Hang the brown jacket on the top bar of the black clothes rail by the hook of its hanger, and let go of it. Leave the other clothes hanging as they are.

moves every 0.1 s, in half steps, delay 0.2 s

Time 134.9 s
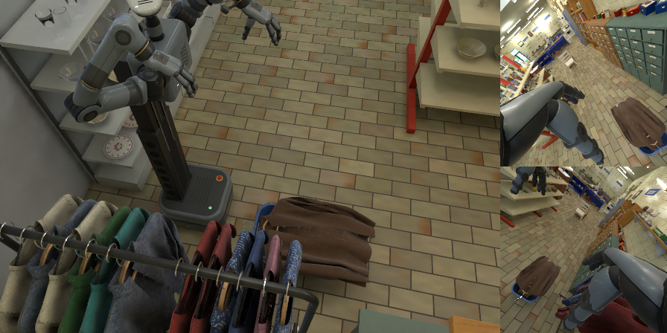C557 R432719466500600500598500478096t517487622i529606624m506607625r482607621e349737462 L500726528500600500403500523096t517513622i529394623m506393625r482393621e468713619

hold
E510503
R500500500 E535511
E568522
E599533
E618539
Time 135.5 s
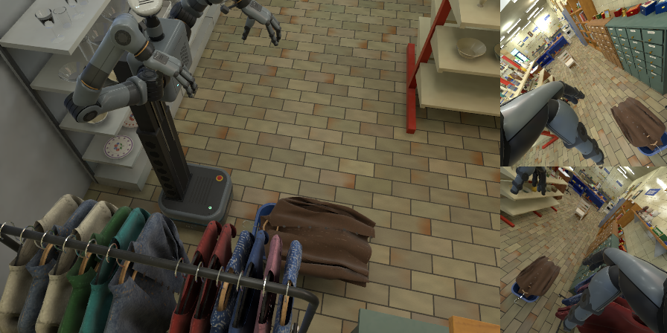C557 R432719466500600500598500478096t517487622i529606624m506607625r482607621e349737462 L500726528500600500403500523096t517513622i529394623m506393625r482393621e468713619

E621540
E606535
E575525
hold
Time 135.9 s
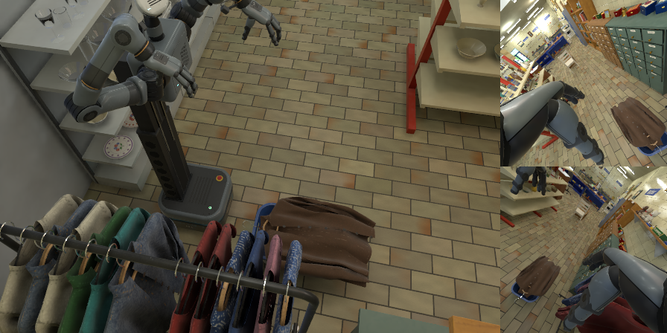C557 R432719466500600500598500478096t517487622i529606624m506607625r482607621e349737462 L500726528500600500403500523096t517513622i529394623m506393625r482393621e468713619

hold
hold
hold
hold
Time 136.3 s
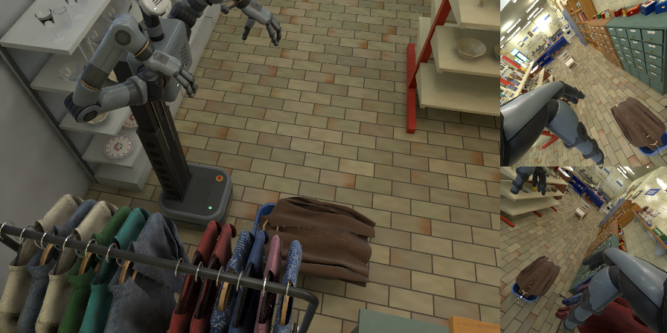C557 R432719466500600500598500478096t517487622i529606624m506607625r482607621e349737462 L500726528500600500403500523096t517513622i529394623m506393625r482393621e468713619

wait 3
Rr501492501
Rr503463497
Rr505438472
Rr504446451
Rr502472455
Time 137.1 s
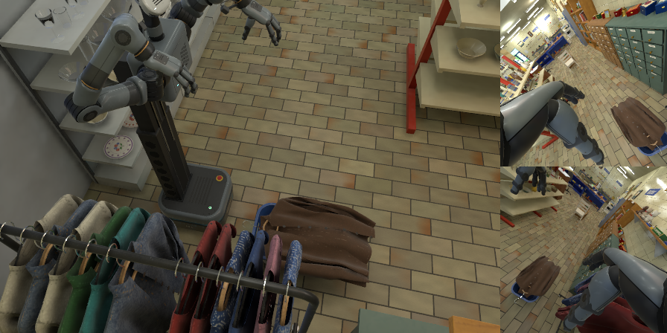C557 R432719466500600500598500478096t517487622i529606624m506607625r485568616e349737462 L500726528500600500403500523096t517513622i529394623m506393625r482393621e468713619

Rr500493475
hold
Rr500500494
R510504506502502499500t500505502i499495501m500495500 L502506503t500495501i499505501m500506500r501506500
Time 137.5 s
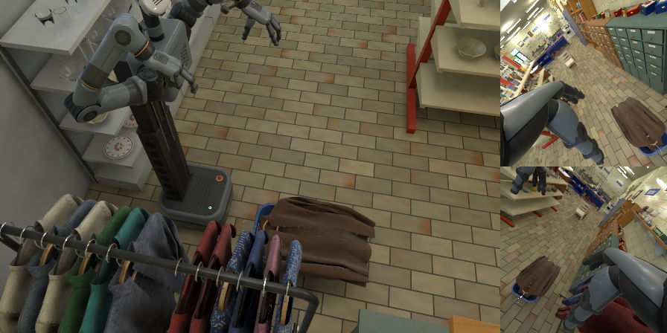C557 R432719466500600500598500478096t517487622i529606624m506607625r487539571e349737462 L500726528500600500403500523096t517513622i529394623m506393625r482393621e468713619

R529514510506506499500t500511502i499489501m500489500 L505520509500502500500t500489502i499511501m500511500r501511500
R552524518511510498500t500511502i499489501m500488500 L512536516498504501500i499511501m500512500r501512500
R574534526512512497500t500511500i499488500m500488500 L518550522t500488500i499512500m500512500r501512500
R587540532514514496500t500510500i499489500m500488500 L521560524499504503500t500489500i499512500m500512500r501512500
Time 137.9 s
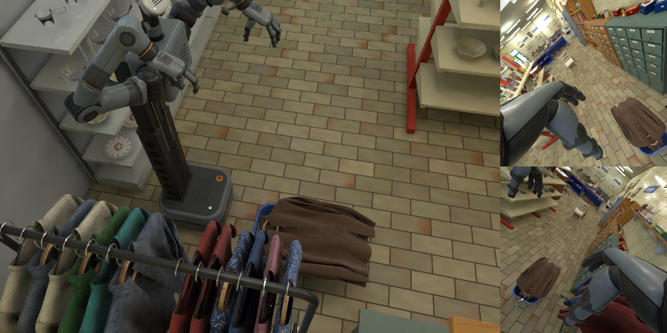C557 R438721468501600504597500474084t517496624i528596625m506597625r487540567e351736461 L501731529500600500403500525083t517504624i528404625m506403625r483403621e470715622

R591542532516516495500t500510500i499489500m500488500 L522564526498506504500t500490500i499511500m500512500r501512500
R588544531517516493500t500512500i499489500m500488500 L521568527498506504500t500488500i499511500m500512500r501512500
R587544532517516493500t500511500i499489500m500488500 L519568528499504503500t500493500i500501500m500507500r501506500e510528545
R586544531516516495500t500509500i499488500m500488500 L519568528498504501500t500493500i500504500m500501500r500505500e507526543
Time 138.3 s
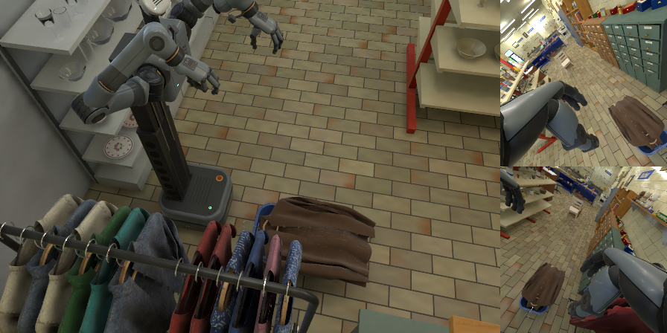C557 R457731475505599515593501463057t517509624i527582625m506583625r487540567e360735457 L506745535498600498404499528057t517491624i527418625m506418625r484418621e474722632

R586546531516514495500t500509500i499495500m500495500 L519568528498506501500t500501500m500502500r500502500e507530543
R587550532515512494500t500508500i500495500m500495500 L521570527498506504500t500497500i500505500m500504500r500503500e507532540
R587554532512512493500t500506499i500495499m500496499r500500499 L521570527498506504500t500499500i500501500m500501500
R584556532509512495500t500500499i500498500m500498500r500501500 L522568529499504503500t501486498i499507499m500503499
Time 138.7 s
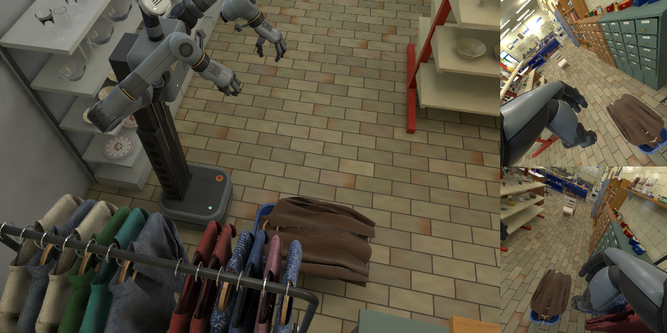C557 R476741483510596526589503454036t517520624i526572625m506573625r487540567e376739448 L510760541497600497405498532048t517486624i526422625m506422625r485422621e475728641

R579560532507508496500t500502500i500498500m500499500 L522568529499504503500t500499500i500502500m500501500
R577564531505506497500t501511498i500495499m500495499r500500498 L521568527497506502500t500496500i500504500m500503500
R571568530502504496500t500501500i500501500m500500501r500499500 L519568528497506502500t499504500i500498500m500500501
R568572529500502496500m500501500 L520568530499506503500
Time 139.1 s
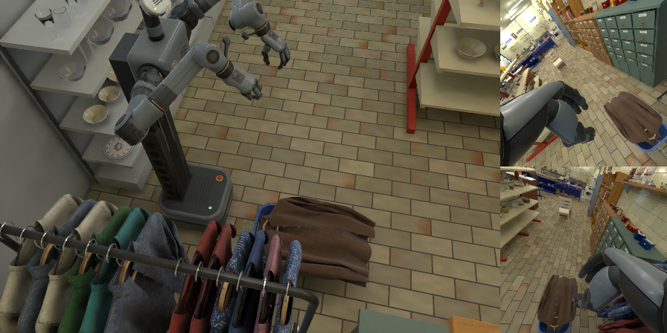C557 R494753490514594531586504448027t517525623i525568624m506569624r487541566e396749443 L514775547495600496407496536039t517481624i526426625m506424624r485424621e476735649

R566576529498500497500t499495501r500500501e555536502 L519568528499504503500e496524528
R563580528495498496500 L519570528498504501500t500501500e495524526
R556582525492496498500 L519568528498506501500e495528526
R552586525490492499500 L519568528497506502500e495530524
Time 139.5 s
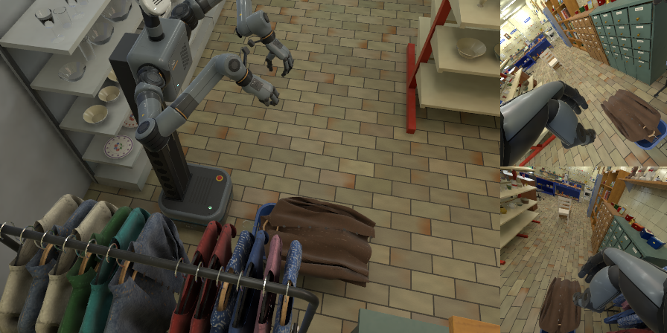C557 R510772497516594529586501449030t517523623i526570625m506570624r487540566e410758444 L519792554493600495409495540042t517482623i526424624m506424625r485424621e475742655

R549590524487490498500 L519570528497504502500e496530521
R544592523485488497500 L517570525497506502500
R537596520483486499500 L514572524498506501500
R529598518480484498500 L512572521498506501500
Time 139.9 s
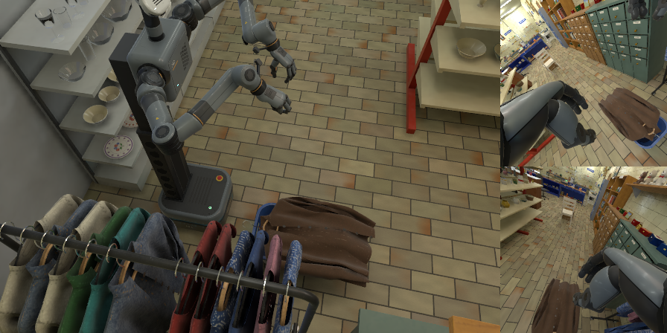C557 R521791503515597521590496456031t517523624i526570625m506570624r487540566e420767447 L523807560491599493411494544042t517483623i526424624m506424625r485424621e474748660

R522600517480484498500 L508574518497506502500
R512602516481486500500e513540511 L505574516496508500500
R501604513483486499500e504536507 L502576515495508499500
R488604512485486497500e496540505 L499576510495508499500
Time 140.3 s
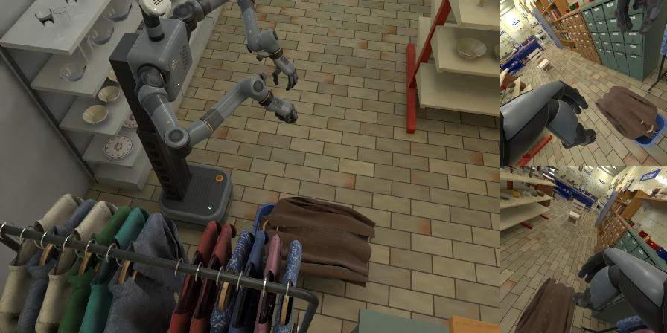C557 R525814506514599509594490468031t517523624i526570625m506570624r487540566e425776450 L525824564489599492413495549042t517483623i526424624m506424625r485424621e474756663

R475600508485488497500e487540501 L494576506493508500500
R463596504486490496500e477538497 L489576502493508500500
R454594501490490494500e466538494 L485576497493510500500
R443588499492492495500e461534493 L481574495494510497500
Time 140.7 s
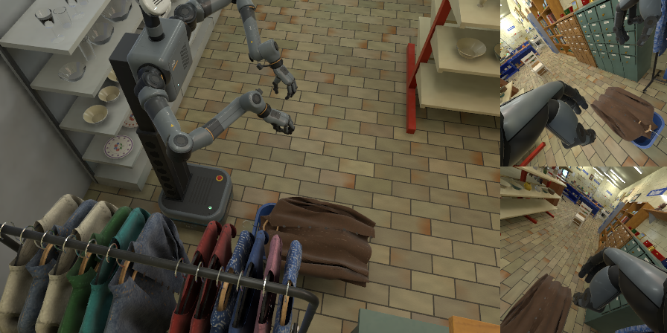C557 R521833507515599500596485477031t517523624i526570625m506570624r487540566e422785450 L524839564489599488416497554042t517483623i526424624m506424625r485424621e474764664

R435584496494494497500 L479572492494510497500
R429580493494496497500 L475572489492510498500
R426574493495496496500 L470570485491510496500
R420568491498498497500 L468568482491510496500
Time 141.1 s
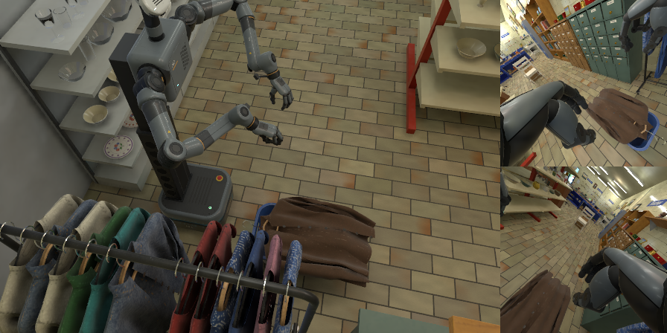C557 R505854506519598495596480483031t517523624i526570625m506570624r487540566e412792448 L519857562489598483421502562042t517483623i526424624m506424625r485424621e474775664

R415566490498498497500e440510489 L464564479489510497500e490558494
R416562487498498497500e441506491 L462562476489510497500e486560492
R415562490500498496500e441508495 L461562474491510496500e479570492
R417562489500498496500e445506498 L460558472491510496500
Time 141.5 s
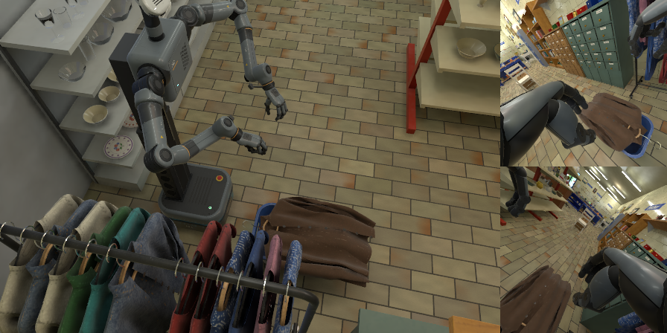C557 R490866504522597494596477484031t517523624i526570625m506570624r487540566e399795446 L512869557490597477426508567042t517483623i526424624m506424625r485424621e471789663

R414562488498498497500 L460554472491510496500
R424556489498500497500 L464544475491508496500
R437546491 L470538481494506497500
R458530495 L480526486496504498500
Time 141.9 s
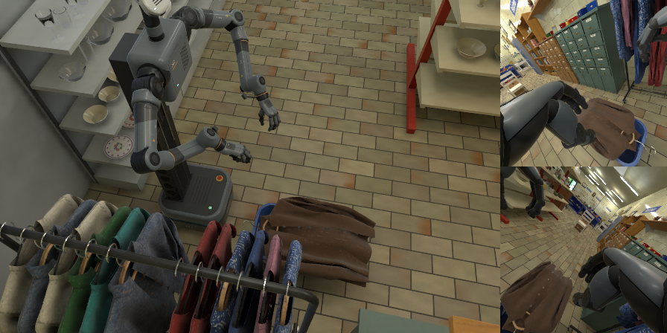C557 R472879501525597493595474485031t517523624i526570625m506570624r487540566e387797446 L504881551491595472431515571042t517483623i526424624m506424625r485424621e466803661

R482514497500498500500
hold
R503500501500500500500
hold
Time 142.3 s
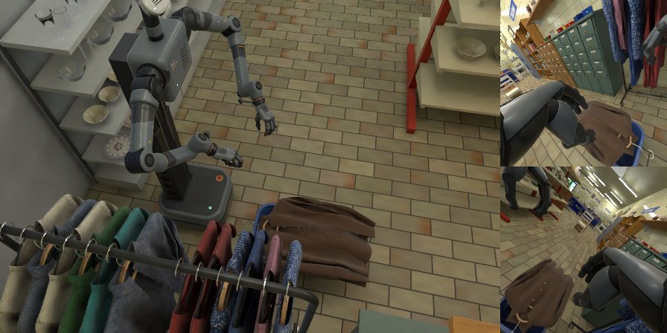C557 R467883500526596493595473486031t517523624i526570625m506570624r487540566e384797446 L501884549491595470433517572042t517483623i526424624m506424625r485424621e463807660

R500500500
R499502498 L498502501
R500508500e503506498 L498508501e500508500
R500518500e503516498 L500518500e503516501
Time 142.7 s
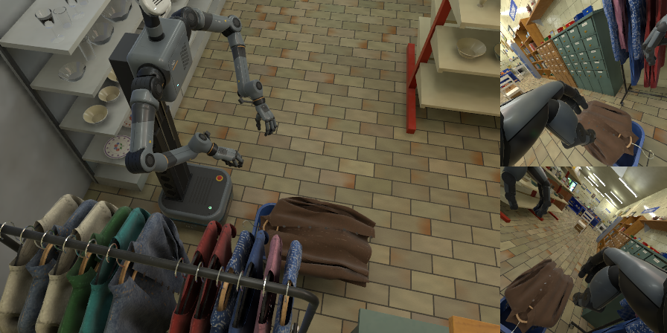C557 R467883500526596493595473485031t517523624i526570625m506570624r487540566e384797446 L501884550491595470433517572042t517483623i526424624m506424625r485424621e463807660

R500526500e502526499 L502528499e503526501
R500534500e500534500 L502534499e500536500
R500542500e501542502 L500542500e497542499
R500550500e499548503 L498550501e496546498
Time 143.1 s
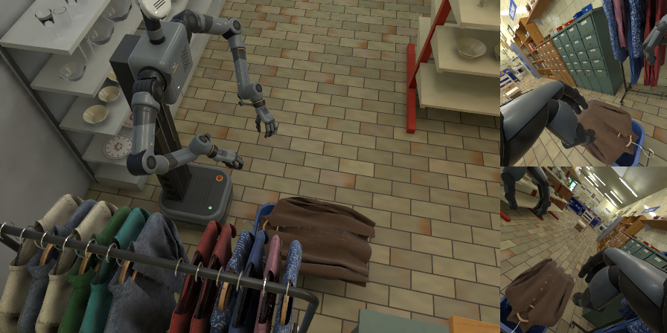C557 R467889500526596493595473485031t517523624i526570625m506570624r487540566e385803446 L502890549491595470433517572042t517483623i526424624m506424625r485424621e463813660

R500550500e501546502 L498550501e496546498
R500542500e500542500 L500542500e499542498
R501538502e500540500 L500538500e500540500
R500538500e500540500 L500538500e500540500
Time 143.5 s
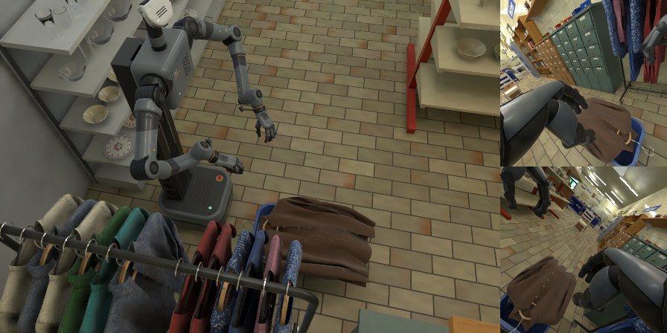C557 R467900500526596493595473485031t517523624i526570625m506570624r487540566e385813446 L501900550491595470433516572042t517483623i526424624m506424625r485424621e463823659

R498538501e500538500 L500538500e501538502
R498540501e500540500 L500540500e500540500
R500538500e500540500 L500538500e500538500
R500540500e500540500 L500540500e500540500
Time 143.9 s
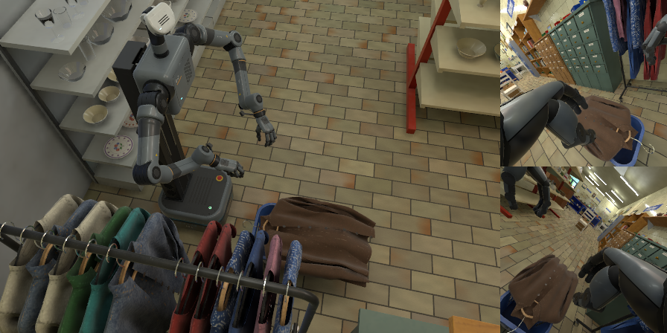C557 R467908500526596493595473485031t517523624i526570625m506570624r487540566e385821446 L501909549492595470433517572042t517483623i526424624m506424625r485424621e463832659

R500540500e500540500 L500540500e500540500
R500538500e500540500 L500538500e500540500
R500538500e500540500 L500540500e500540500
R500538500e500540500 L500538500e500540500
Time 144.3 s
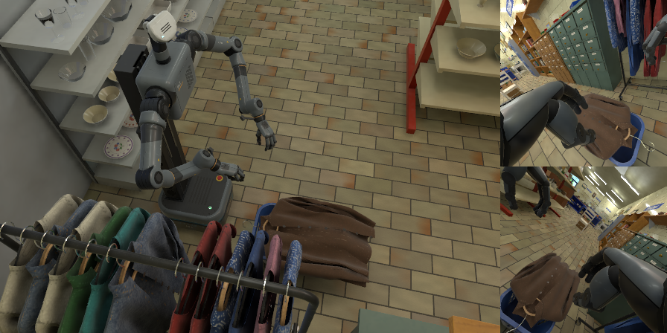C557 R467917500526596493595473485031t517523624i526570625m506570624r487540566e385830446 L501918549491595470433517572042t517483623i526424624m506424625r485424621e463841659

R500540500e500540500 L500540500e500540500
R500542500e500540500 L500540500e500540500
R500540500e502540499 L500538500e501538502
R500540500e500540500 L500540500e501540502
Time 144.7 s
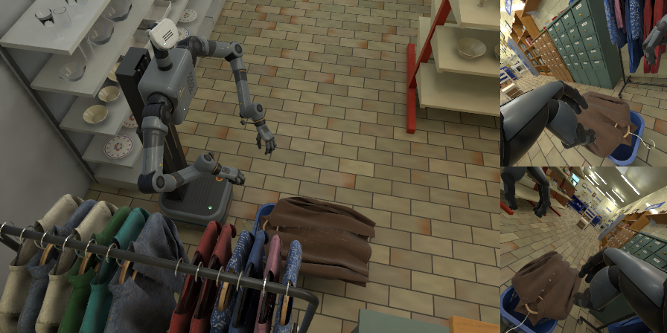C557 R467926500526596493595473485031t517523624i526570625m506570624r487540566e385839446 L502927549491595470433517572042t517483623i526424624m506424625r485424621e463850659

R500540500e500542500 L500542500e500542500
R500540500e500542500 L498542501e500542500
R500540500e500542500 L498540501e500542500
R500540500e500542500 L500540500e500542500
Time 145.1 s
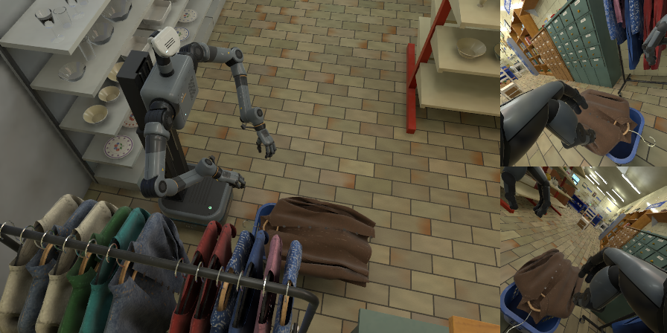C557 R467936500526596493595473485031t517523624i526570625m506570624r487540566e385848446 L501937550491595470433517572042t517483623i526424624m506424625r485424621e463859659

R498540501e500542500 L500540500e500542500
R500536500e501538497 L500534500e503536501
R500526500e501530497 L500526500e504528502
R500516500e499518498 L500518500e503518501
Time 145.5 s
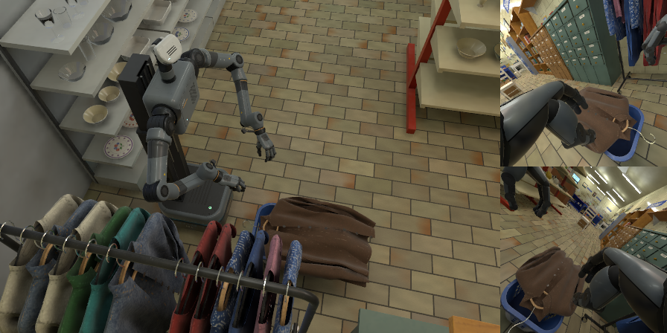C557 R467944500526596493595473485031t517523624i526570625m506570624r487540566e385857446 L501944549491595470433517572042t517483623i526424624m506424625r485424621e463867660

Le500508500
hold
hold
R500502500
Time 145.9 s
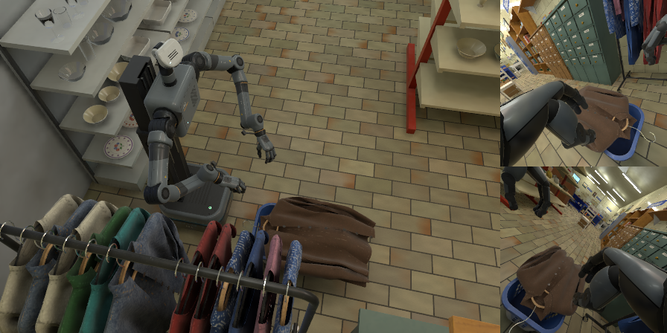C557 R467945500526596493595473485031t517523624i526570625m506570624r487540566e385859446 L501946549491595470433517572042t517483623i526424624m506424625r485424621e463870660

R500506500 L500506500
R500514500e500514500 L500514500e500512500
R500522500e500524500 L500522500e501522502
R500530500e500532500 L500530500e501532502
R500538500e500538500 L500538500e500538500
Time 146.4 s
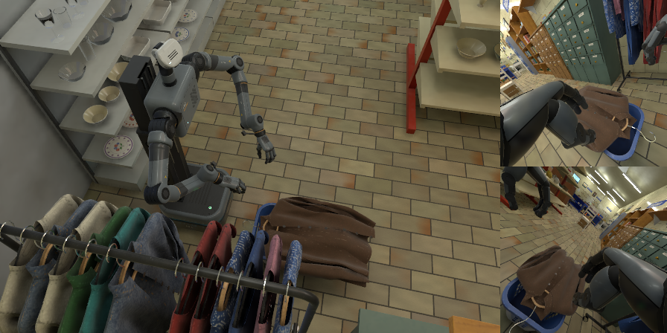C557 R467949500526596493595473485031t517523624i526570625m506570624r487540566e385862446 L501949549491595470433517572042t517483623i526424624m506424625r485424621e463873660

R500548500e501544502 L500546500e497544499
R500552500e502546503 L500550500e496548498
R500546500e501544502 L500546500e497544499
R500542500e500542500 L498544501e498542501
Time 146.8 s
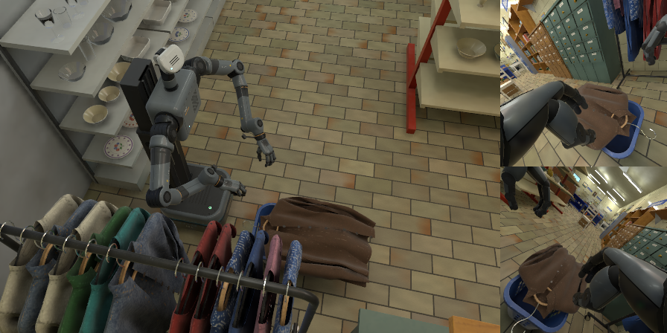C557 R467957500526596493595473485031t517523624i526570625m506570624r487540566e385872446 L501958549491595470433517572042t517483623i526424624m506424625r485424621e463882659

R500540500e500542500 L500542500e500542500
R498542501e500542500 L500542500e500542500
R500538500e500540500 L500538500e500540500
R500540500e500540500 L500540500e500540500
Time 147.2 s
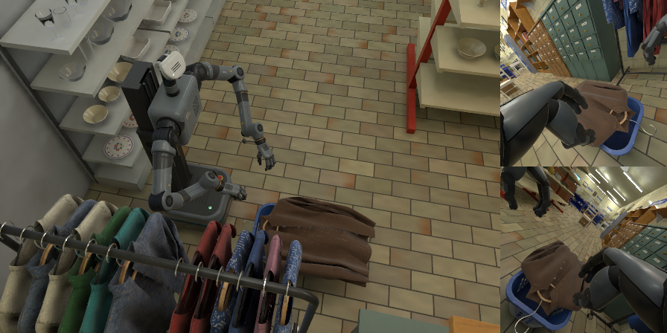C557 R467968500526596493595473485031t517523624i526570625m506570624r487540566e385881446 L501969549491595470433517572042t517483623i526424624m506424625r485424621e463891659

R500540500e500540500 L500540500e500540500
R500540500e500542500 L500540500e500540500
R500538500e500540500 L500538500e501540502
R500542500e500542500 L500542500e500542500
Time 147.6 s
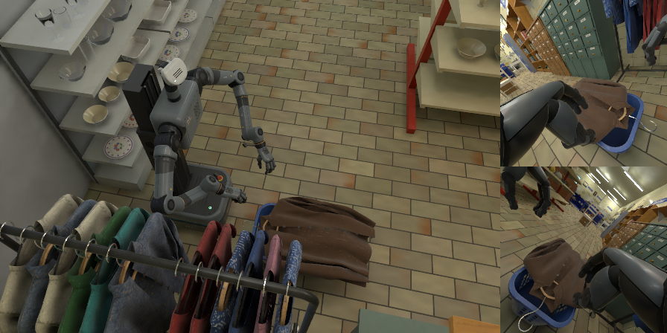C557 R467976500526596493595473485031t517523624i526570625m506570624r487540566e385890446 L501976549491595470433517572042t517483623i526424624m506424625r485424621e463900659

R500544500e500544500 L500544500e500542500
R500544500e500544500 L498544501e498544501
R500542500e500542500 L500542500e498544501
R500540500e500542500 L500540500e500542500
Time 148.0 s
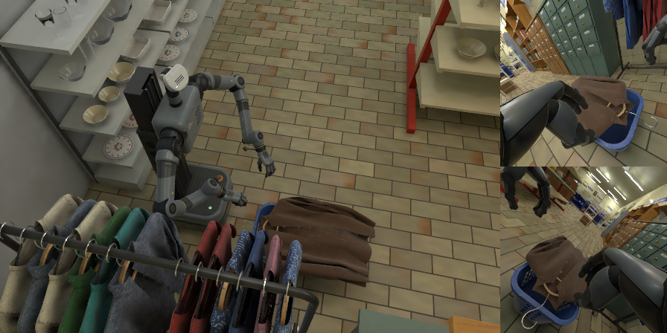C557 R467986500526596493595473485031t517523624i526570625m506570624r487540566e385899446 L501987549491595470433517572042t517483623i526424624m506424625r485424621e463910659

R500542500e500542500 L500542500e500542500
R498540501e500542500 L500540500e500540500
R498540501e500540500 L500540500e500540500
R500540500e500540500 L500540500e500540500
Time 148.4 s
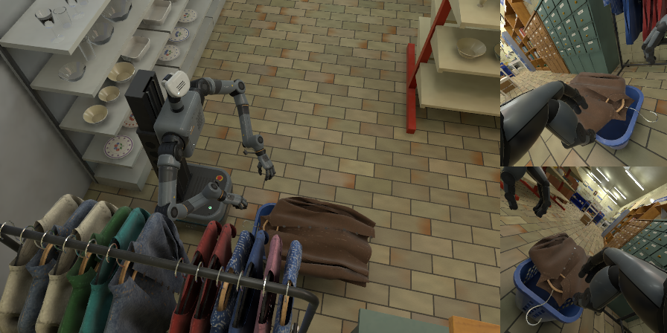C557 R467994500526596493595473485031t517523624i526570625m506570624r487540566e385908446 L501995549491595470433517572042t517483623i526424624m506424625r485424621e463919659

R500540500e500540500 L500540500e500540500
R500538500e500540500 L500538500e500540500
R500536500e499538498 L500536500e501536502
R500528500e501532497 L500528500e505532504
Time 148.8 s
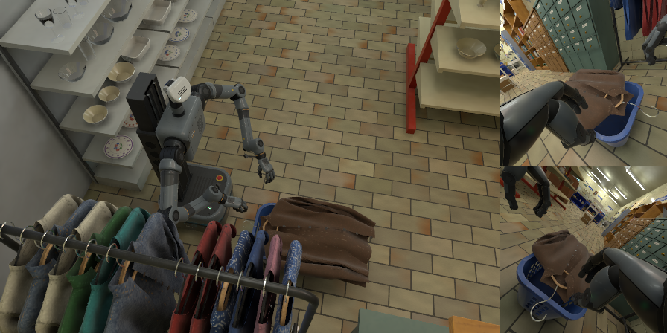C557 R467999500526596493595473485031t517523624i526570625m506570624r487540566e385917446 L501999549491595470433517572042t517483623i526424624m506424625r485424621e463928659

R500518500e501522497 L500518500e504520502
R500508500 Le501510502
R500502500 L500502500
hold
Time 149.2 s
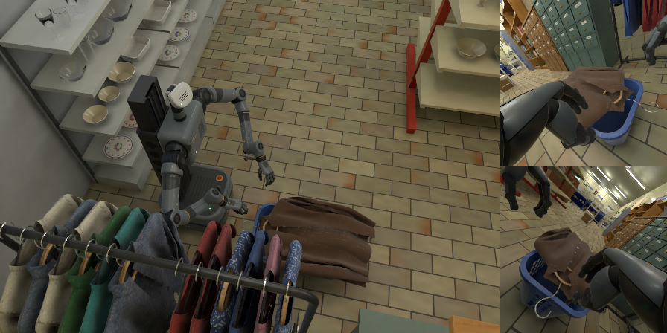C557 R467999500526596493595473485031t517523624i526570625m506570624r487540566e385922446 L501999549491595470433516572042t517483623i526424624m506424625r485424621e463932660

hold
R501516502 L500510493502506496500
R499532503 L499518487506512490500
R499546503501500502500 L499528479508518486500
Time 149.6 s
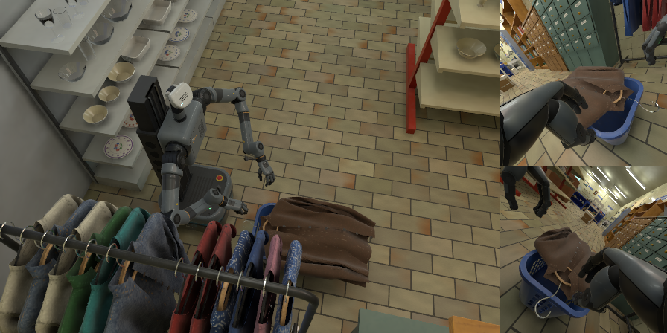C557 R467999501526596493595473485031t517523624i526570625m506570624r487540566e385923446 L501999549493596472435517574042t517483623i526424624m506424625r485424621e464933659

R498556504 L500536472509520483500
R498566504501500502500 L498552469512522481500
R498572504e513540522 L499566466512522481500
R499572505503502501500e514540524 L500578468510518485500
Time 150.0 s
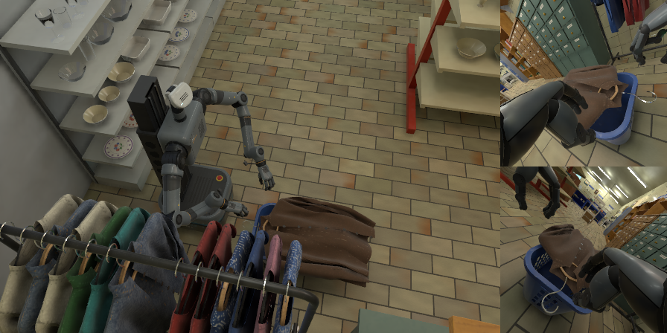C557 R467999501525597493596474485031t517523624i526570625m506570624r487540566e385931450 L501999544500598479448518583042t517483623i526424624m506424625r485424621e466937651

R499570505504502502500e511540526 L499586470507514489500
R496564505e508536525 L498586478503508494500
R499554503e509530523 L499580482500504496500
R499542503501500502500 L498564489501502497500
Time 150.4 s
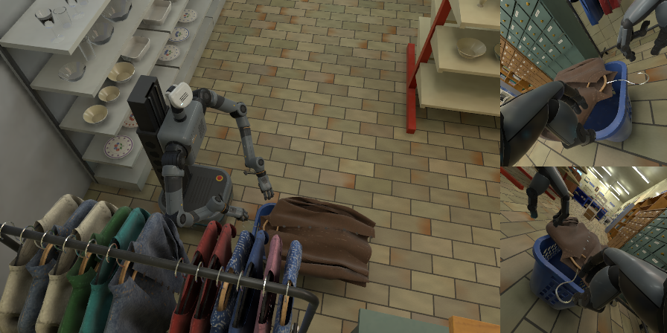C557 R466999502524597495596476484031t517523624i526570625m506570624r487540566e388939455 L502999537507598484459518590042t517483623i526424624m506424625r485424621e462948638

R499530503 L499546494
R498516501 L501524497
R500504500
hold
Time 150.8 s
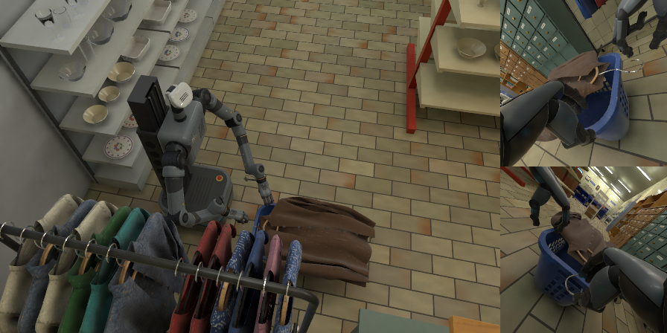C557 R466999503523597495596477484031t517523624i526570625m506570624r487540566e389943459 L502999535508598484460518590042t517483623i526424624m506424625r485424621e455954630

hold
hold
R504514500
R508530498
R508538498
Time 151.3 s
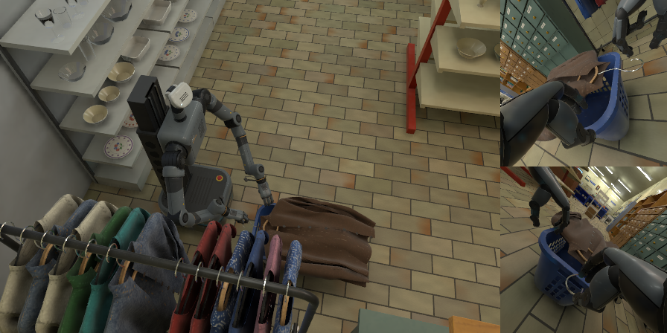C557 R466999503523597495596477484031t517523624i526570625m506570624r487540566e389944459 L502999535508598484460518590042t517483623i526424624m506424625r485424621e455955630

R506538499
R504536500
R502536499
R502534499
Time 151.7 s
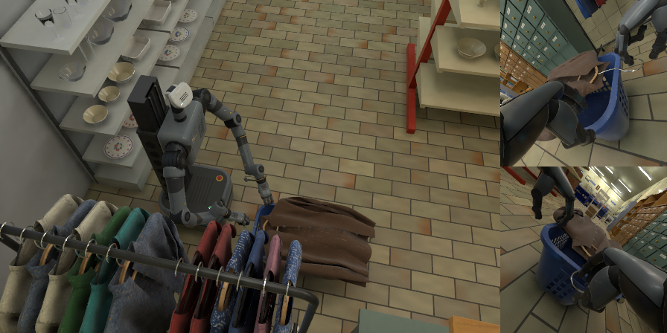C557 R468999502523597495596477484031t517523624i526570625m506570624r487540566e391949464 L502999535508598484460518590042t517483623i526424624m506424625r485424621e455955630

R502530499
R500518500
hold
hold
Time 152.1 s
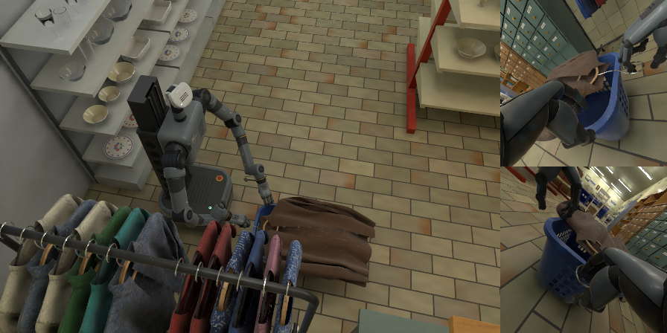C557 R469999502523597495596476484030t517523624i526570625m506570624r487540566e393952467 L502999535508598484460518590042t517483623i526424624m506424625r485424621e455955630

hold
Rt502510500i499493500m500493500
Ri499488497m500488495
Rt501508500i499488496m500488495
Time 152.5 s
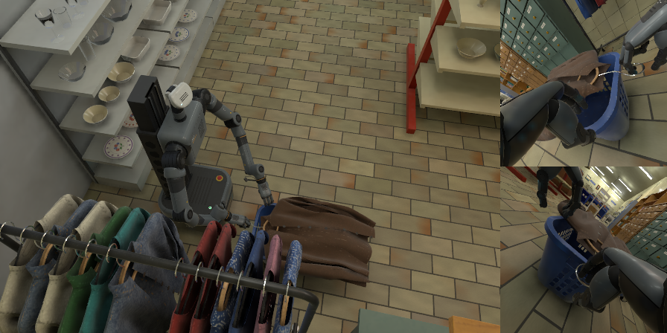C557 R468999502523597495596477484030t517523624i526570625m506570624r487540566e393952467 L502999535508598484460518590042t517483623i526424624m506424625r485424621e455955630

Ri499488496m500488495
Ri499488495m500489494
Ri499489494m500489493
Ri499489494m500489493
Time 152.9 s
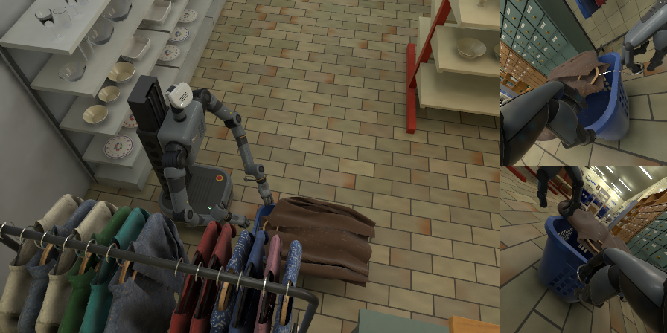C557 R469999502523597495596477484005t518533624i524554620m506555619r487540566e393952467 L502999535508598484460518590042t517483623i526424624m506424625r485424621e455955630

Ri499489494m500490493
R497500502i499490493m500490492
Ri499490493m500491492
R497500502500498500500i499490493m500491492
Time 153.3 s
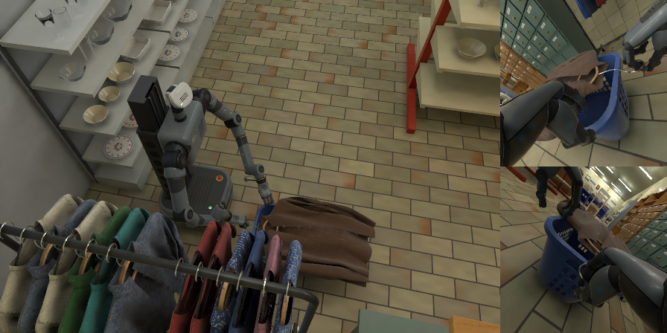C557 R469999502523597495596477484000t518532624i523543614m506545612r487540566e393952467 L502999535508598484460518590042t517483623i526424624m506424625r485424621e455955630

Ri499491492m500492491e506496499
Ri499491492m500492491
Ri499491492m500493491
Ri499491492m500494492
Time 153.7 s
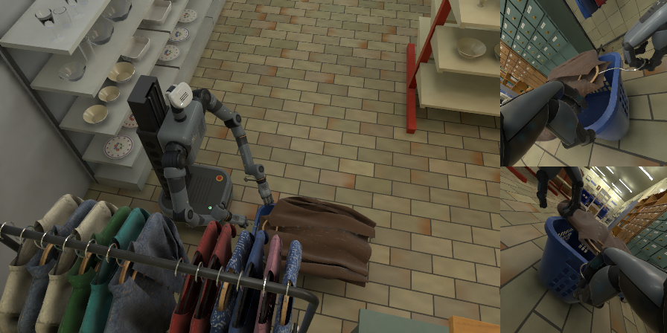C557 R469999502523597495596477484000t517529624i523538610m506537603r487540566e394951467 L502999535508598484460518590042t517483623i526424624m506424625r485424621e455954629

Rm500496493
Rm500499495 L500502500
Rm500502498 L501514497
Rm500505502 L501528495
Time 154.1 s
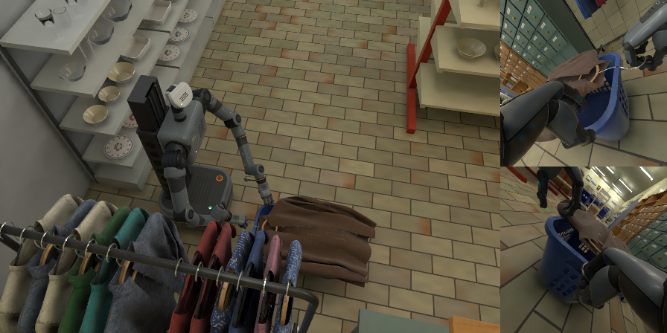C557 R469999502523597495596477484000t517527625i523536608m506533598r487540566e394951467 L502999535508598484460518590042t517483623i526424624m506424625r485424621e455955629

Rm500507506 L501534495
Rm500507508 L502536496500498500500
Rm500505506 L501542497m500498500
Rm500499503 L499554498
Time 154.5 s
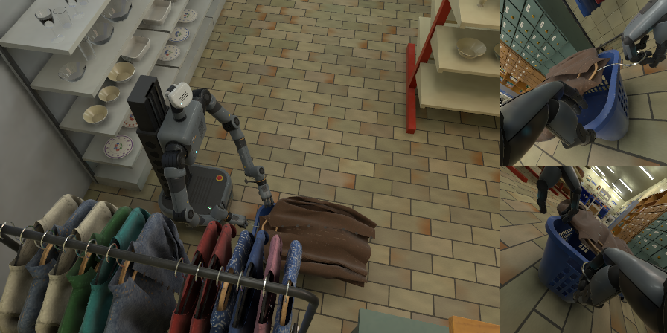C557 R468999502523597495596477484000t517527624i523535608m506539601r487540566e394951468 L502999534509598483460519590041t517483623i526424624m506426624r485426621e450958623

Rm500493497 L498564501m500496502r500496501
R499494503500500500500m500493495 L493570504m500496503r500495501
R500502500m500492491 L500504500501500502500t500501500i500499500m500495504r499494501
R496504500m500492491 Lm500497504r500497500
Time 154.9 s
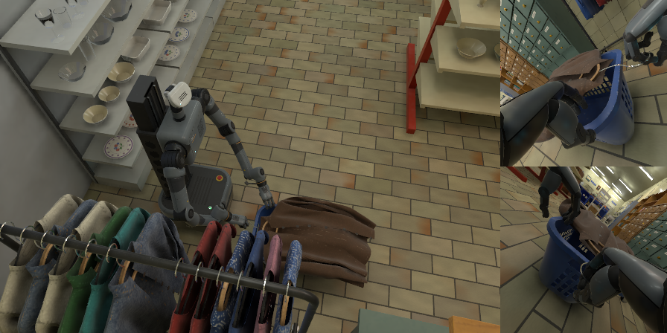C557 R469999502523597495596477484000t518529624i523538610m506542607r487540566e395952468 L505999532513596477461526588041t517483623i526424624m506425622r485425621e444960615

R495498499500500500500m500494491 L495484484503502505500m500499501r500500499
R498496501i500493493m500496492 L499498498
Rm500497494 Lr500501500
Rm500499498 Lm500497500
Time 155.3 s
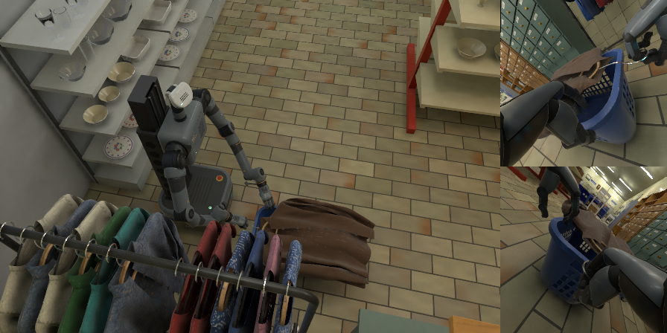C557 R469999501522597495596477484000t517527625i523535608m506535598r487540566e394952468 L504999532513597478461525588043t517483623i526423624m506425625r485422621e445960618

Rm500501502 Lm500496500
Rm500503506
Rm500504507
Rm500505507 Le509494504
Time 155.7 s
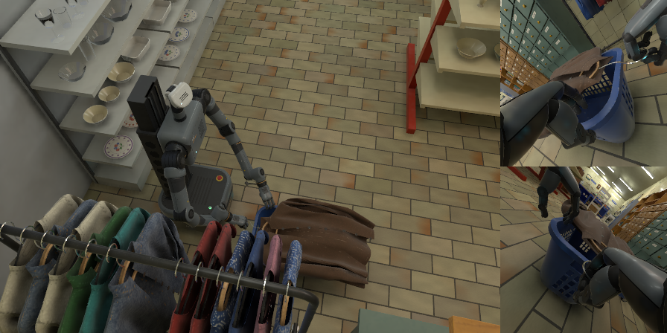C557 R469999502522597495596477484000t517527624i523535607m506536598r487540566e394952468 L504999532512597479460524588043t517483623i526423624m506424625r485423621e446960618

R498500501i500494494m500503504
Rm500499498
R498500501m500497496
Rm500497495
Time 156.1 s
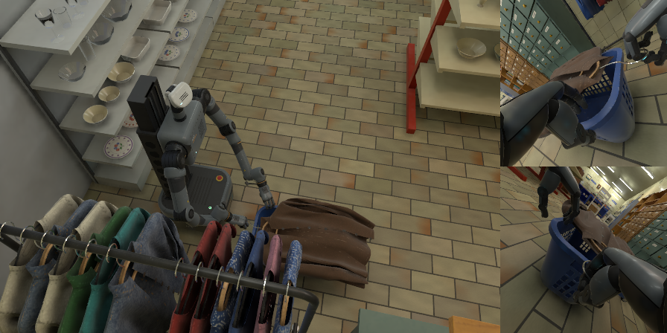C557 R469999502522597495596477484000t517527624i523534606m506540606r487540566e394952468 L504999532512597479460524588043t517483623i526423624m506423625r485423621e446960619

hold
Rm500498497 Le497502506
Rm500497497 Le492504507
Rm500497496 L499500498e486506504
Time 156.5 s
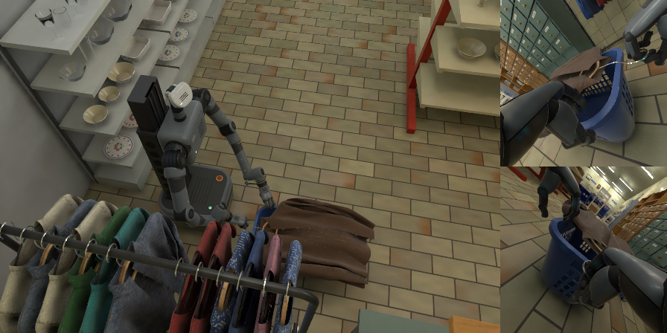C557 R469999502522597495596477484000t517527625i523535606m506537601r487540566e394952468 L504999532512597479460524588043t517483623i526423624m506423625r485423621e446960619

R498500501t501506499m500497497 Le478510502
Rt501507499 L496500498500500500500t500499500m500499500r500503500e499500505
Rm500499501 L492500495498496501500t500494500i500503500m500501500e458518495
Rm500500502 L489500493498494501500t501487498i499507499m500504499e450522490
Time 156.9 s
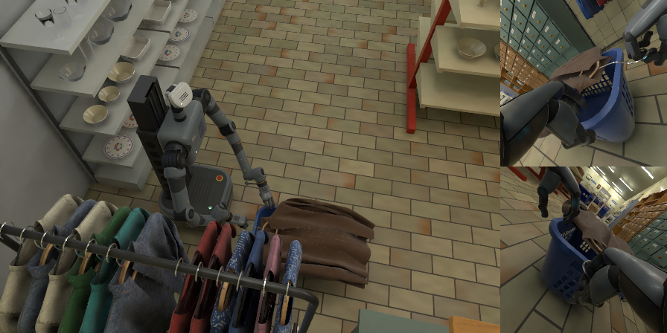C557 R469999502522597495596477484000t517527624i523534606m506536599r487540566e394952468 L504999532512597478460525588043t517483623i526423624m506423625r485423621e446960619

Rm500501503 L479500489497498502500t502479496i499511498m500506499e451520487
L484498493497496499500t500503500i500500501m500501500e463514489
Rt501506499m500502501 L491498496499494498500t499509502i500496501
Rm500501499 L490500494499494498500
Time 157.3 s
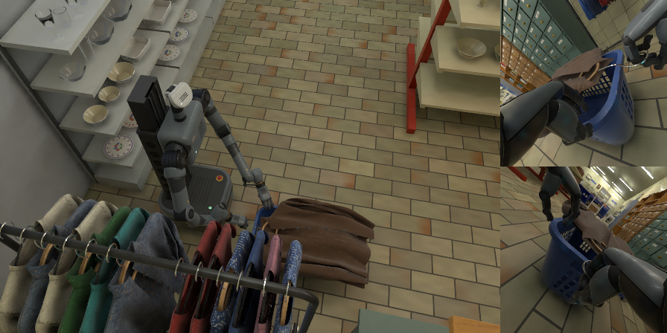C557 R469999502522597495596477484000t517527625i523534606m506537602r487540566e394952468 L502999531513596477456527586022t518468621i526431624m506428624r485425621e437963617

Rm500501497 L490500494497494499500
Rm500500496 L490500494497494499500
Rm500499496 L490498494497494499500
Rm500498498 L490500494497494499500
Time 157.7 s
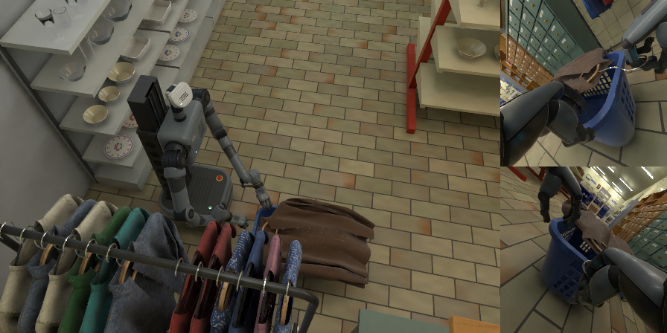C557 R469999502522597495596477484000t518527625i523534606m506538599r487540566e394952468 L500999529515596476452529583037t517480624i526426625m506426624r485425621e432965615

Rm500497500 L491502496497494499500
Rm500496501 L490502494497494499500
L491504496497494499500
Rm500497502 L494508497
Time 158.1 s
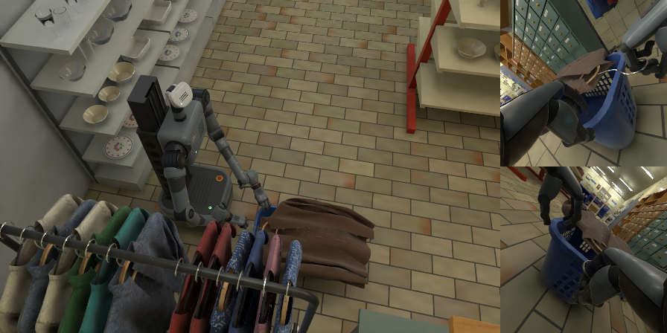C557 R469999502522597495596477484000t518527625i523534606m506535600r487540566e394952468 L498999528516595474449531580037t517480624i526426625m506426624r485425621e427966613

Rm500499501 L496510498500498500500
Rm500501500 L498508497500498500500
Rm500503499 L496510498500498500500
Rm500505500 L499510498
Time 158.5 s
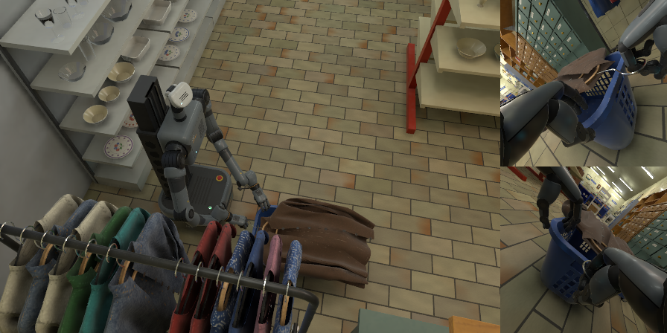C557 R469999502522597495596477484000t518527625i523534605m506535602r487540566e394952468 L497999528517595474447531579037t517480624i526426625m506426624r485425621e426966610

Rm500505500 L500512500
Rm500503499 L500512500
Rm500499499 L500510500
Rm500497499 L500510500
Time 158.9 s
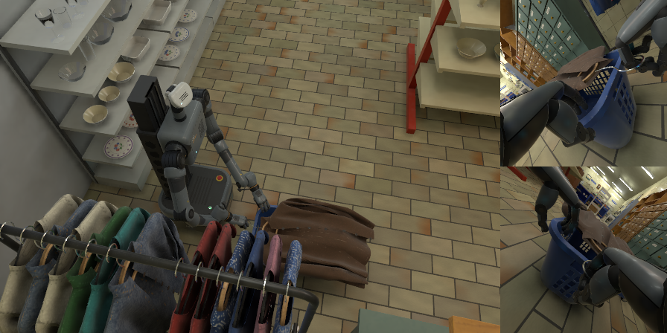C557 R469999502522597495596477484000t518527625i523534605m506540601r487540566e394952468 L497999528517595474447531579037t517480624i526426625m506426624r485425621e428965608

Rm500497500 L500512500
Rm500498500 L502510499
Rm500497500 L500510500
Rm500497499 L501508502
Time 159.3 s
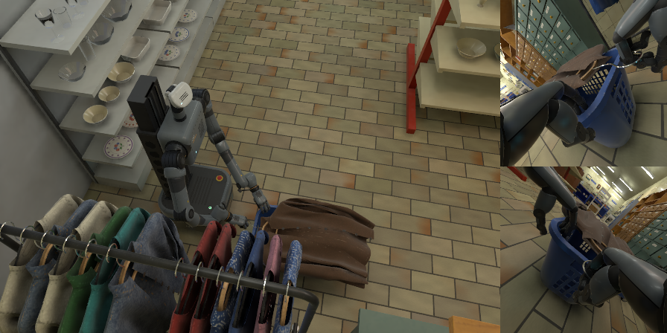C557 R469999502522597495596477484000t518527625i523534605m506537601r487540566e394952468 L497999527517595474447531579037t517480624i526426625m506426624r485425621e430964607

Rm500497499
Rm500498498
Ri500495496m500499498
Rm500500498 Lt500498500i500501500
R503486501m500501498 Lt500494500i500505500m500504500
R511464498501498502500m500502499
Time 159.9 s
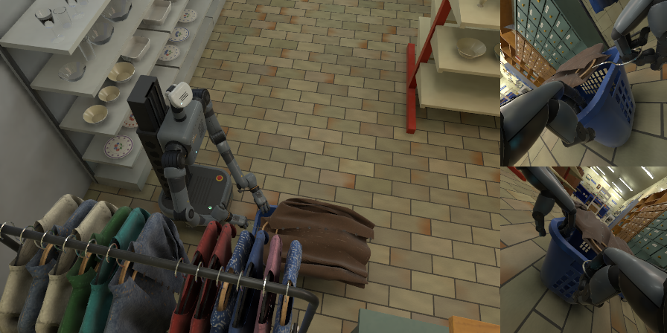C557 R469999502522597495596477484000t518527625i523534605m506536600r487540566e394952468 L497999528517595474447531579037t517480624i526426625m506426624r485425621e431963606

R516450495i500495495m500502500 Lt500495500i500499500m500504500
R522444494503500501500i500495495m500502502 L498500501t500496500m500504500
R522444494504500502500m500501503e504468467 Lt500496500i500499500m500504500
R522444494m500500503e507466468 Lt500496500m500504500
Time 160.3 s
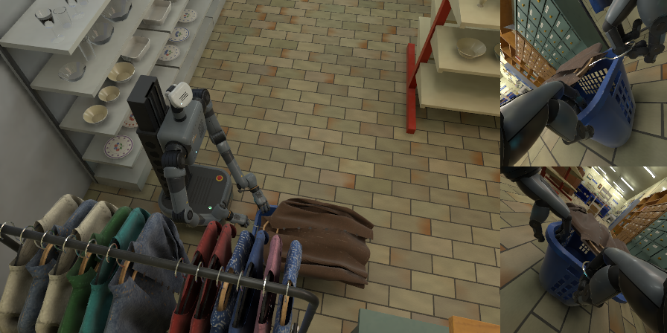C557 R472999501521598497596479484000t518527625i523533605m506538600r487540566e393947463 L497999528517595474447531579028t517473624i526426625m506431624r485425621e431963606

R520446495503498501500m500498502 Lt500496500m500504500
R525444495m500496500 Lt500496500m500499500
R526444494503500501500m500495497 Lt500496500m500499500
R526444494i500495495m500495493 Lt500496500
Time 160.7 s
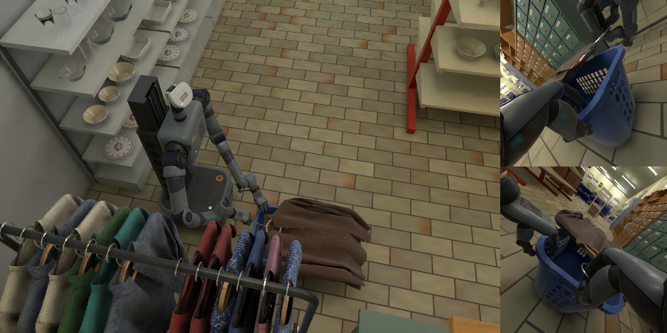C557 R476999500520598499597480485000t518527625i523533605m506538603r487540566e394940457 L497999528517595474447531579023t517469624i526426625m506434625r485425621e431964606

R533436492503498501500e516462476 Lt500499500i500502500
R542424489i500494494m500500496e521454473 Lt501488496i499509498m500504499r500502500
R551414488503500501500m500503499e524450474 Lt503478491i499515497m500507498r500504499
R557410487503500501500i500494493m500506501e525448476 Lt503472487i499518495m500509497r500505499
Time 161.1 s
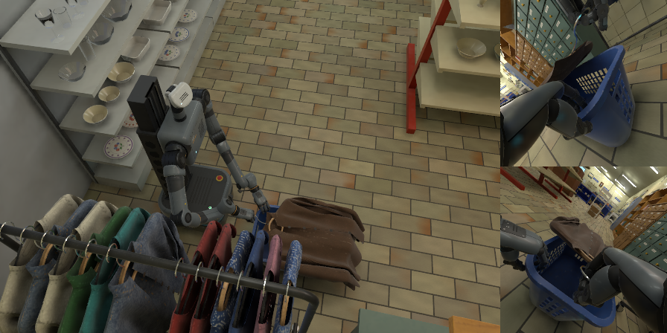C557 R483999499519598501597481485000t518527625i523533604m506533598r487540566e397932451 L497999528517595474447531579021t517467624i526426625m506433625r485425621e431964606

R561410485502498499500i500494493m500506503e527448479 Lr500505499
R564410483502498499500i500494493m500506505e529446483 Lt503473488i499518495m500509497
R564410483503500501500i500494493m500503505 Lr500505499
R567410484503500498500t501510498m500498501
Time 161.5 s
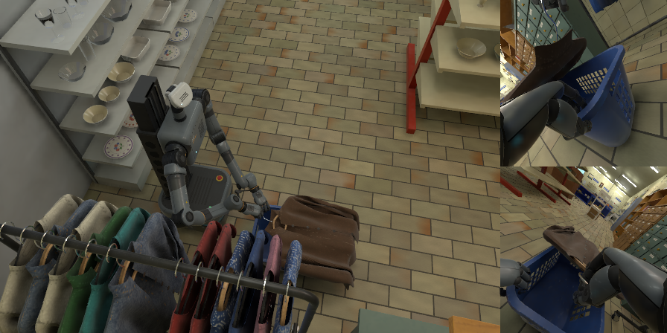C557 R497999496519598503597482486000t518526625i523532603m506540601r487540566e403920447 L497999528517595474447531579017t517464623i526428624m506435624r485426621e431964606

R565412485m500496498
R564412486503498501500m500496497
R565410485504498500500e533446497
R565410485t501510498e531444498
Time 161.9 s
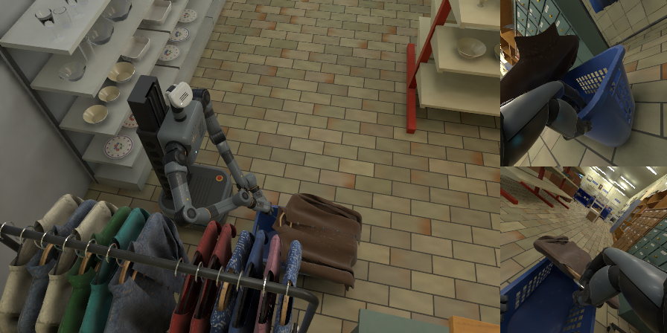C557 R509989493520598505597481486000t518527625i523532603m506538602r487540566e409910445 L497999528517595474447531579017t517465623i526428624m506435624r485426621e431963606

R565412485502500499500
R565410485503500498500
R565410485
R564410483502498499500
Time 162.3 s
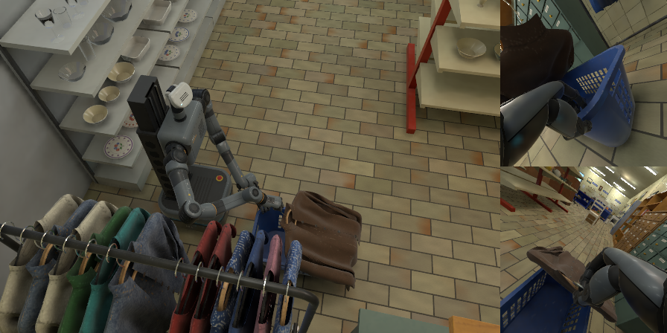C557 R525968489520598508597481486000t518527624i523532603m506537601r487540566e416900445 L497999528517595474447531579017t517465623i526428624m506435624r485426621e431964606

R564406486503498498500e532452511
R562404487m500499499
R562404487503500498500t501509498
R562406487504498500500t501510498m500498499
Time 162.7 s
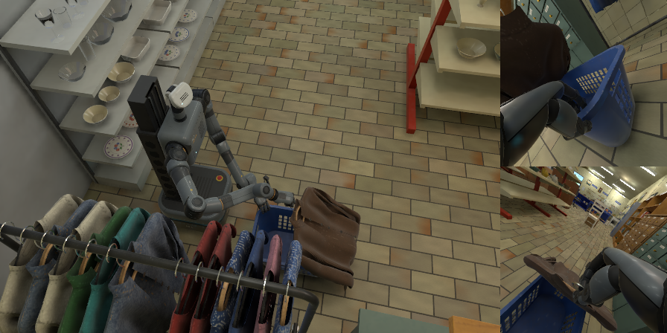C557 R538952486521597511597480487000t518528624i523533603m506537601r487540566e423891448 L497999528517595474447531579017t517465623i526428624m506435624r485426621e431964606

R556402485503498498500m500498498
R551396488
R545390490503500498500e531460526
R540386493503500498500e530458527
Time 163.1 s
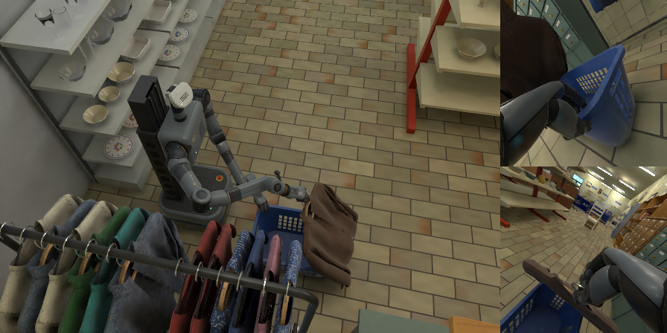C557 R551933483521597514597480488000t518528624i523533604m506536600r487540566e431884453 L497999528517595474447531579017t517465623i526428624m506435624r485426621e431964606

R533382492503500498500e525460527
R526384494503498498500
R522382494
R516382495502500499500
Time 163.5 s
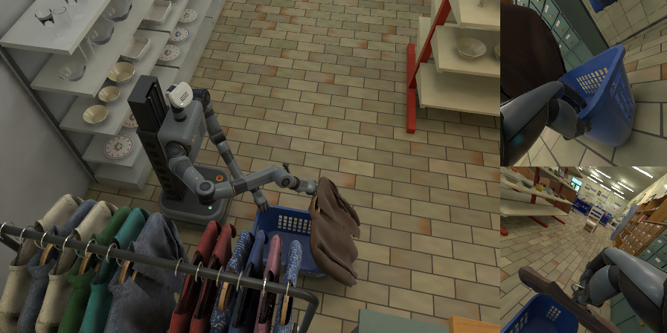C557 R560908481522596517597480488000t518528624i523533604m506536600r487540566e437876459 L497999528517595474447531579016t517465623i526428624m506435624r485426621e431964606

R510382497503500498500
R505386497503500498500
R502402499
R498426501502500499500e512466528
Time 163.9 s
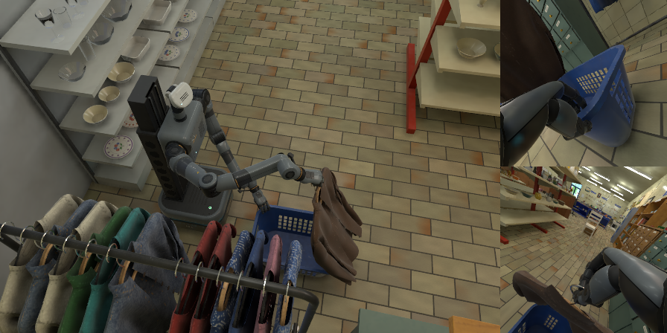C557 R564884480523595519597479489000t518528624i523533604m506536600r487540566e442869466 L497999528517595474447531579016t517465623i526428624m506435624r485426621e431964606

R498454501e507478519
Rm500502501e505492509
Rm500503502
hold
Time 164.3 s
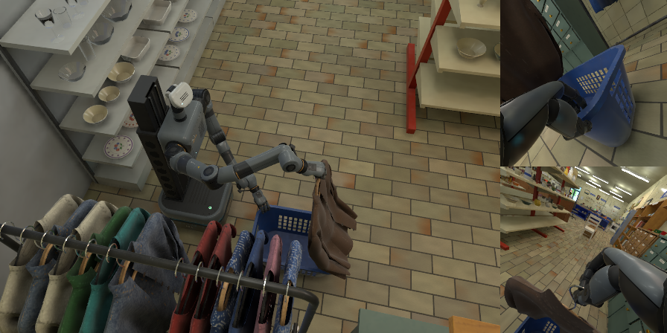C557 R564875480524595520597478489000t518528624i523533604m506535599r487540566e444865470 L497999528517595474447531579016t517465623i526428624m506435624r485426621e431964606

Rm500500501 Lt502476489i499515496m500507497
Rm500499500 Lt500489496i500507499m500503499r500502500
R496492500 Lt500501500i500499500m500499500r500499500
hold
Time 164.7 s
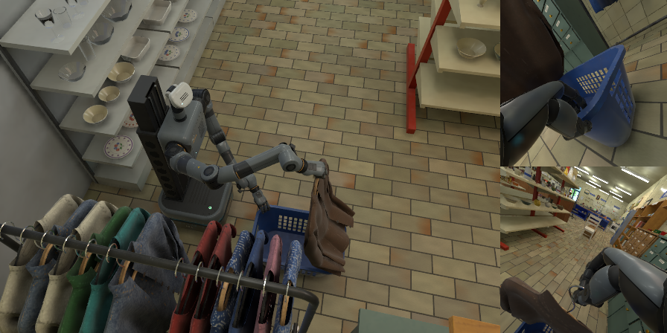C557 R564875480524595520597478488000t518528624i523533604m506537601r487540566e444865469 L497999528517595474447531579017t517466623i526428624m506435624r485426621e431964606

Lt500501500i500498500m500498500r500498500
Lt500501500i500498500m500498500r500497500
Lt500503500i500496500m500496500r500496500
Lt500515500i501491500m500491500r499491500
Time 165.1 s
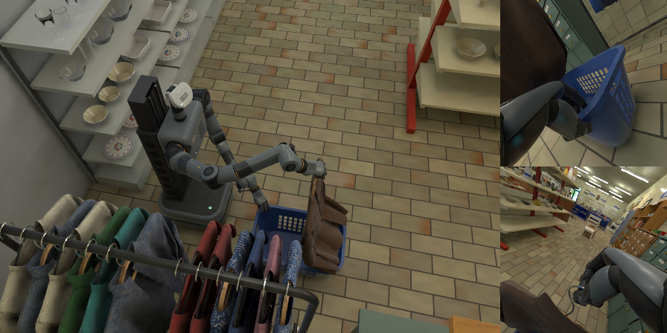C557 R564875480524595520597478488000t518528624i523533604m506537601r487540566e444865469 L497999528517595474447531579022t517468623i526426624m506433624r485424621e431964606

Lt500517500m500491500
Lt500512500i500496500r500496500
Li500501500r500501500
Li500503500r500503500
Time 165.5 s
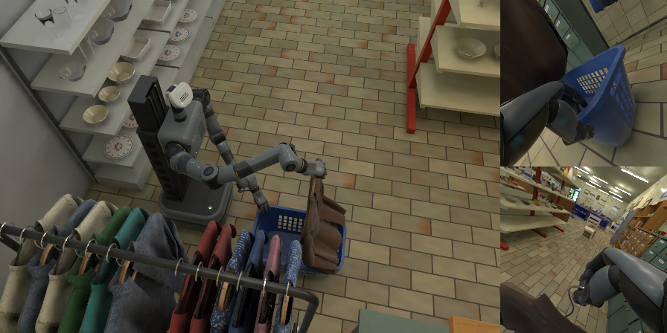C557 R564875480524595520597478488000t518528624i523533604m506537601r487540566e444865469 L497999528517595474447531579046t517483624i527418624m506424624r484416621e431964606

Li500504500r500504500
L497488502i500504500r500504500
L494472506r500504500
L493462509i500501500
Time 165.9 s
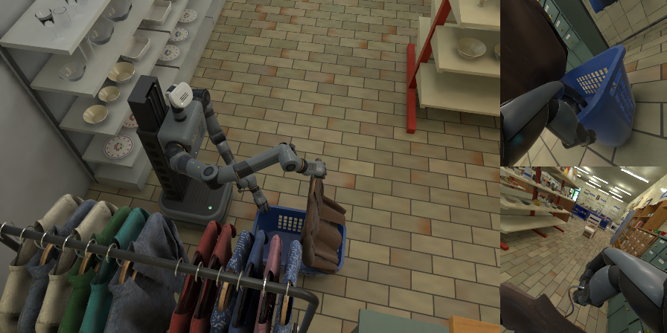C557 R564875480524595520597478488000t518528624i523533604m506537601r487540566e444865469 L497999528517595474447531579045t517484623i526421625m506423624r484419621e430964607

L492460510
L493472509
hold
hold
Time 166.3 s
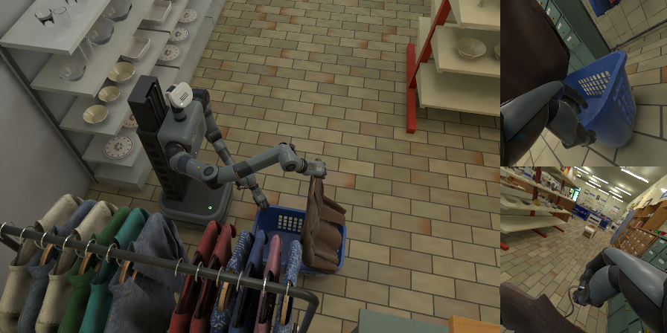C557 R564875480524595520597478488000t518528624i523533604m506537601r487540566e444865469 L495999530517595475447531579044t517484623i526423625m506423624r485422621e422967613

hold
hold
L500496500
hold
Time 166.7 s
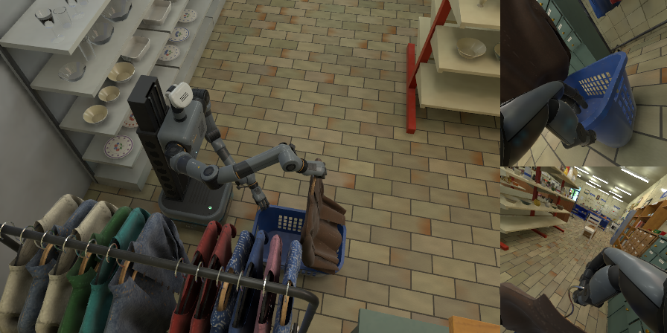C557 R564875480524595520597478488000t518528624i523533604m506537601r487540566e444865469 L495999530517595475447531579044t517484623i526423625m506423624r485422621e422967613

hold
L500498500
R497490502 L499494498e505496504
R497482502e503486505 L499488498e505490504
R497474502e503478505 L498480501e501480502
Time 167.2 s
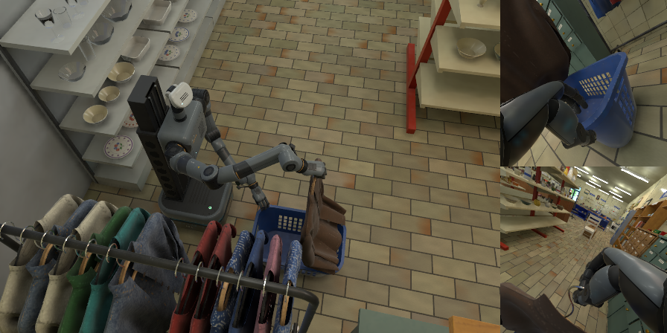C557 R564875480524595520597478488000t518528624i523533604m506537601r487540566e444865469 L495999530517595474447531579044t517484623i526423625m506423624r485422621e422967613

R497464502e502470503 L499472503e500472500
R496456500501500502500e503460505 L499464503e500464500
R496448500e503456505 L500456500e498460501
R495442503e504454507 L500448500e495460503
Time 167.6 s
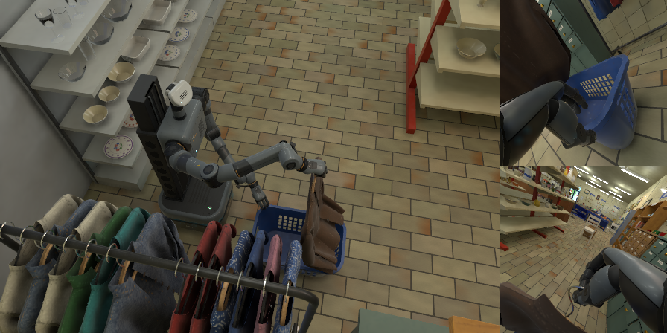C557 R564868480523595520597479488000t518528624i523533604m506537601r487540566e444859470 L495999530517595474447531579044t517484623i526423625m506423624r485422621e422961614

R495442503e504454507 L498448501e494460506
R496446500e503454505 L498454501e498460501
R496452500e501456502 L500460500e502460499
R496452500e501458502 L500460500e500460500
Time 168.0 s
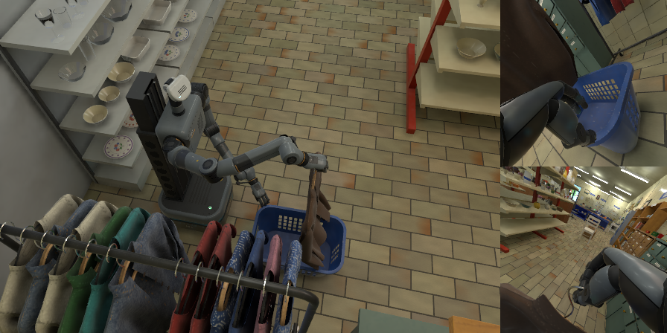C557 R564859480523595520597479488000t518528624i523533604m506537601r487540566e444850471 L495999530517595474447531579044t517484623i526423625m506423624r485422621e421952614

R496450500e502456503 L498456501e498460501
R497452502e502456503 L498458501e500458500
R497452502e502456503 L500460500e502458499
R497454502e502458503 L500460500e502460499
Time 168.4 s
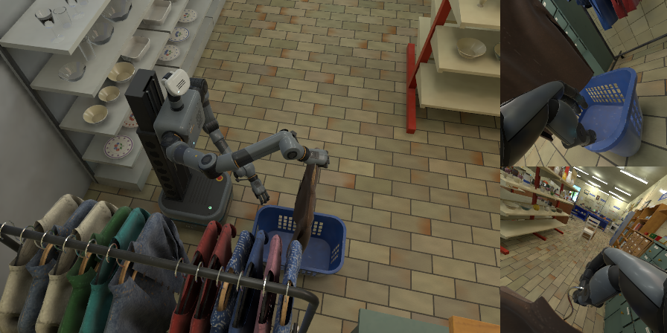C557 R564849480523595520597479488000t518527624i523533604m506537601r487540566e444841471 L495999530517595475447531579044t517484623i526423625m506423624r485422621e421943614

R496450500e502458503 L500456500e498460501
R494450501e502456503 L498458501e500460500
R495452503e501456502 L498460501e500460500
R497452502e502456503 L498458501e500460500
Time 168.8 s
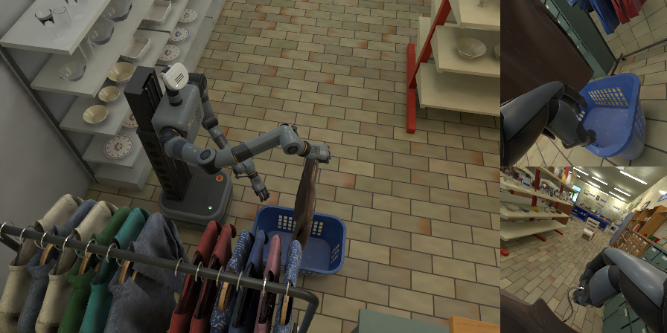C557 R564840480523595520597479488000t518527624i523533604m506537601r487540566e444832471 L495999530517595474447531579044t517484623i526423625m506423624r485422621e421934614

R496452500e502458503 L500458500e500458500
R494452501e502458503 L498458501e500460500
R494450501e502456503 L498456501e498460501
R497452502e502456503 L498460501e502458499
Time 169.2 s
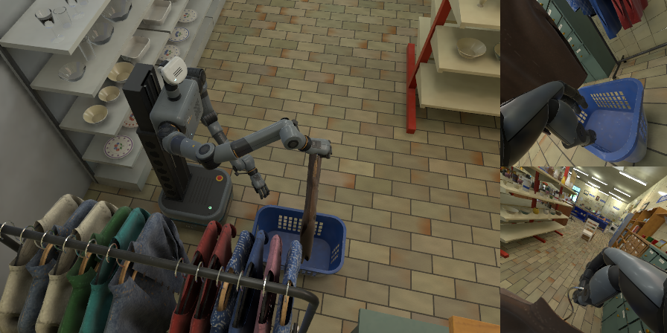C557 R564832480523595520597479488000t518527624i523533604m506537601r487540566e444823471 L495999530517595474447531579044t517484623i526423625m506423624r485422621e421925614

R497450502e502454503 L498458501e502458499
R497452502499500503500e501456502 L500458500e500458500
R494450501e501456502 L500456500e500458500
R494450501e501456502 L498454501e500458500
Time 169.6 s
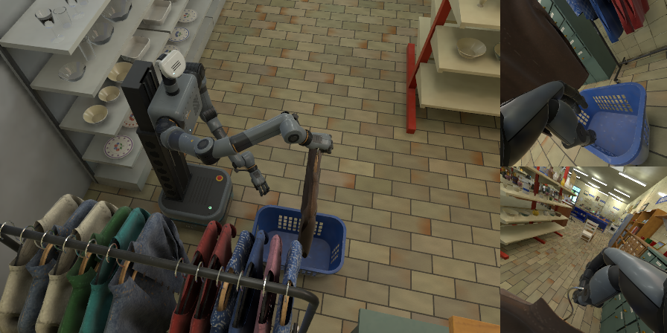C557 R564823480523595520597479488000t518527624i523533604m506537601r487540566e444814471 L495999530517595474447531579044t517484623i526423625m506423624r485422621e421916614

R496448500e501454502 L498454501e498458501
R497450502e499454503 L498458501e500458500
R497452502e498456501 L498460501e502458499
R495458503e498460497 L500466500e507458496
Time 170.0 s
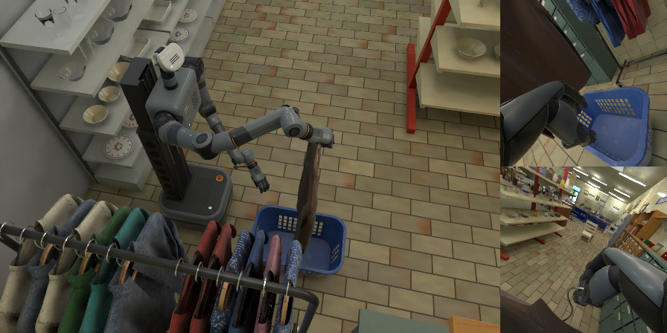C557 R564813480523595520597479488000t518527624i523533604m506537601r487540566e444804471 L495991530517595474447531579044t517484623i526423625m506423624r485422621e421907614

R494468501e498466497 L500474500e507464496
R496478500e498480497 L498482501e503478498
R497486502e500492500 Le498492501
Re500498504
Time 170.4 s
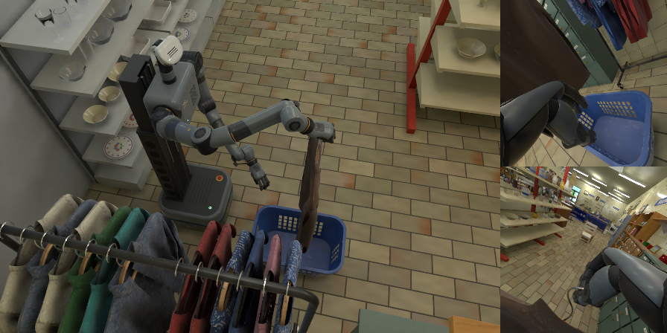C557 R564807480523595520597479488000t518527624i523533604m506537601r487540566e444798470 L495986530517595474447531579044t517484623i526423625m506423624r485422621e422899613

hold
L500496500
hold
hold
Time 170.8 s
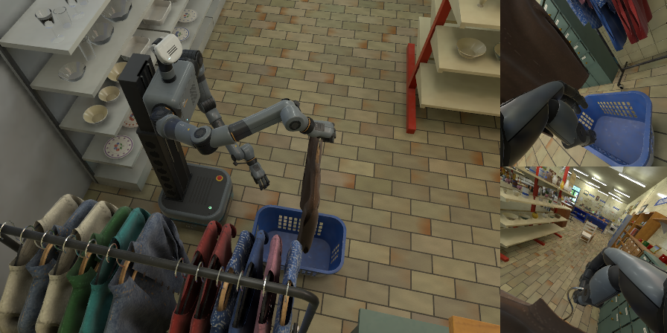C557 R564807480523595520597479488000t518527624i523533604m506537601r487540566e444798470 L495986530517595474447531579044t517484623i526423625m506423624r485422621e422899613

R496486500 L498494501
R496478500e499484503 L498486501e497492502
R495470503e498472501 L498478501e498480501
R495460503e498466501 L498468501e500470500
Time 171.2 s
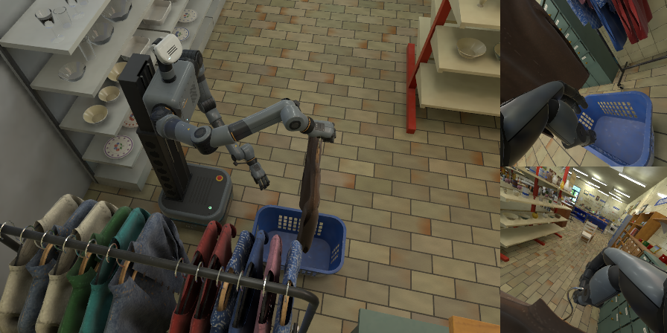C557 R564806480523595520597479488000t518527624i523533604m506537601r487540566e444797470 L495985530517595475447531579044t517484623i526423625m506423624r485422621e422898614

R494454501e500460500 L498460501e500462500
R494448501e501454502 L498454501e499458503
R494442501e501452506 L498448501e496460505
R497440502e504454507 L498446501e494462506
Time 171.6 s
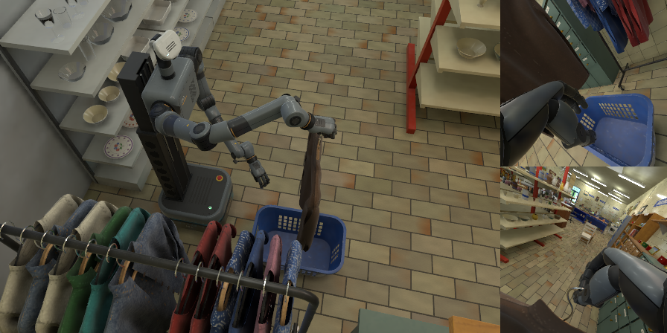C557 R564799480523595520597479488000t518527624i523533604m506537601r487540566e444788470 L495978530517595474447531579044t517484623i526423625m506423624r485422621e422890614

R495446503e502454503 L498452501e497460502
R495452503e500456500 L498458501e500458500
R496448500e501456502 L498456501e500458500
R496446500e502454503 L500454500e498458501
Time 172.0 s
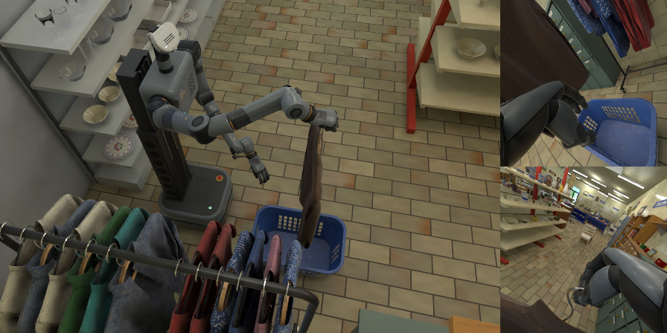C557 R564788480523595520597479488000t518527624i523533604m506537601r487540566e444779471 L495967530517595474447531579044t517484623i526423625m506423624r485422621e421881614

R495452503e499456503 L498458501e500460500
R495452503e499456503 L498458501e500460500
R495452503e501456502 L498458501e500460500
R496448500e501456502 L497456499e498460501
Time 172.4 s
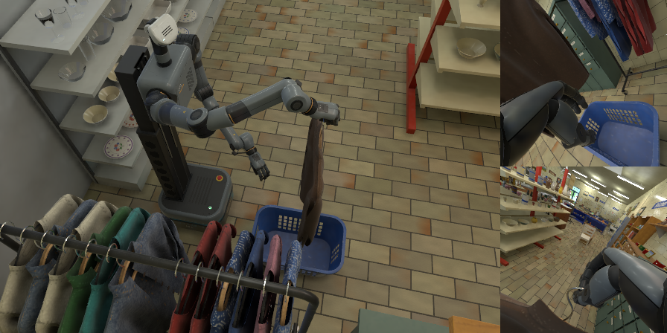C557 R564779480523595520597479488000t518527624i523533604m506537601r487540566e444769471 L495958530517595474447531579044t517484623i526423625m506423624r485422621e421872614

R496450500e501456502 L498458501e500458500
R495450503e501456502 L498458501e500458500
R495452503e500456500 L498458501e500458500
R495450503e500456500 L498456501e500458500
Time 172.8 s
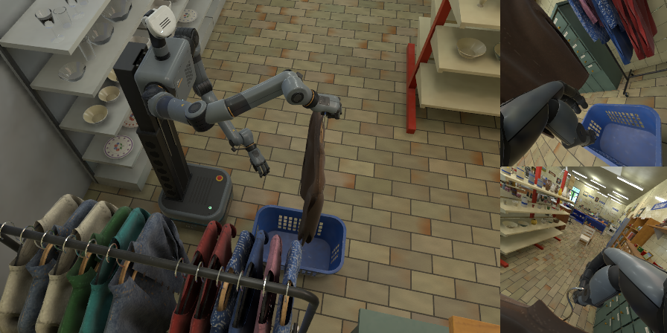C557 R564769480523595520597479488000t518527624i523533604m506537601r487540566e444760471 L495948530517595474447531579044t517484623i526423625m506423624r485422621e421863614

R494450501e500456500 L498456501e500458500
R494450501e499454503 L498456501e500458500
R494448501e500454504 L498454501e499458503
R495448503e501456502 L498456501e499460503
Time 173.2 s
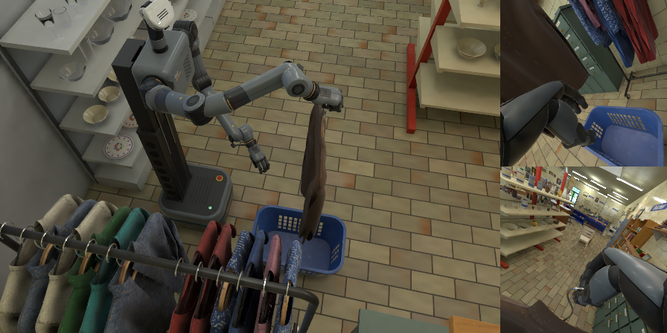C557 R564761480523595520597479488000t518527624i523533604m506537601r487540566e444751471 L495939530517595474447531579044t517484623i526423625m506423624r485422621e421853614

R495450503e501456502 L497458502e498460501
R495452503e501456502 L498458501e500460500
R496450500e501456502 L498456501e500460500
R496450500e501456502 L498458501e500458500
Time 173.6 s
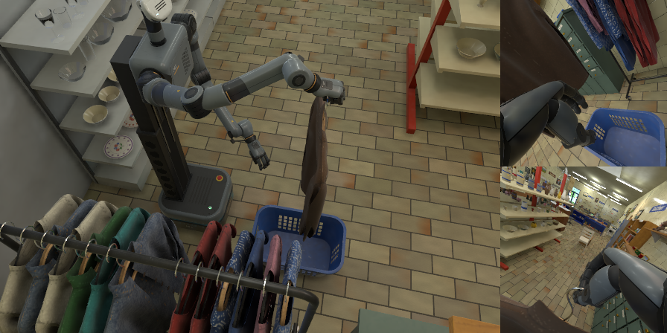C557 R564751480523595520597479488000t518527624i523533604m506537601r487540566e444742471 L495930530517595474447531579044t517484623i526423625m506423624r485422621e421844614

R495452503e500456500 L497460502e502458499
R495458503e499458498 L498462501e503456498
R494464501e497462495 L498470501e507460496
R494474501e497476495 L498480501e505474497
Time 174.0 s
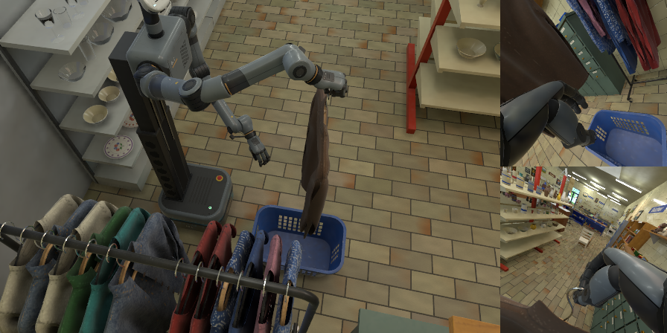C557 R564742480523595520597479488000t518527624i523533604m506537601r487540566e444733470 L495921530517595475447531579044t517484623i526423625m506423624r485422621e422835614

R497484502e498488501 L498490501
R497490502e500494504 Le498500501
hold
hold
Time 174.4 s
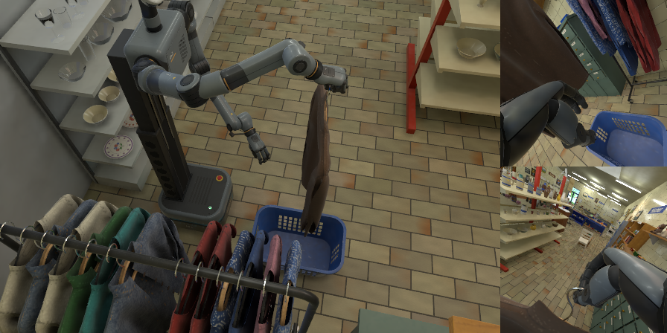C557 R564739480523595520597479488000t518527624i523533604m506537601r487540566e444730470 L495918529517595474447531579044t517484623i526423625m506423624r485422621e423831613

hold
hold
E491493
E467474
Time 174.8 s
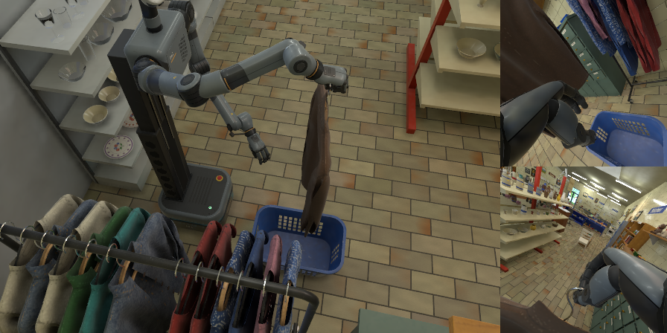C557 R564739480523595520597479488000t518527624i523533604m506537601r487540566e444730470 L495918530517595474447531579044t517484623i526423625m506423624r485422621e422831614

E433449
E401425
E378408
E369401
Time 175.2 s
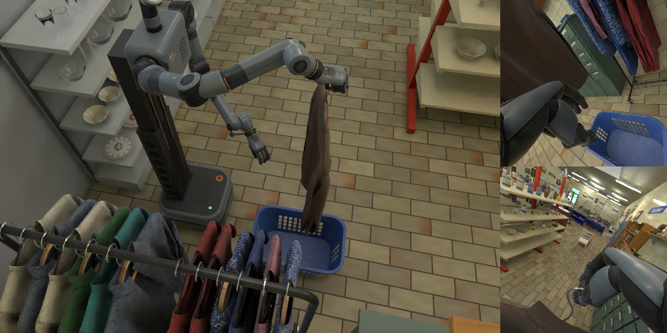C557 R564739480523595520597479488000t518527624i523533604m506537601r487540566e444730470 L495918530517595474447531579044t517484623i526423625m506423624r485422621e422831614

E377407
E399424
E434450
hold
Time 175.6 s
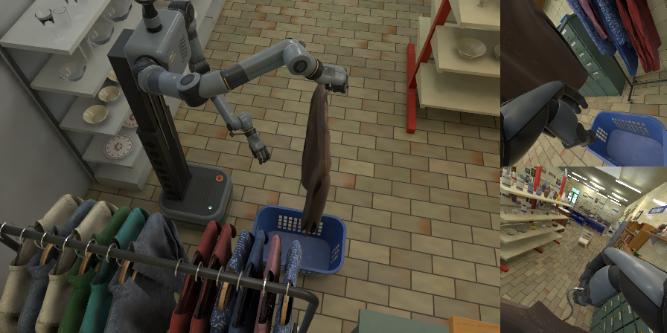C557 R564739480523595520597479488000t518527624i523533604m506537601r487540566e444730470 L495918530517595474447531579044t517484623i526423625m506423624r485422621e422831614

hold
hold
hold
hold
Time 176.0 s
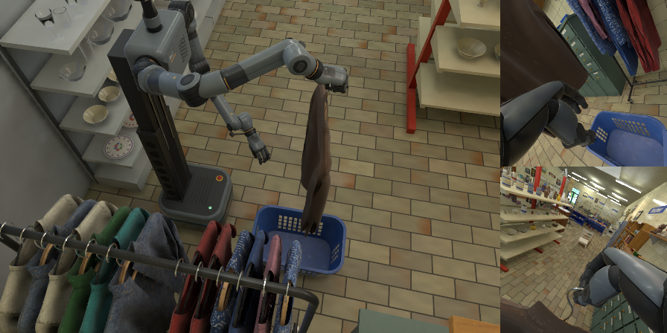C557 R564739480523595520597479488000t518527624i523533604m506537601r487540566e444730470 L495918530517595474447531579044t517484623i526423625m506423624r485422621e422831614

hold
R476492500499500504500 L492496523
R456492497499502508500 L487494549
R438492495499502510500 L479492570
R428492495496502512500 L478488580
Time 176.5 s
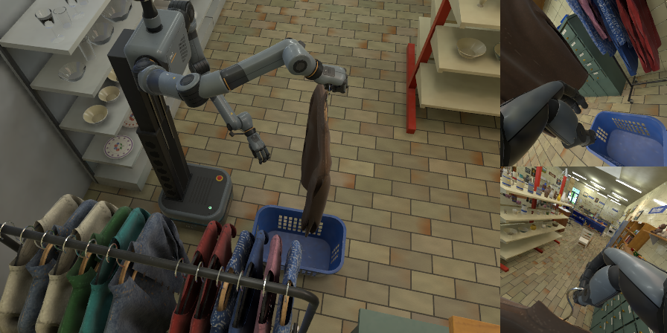C557 R560740479521596519597481488000t518527624i523533604m506537601r487540566e441729467 L494918535517595475447530579044t517484623i526423625m506423624r485422621e420832619

R416492493496504514500 L477490586498500500500
R410494491498504516500 L479492586
R407496488497504518500m500499498e436484468 L479492586
R405496488495504518500m500498497 L479492584
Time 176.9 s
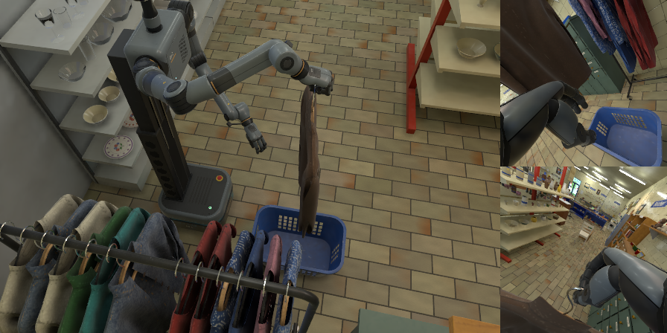C557 R546740478514598516598488486000t518527624i523533604m506538602r487540566e429728457 L491916550517595474447531579044t517484623i526423625m506423624r485422621e416831637

R404494490495504518500m500497496 L481492586
R404496490497504518500m500495495 L479492586
R404496492497504518500m500494493 L479492586
R404496490495504519500m500493492 L481492586
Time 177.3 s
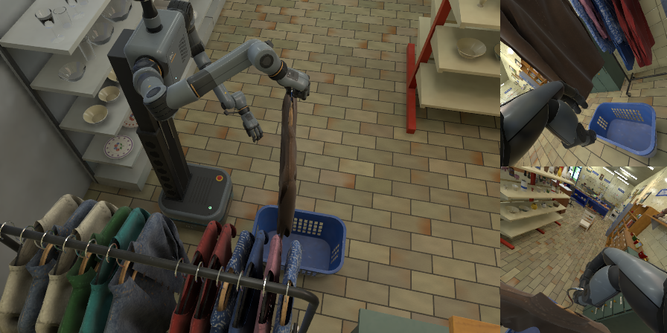C557 R526741474504599513598498483000t518527624i523533604m506538602r487540566e415726451 L486914569517595474447531579044t517484623i526423625m506423624r485422621e413825654

R405496488495504519500 L481492586
R406496490497504518500m500501500 L479492584
R406496490497504518500m500501500 L479492586
R407496488495504518500m500501499 L481492586
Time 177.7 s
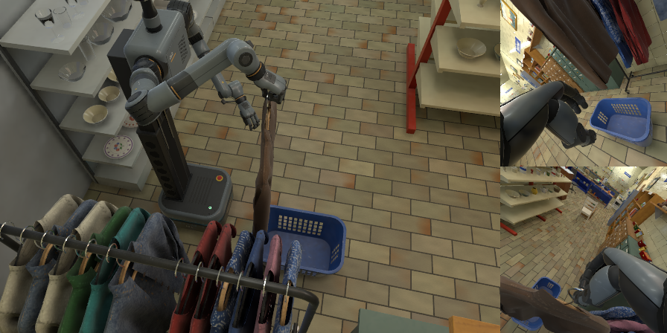C557 R505743471493599510597509479000t517527624i523533603m506536601r487540566e401727448 L482913587517595474447531579044t517484623i526423625m506423624r485422621e413816668

R407496484495504518500 L481492586
R408496478493504519500m500498496 L479492586
R411494470493502517500m500496495 L481492586
R415494463492502515500m500494493 L481492584
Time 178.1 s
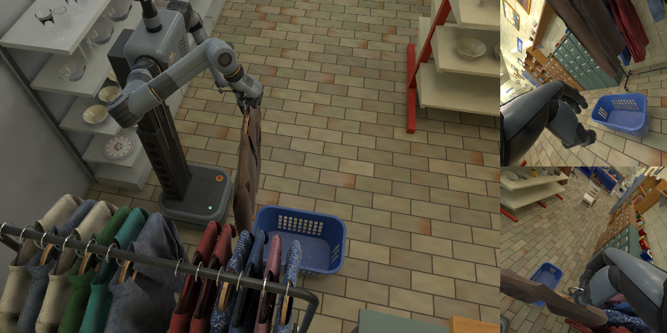C557 R482744467481598506595520475000t518527624i523533604m506539602r487540566e387728447 L477911608517595474447531579044t517484623i526423625m506423624r485422621e413806679

R420494454490502515500 L481492584
R425492444490502513500 L481492586
R435492436488500510500m500498498 L481492586
R442490427486498510500m500496496 L481492586
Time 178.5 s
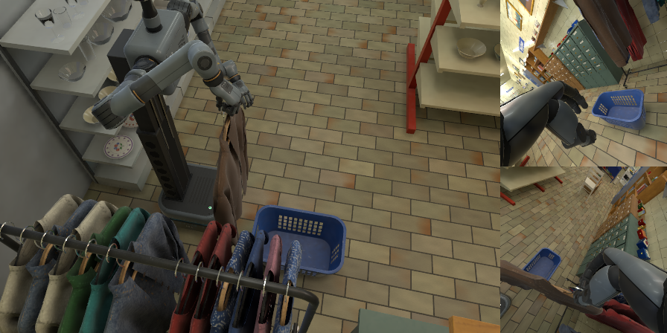C557 R466744458473596500592526472000t517527624i523533603m506538602r487540566e374730448 L474909624517595474447531579044t517484623i526423625m506423624r485422621e414796685

R453490420485498508500m500495494e469514505 L479494586
R462488417483498504500m500494491e475514504 L481494584
R468488416481496503500m500493491e479508505 L481492584
R472488415481496503500e481506505 L481492586
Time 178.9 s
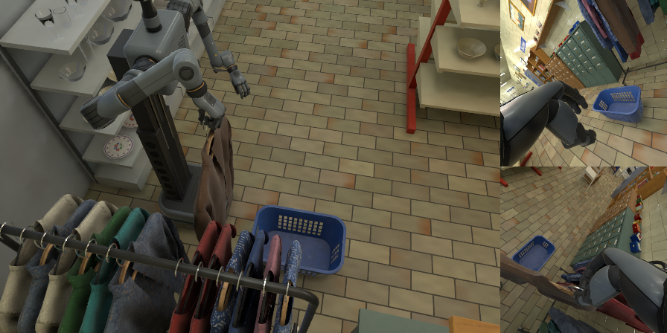C557 R454743438469594489592527470000t517527624i523533603m506538603r487540566e366733450 L469907645517595474447531579044t517484623i526423625m506423624r485422621e415789689

R472490417479496503500e483506506 L481494586
R472490417477496503500e483506506 L481494584
R474490417477496503500e483506506 L481492586
R474492417475496502500e485504506 L481492586
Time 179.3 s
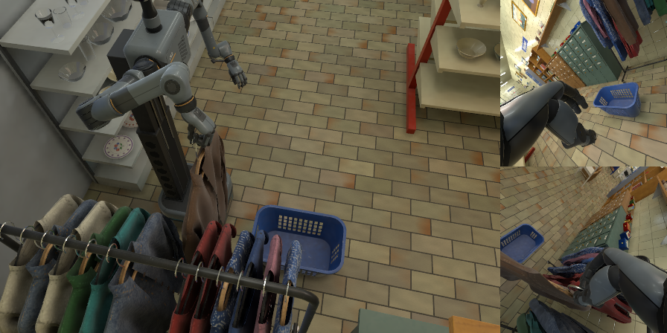C557 R448742421469592477592524469000t517527624i523533603m506537603r487540566e362734451 L465906662517595474447531579044t517484623i526423625m506423624r485422621e416786690

R474492415473496502500e485504506 L481494584
R474492415473496502500e487502506 L484494579
R478492418471496502500e487504506 L487496563
R478494420469496501500 L489498543
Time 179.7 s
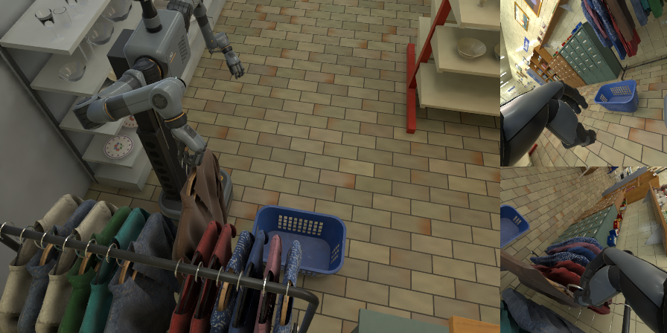C557 R442742398469586459593519468000t517527624i523532602m506537603r487540566e360734452 L461904682517595474447531579044t517484623i526423625m506423624r485422621e416787690

R479494426471494502500 L494500523
R482494435475494502500
R486494447478496501500
R490494460482498501500m500499498
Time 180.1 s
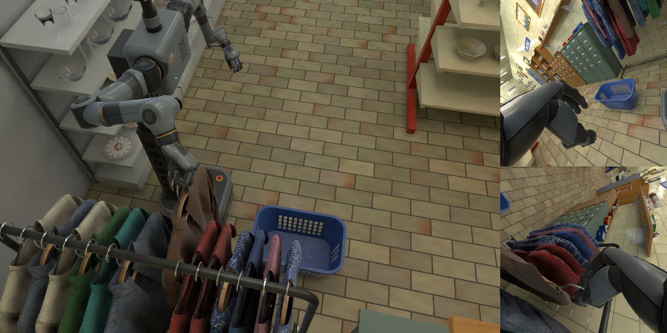C557 R438742382470577444594514468000t518527624i523532602m506537603r487540566e357735453 L459903688517595474447531579044t517484623i526423625m506423624r485422621e416789689

R494494473486498502500m500499496
R496494485490498500500
R497492495m500497494
R498496502m500496493
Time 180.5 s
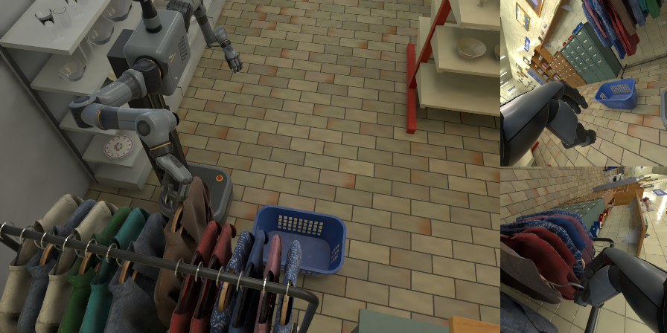C557 R436742372470570435594511468000t518527624i523532602m506538603r487540566e356735454 L459903687517595474447531579044t517484623i526423625m506423624r485422621e416789689

R499496506498500500500m500494492
Rm500493491
hold
R499492506500500500500
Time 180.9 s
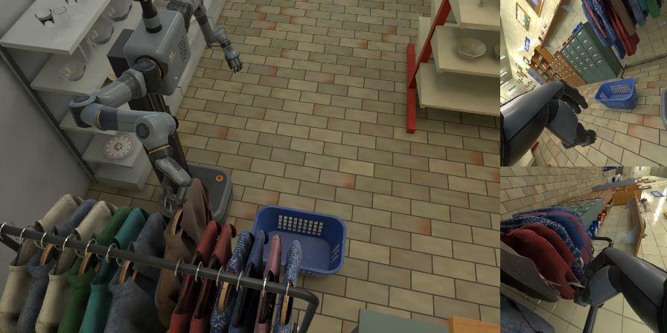C557 R436742371471569434594510468000t518527624i523532602m506538603r487540566e356735454 L459903687517595474447531579044t517484623i526423625m506423624r485422621e416789689

R499496504m500493491
hold
hold
R499494506
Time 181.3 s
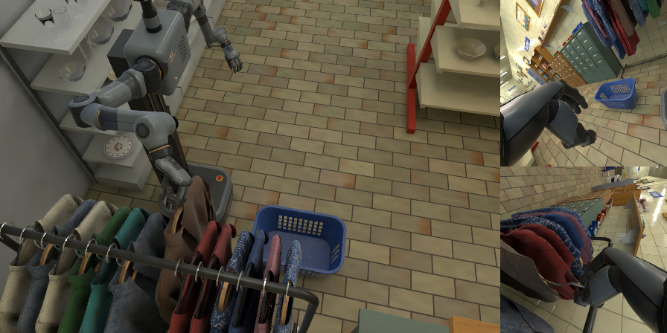C557 R436743371471570434594509469000t518527624i523532602m506537602r487540566e356735454 L459903687517595474447531579044t517484623i526423625m506423624r485422621e416789689

hold
hold
hold
hold
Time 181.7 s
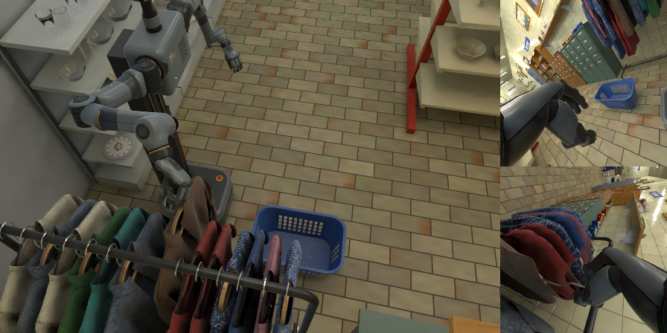C557 R436743371471570434594509469000t518527624i523532602m506537602r487540566e356735454 L459903687517595474447531579044t517484623i526423625m506423624r485422621e416789689

hold
hold
R495488491
R492482474
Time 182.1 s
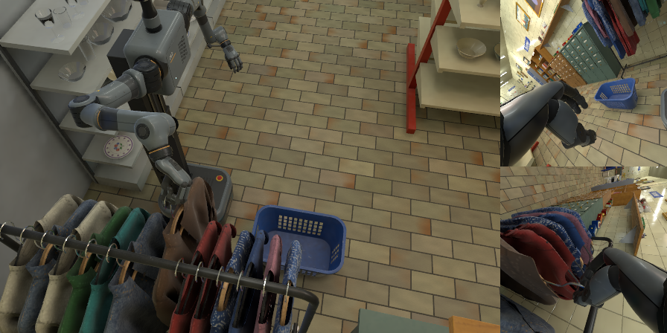C557 R436743371471570434594509468000t518527624i523531602m506536602r487540566e356735454 L459903687517595474447531579044t517484623i526423625m506423624r485422621e416789689

R489478464
R488476458
R488470456
R488470458
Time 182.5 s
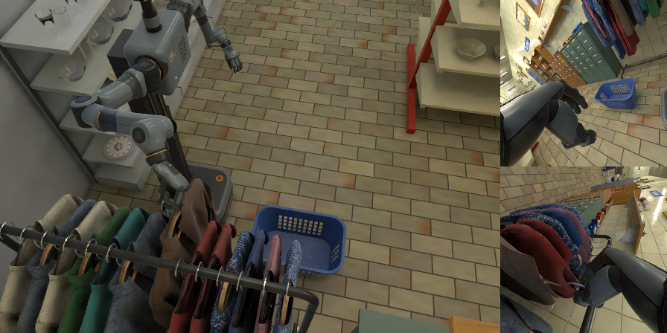C557 R434740364471570435594510468000t518527624i523531602m506536602r487540566e360734452 L459903687517595474447531579044t517484623i526423625m506423624r485422621e416789689

R488474458
R488474458
R488474458
R490476460
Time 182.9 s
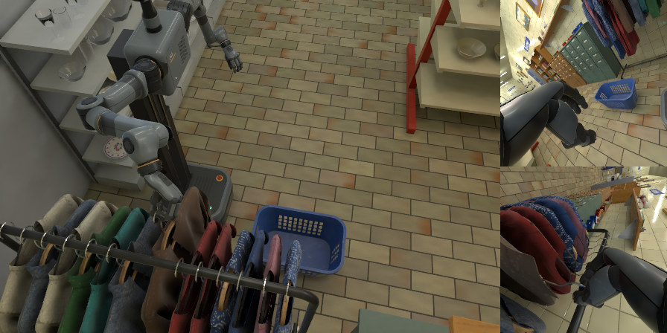C557 R432736353471570435594509468000t518527624i523531602m506536601r487540566e367733449 L459903687517595474447531579044t517484623i526423625m506423624r485422621e416789689

R491478466
R492480474
R494484485
R495486493
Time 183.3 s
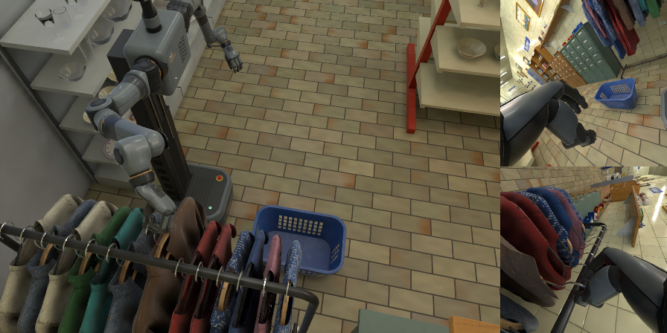C557 R430732343471570435594509469000t518527624i523531602m506536601r487540566e376732447 L459903687517595474447531579044t517484623i526423625m506423624r485422621e416789689

hold
R499490506
hold
hold
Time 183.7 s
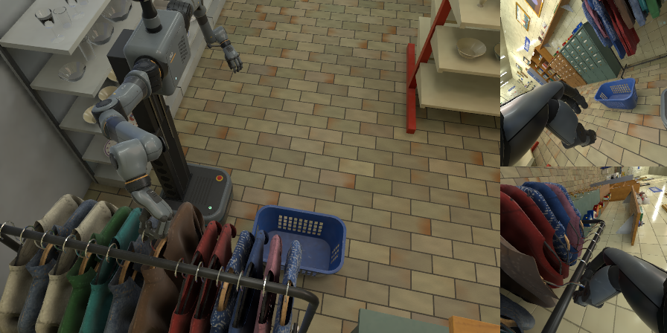C557 R429731340471570434594509469000t518527624i523531602m506536601r487540566e378731447 L459903687517595474447531579044t517484623i526423625m506423624r485422621e416789689

R499494506500500502500
hold
R498496502
R493500493496500501500
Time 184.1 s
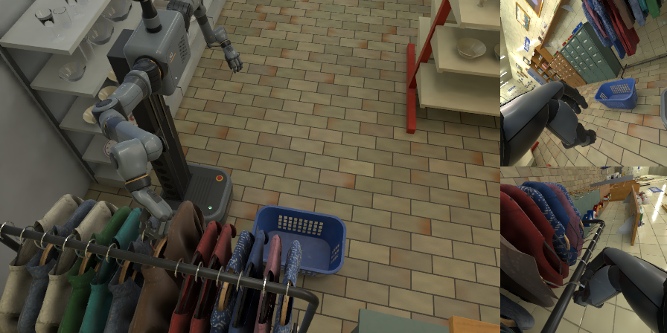C557 R429731340471569434594510469000t518527624i523531602m506536601r487540566e378731447 L459903687517595474447531579044t517484623i526423625m506423624r485422621e416789689

R488506484
R487508480495500503500
R489508480493500503500
R489506482
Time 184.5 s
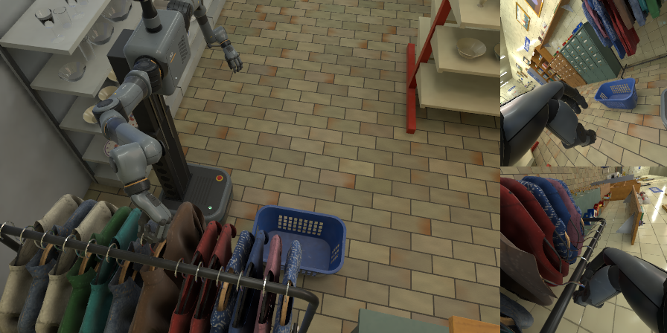C557 R427733337471568433594509468000t518527624i523531602m506536601r487540566e380732446 L459903687517595474447531579044t517484623i526423625m506423624r485422621e416789689

R490504484
R494502489498500502500
R497498495
R498496502
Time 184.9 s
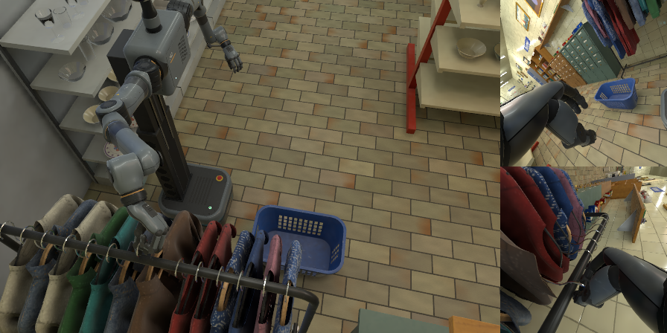C557 R425736331470566431594509468000t518527624i523531602m506535601r487540566e383732446 L459903687517595474447531579044t517484623i526423625m506423624r485422621e416789689

hold
hold
hold
hold
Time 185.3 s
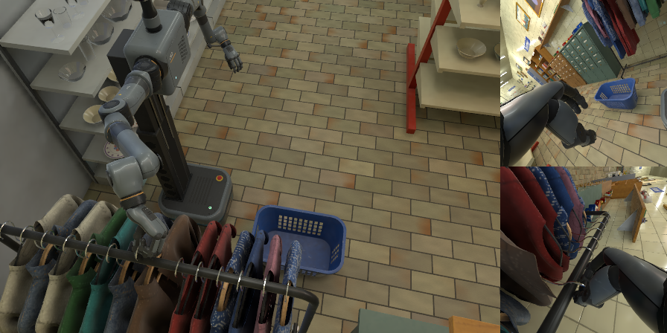C557 R425737330470565431594509468000t518527624i523531602m506535601r487540566e383732445 L459903687517595474447531579044t517484623i526423625m506423624r485422621e416789689

R499492508
hold
R499492508
R499492508500500500500
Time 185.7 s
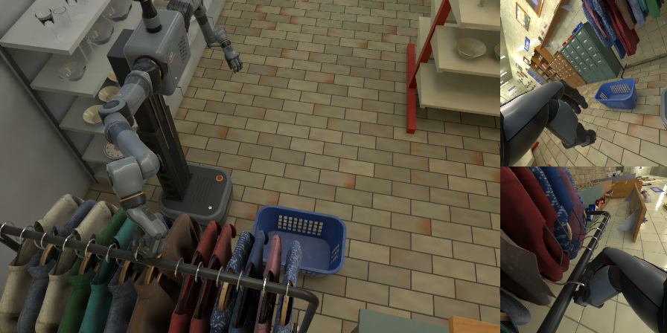C557 R425737330470565431594509468000t518527624i523531602m506535601r487540566e383732446 L459903687517595474447531579044t517484623i526423625m506423624r485422621e416789689

hold
hold
R499496506500500500500t499500500i500507507m500507508
Rt499500500m500508508
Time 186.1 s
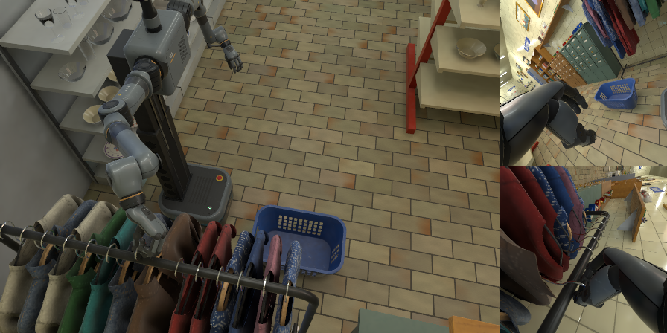C557 R425737330470566431594509468000t518527624i523531602m506535601r487540566e383732446 L459903687517595474447531579044t517484623i526423625m506423624r485422621e416789689

Rt501500500m500508508
R501492506t500502500i500503504m500505506
R499500504i500501503m500501504
R500504500m500500503
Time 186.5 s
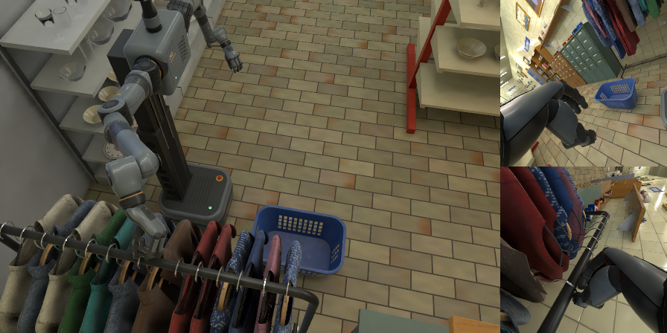C557 R425736331470565431594509468000t518526624i523539610m506544611r487540566e383732446 L459903688517595474447531579044t517484623i526423625m506423624r485422621e416789689

Ri500502503m500500503
Ri500502503m500501503
Ri500502503
Ri500503503
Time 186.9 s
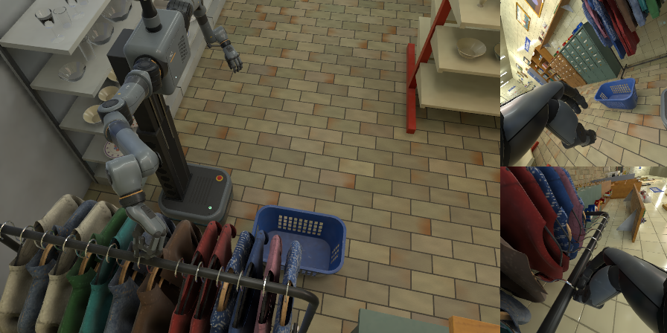C557 R424736331470566431594509468000t517527625i523542614m506545615r487540566e383732446 L459903688517595474447531579044t517484623i526423625m506423624r485422621e416789689

Ri500503503
Ri500503503
Ri500503503
Ri500503503
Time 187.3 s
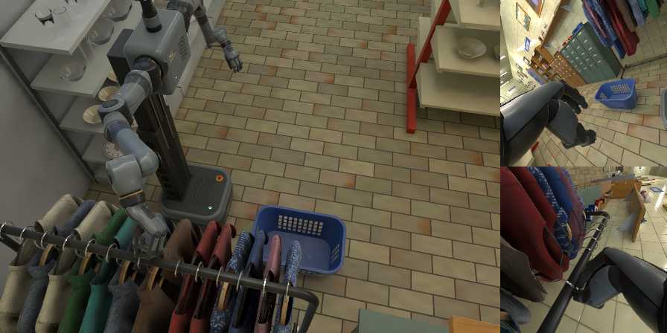C557 R424736331470566431594509468002t517527625i523545618m506545616r487540566e383732446 L459903688517595474447531579044t517484623i526423625m506423624r485422621e416789689

R500500498
R501502496i500505503
R503504494i501506503
Ri501508503
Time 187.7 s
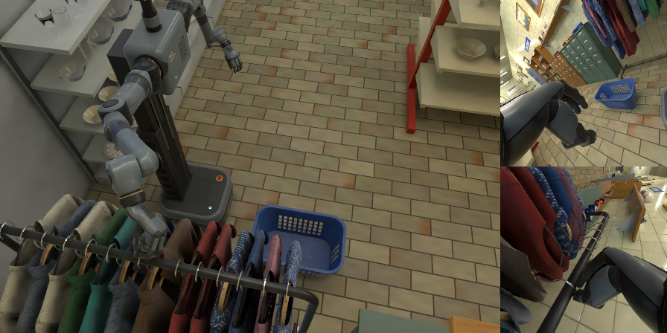C557 R425736331470566431594509468002t517527625i524546620m506545616r487540566e383732445 L459904688517595474447531579044t517484623i526423625m506423624r485422621e416789689

Ri501509504
Ri501509503
R500502498t499504499i501517505m500517509
R503486507t499498499i502521504m500521508
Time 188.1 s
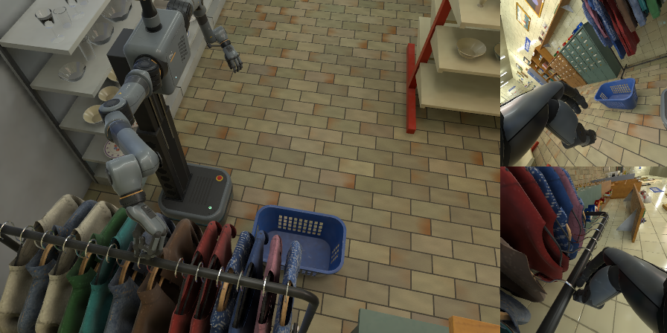C557 R425736331470566431594509468003t517527625i524548621m506545616r487540566e384732445 L459904688517595474447531579044t517484623i526423625m506423624r485422621e416789689

R507470519t500492499i502527503m500523506
R511462536t500485500i502524500m500519502
R512462554t500483500i502518500m500520501
R515468575t500484500i501513500m500518500
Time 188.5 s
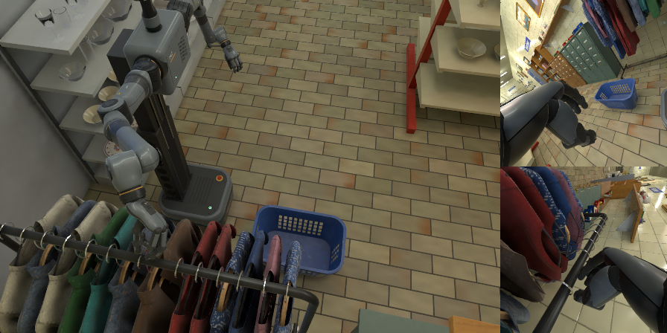C557 R426732334470566431594509468030t517524624i526573625m506568624r487540566e380732446 L459903687517595474447531579044t517484623i526423625m506423624r485422621e416789689

R519480590i501506500
R522488596m500506500e441508517
R524492597e451512515
R524494595t500499500
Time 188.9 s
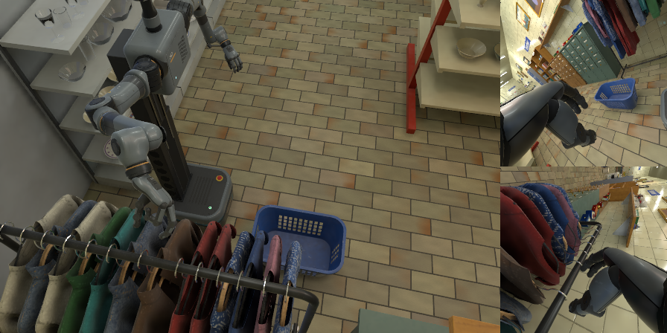C557 R429726351470565430594509468065t517506624i527588625m506588624r487540566e367732449 L459903688517595474447531579044t517484623i526423625m506423624r485422621e416789689

R523496588
R519496574
R512496554
R506498527
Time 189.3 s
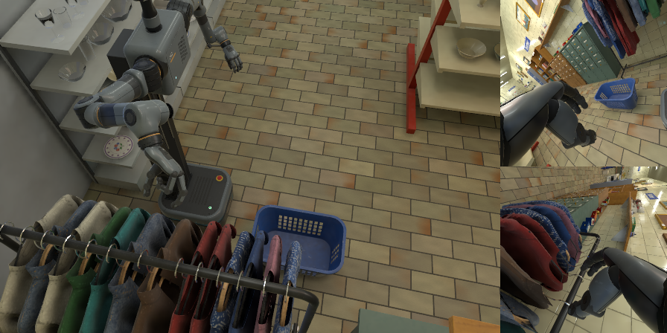C557 R434724371470565430594509468067t517505624i527589625m506589625r487540566e360734452 L459903688517595474447531579044t517484623i526423625m506423624r485422621e416789689

hold
R500502498
hold
hold
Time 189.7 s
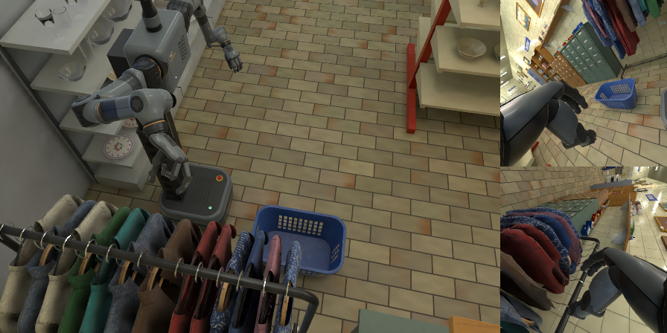C557 R435724377470565430594509468067t517505624i527589625m506589625r487540566e359734452 L459903688517595474447531579044t517484623i526423625m506423624r485422621e416789689

hold
hold
hold
hold
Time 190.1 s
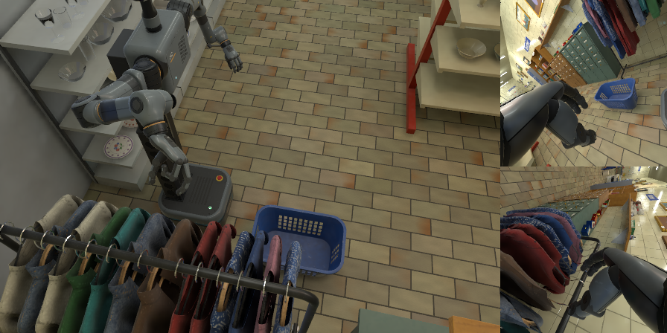C557 R435724377470565431594509468067t517505624i527589625m506589625r487540566e359734452 L459903688517595474447531579044t517484623i526423625m506423624r485422621e416789689

hold
hold
hold
hold
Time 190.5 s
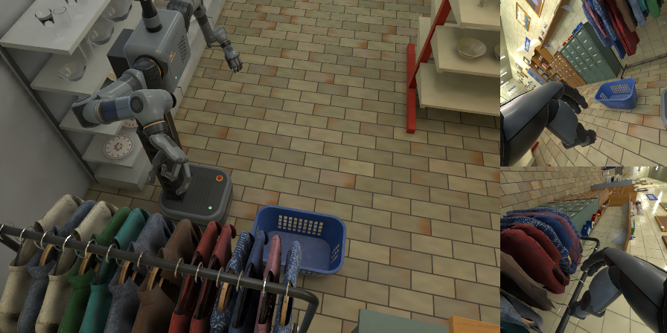C557 R435724377470565431594509468067t517505624i527589625m506589625r487540566e359734452 L459903688517595474447531579044t517484623i526423625m506423624r485422621e416789689

hold
hold
hold
hold
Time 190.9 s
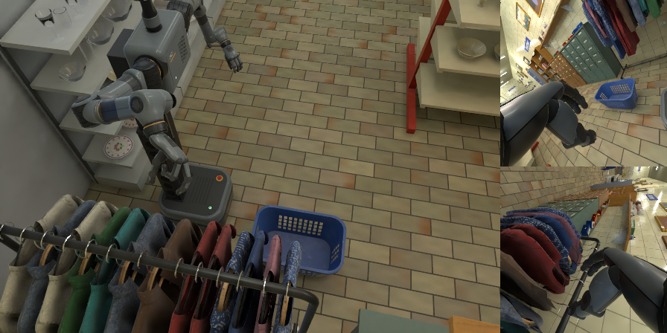C557 R435724377470565431594509468067t517505624i527589625m506589625r487540566e359734452 L459903688517595474447531579044t517484623i526423625m506423624r485422621e416789689

hold
hold
hold
hold
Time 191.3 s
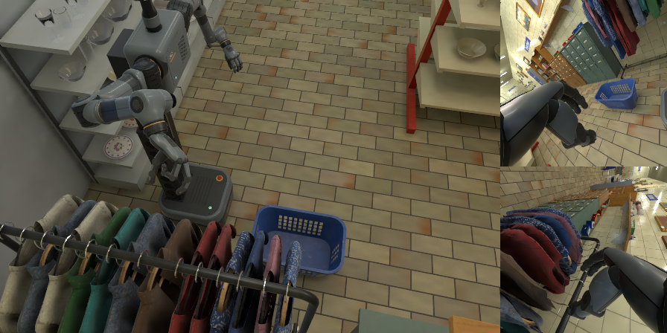C557 R435724377470565431594509468067t517505624i527589625m506589625r487540566e359734452 L459903688517595474447531579044t517484623i526423625m506423624r485422621e416789689

done
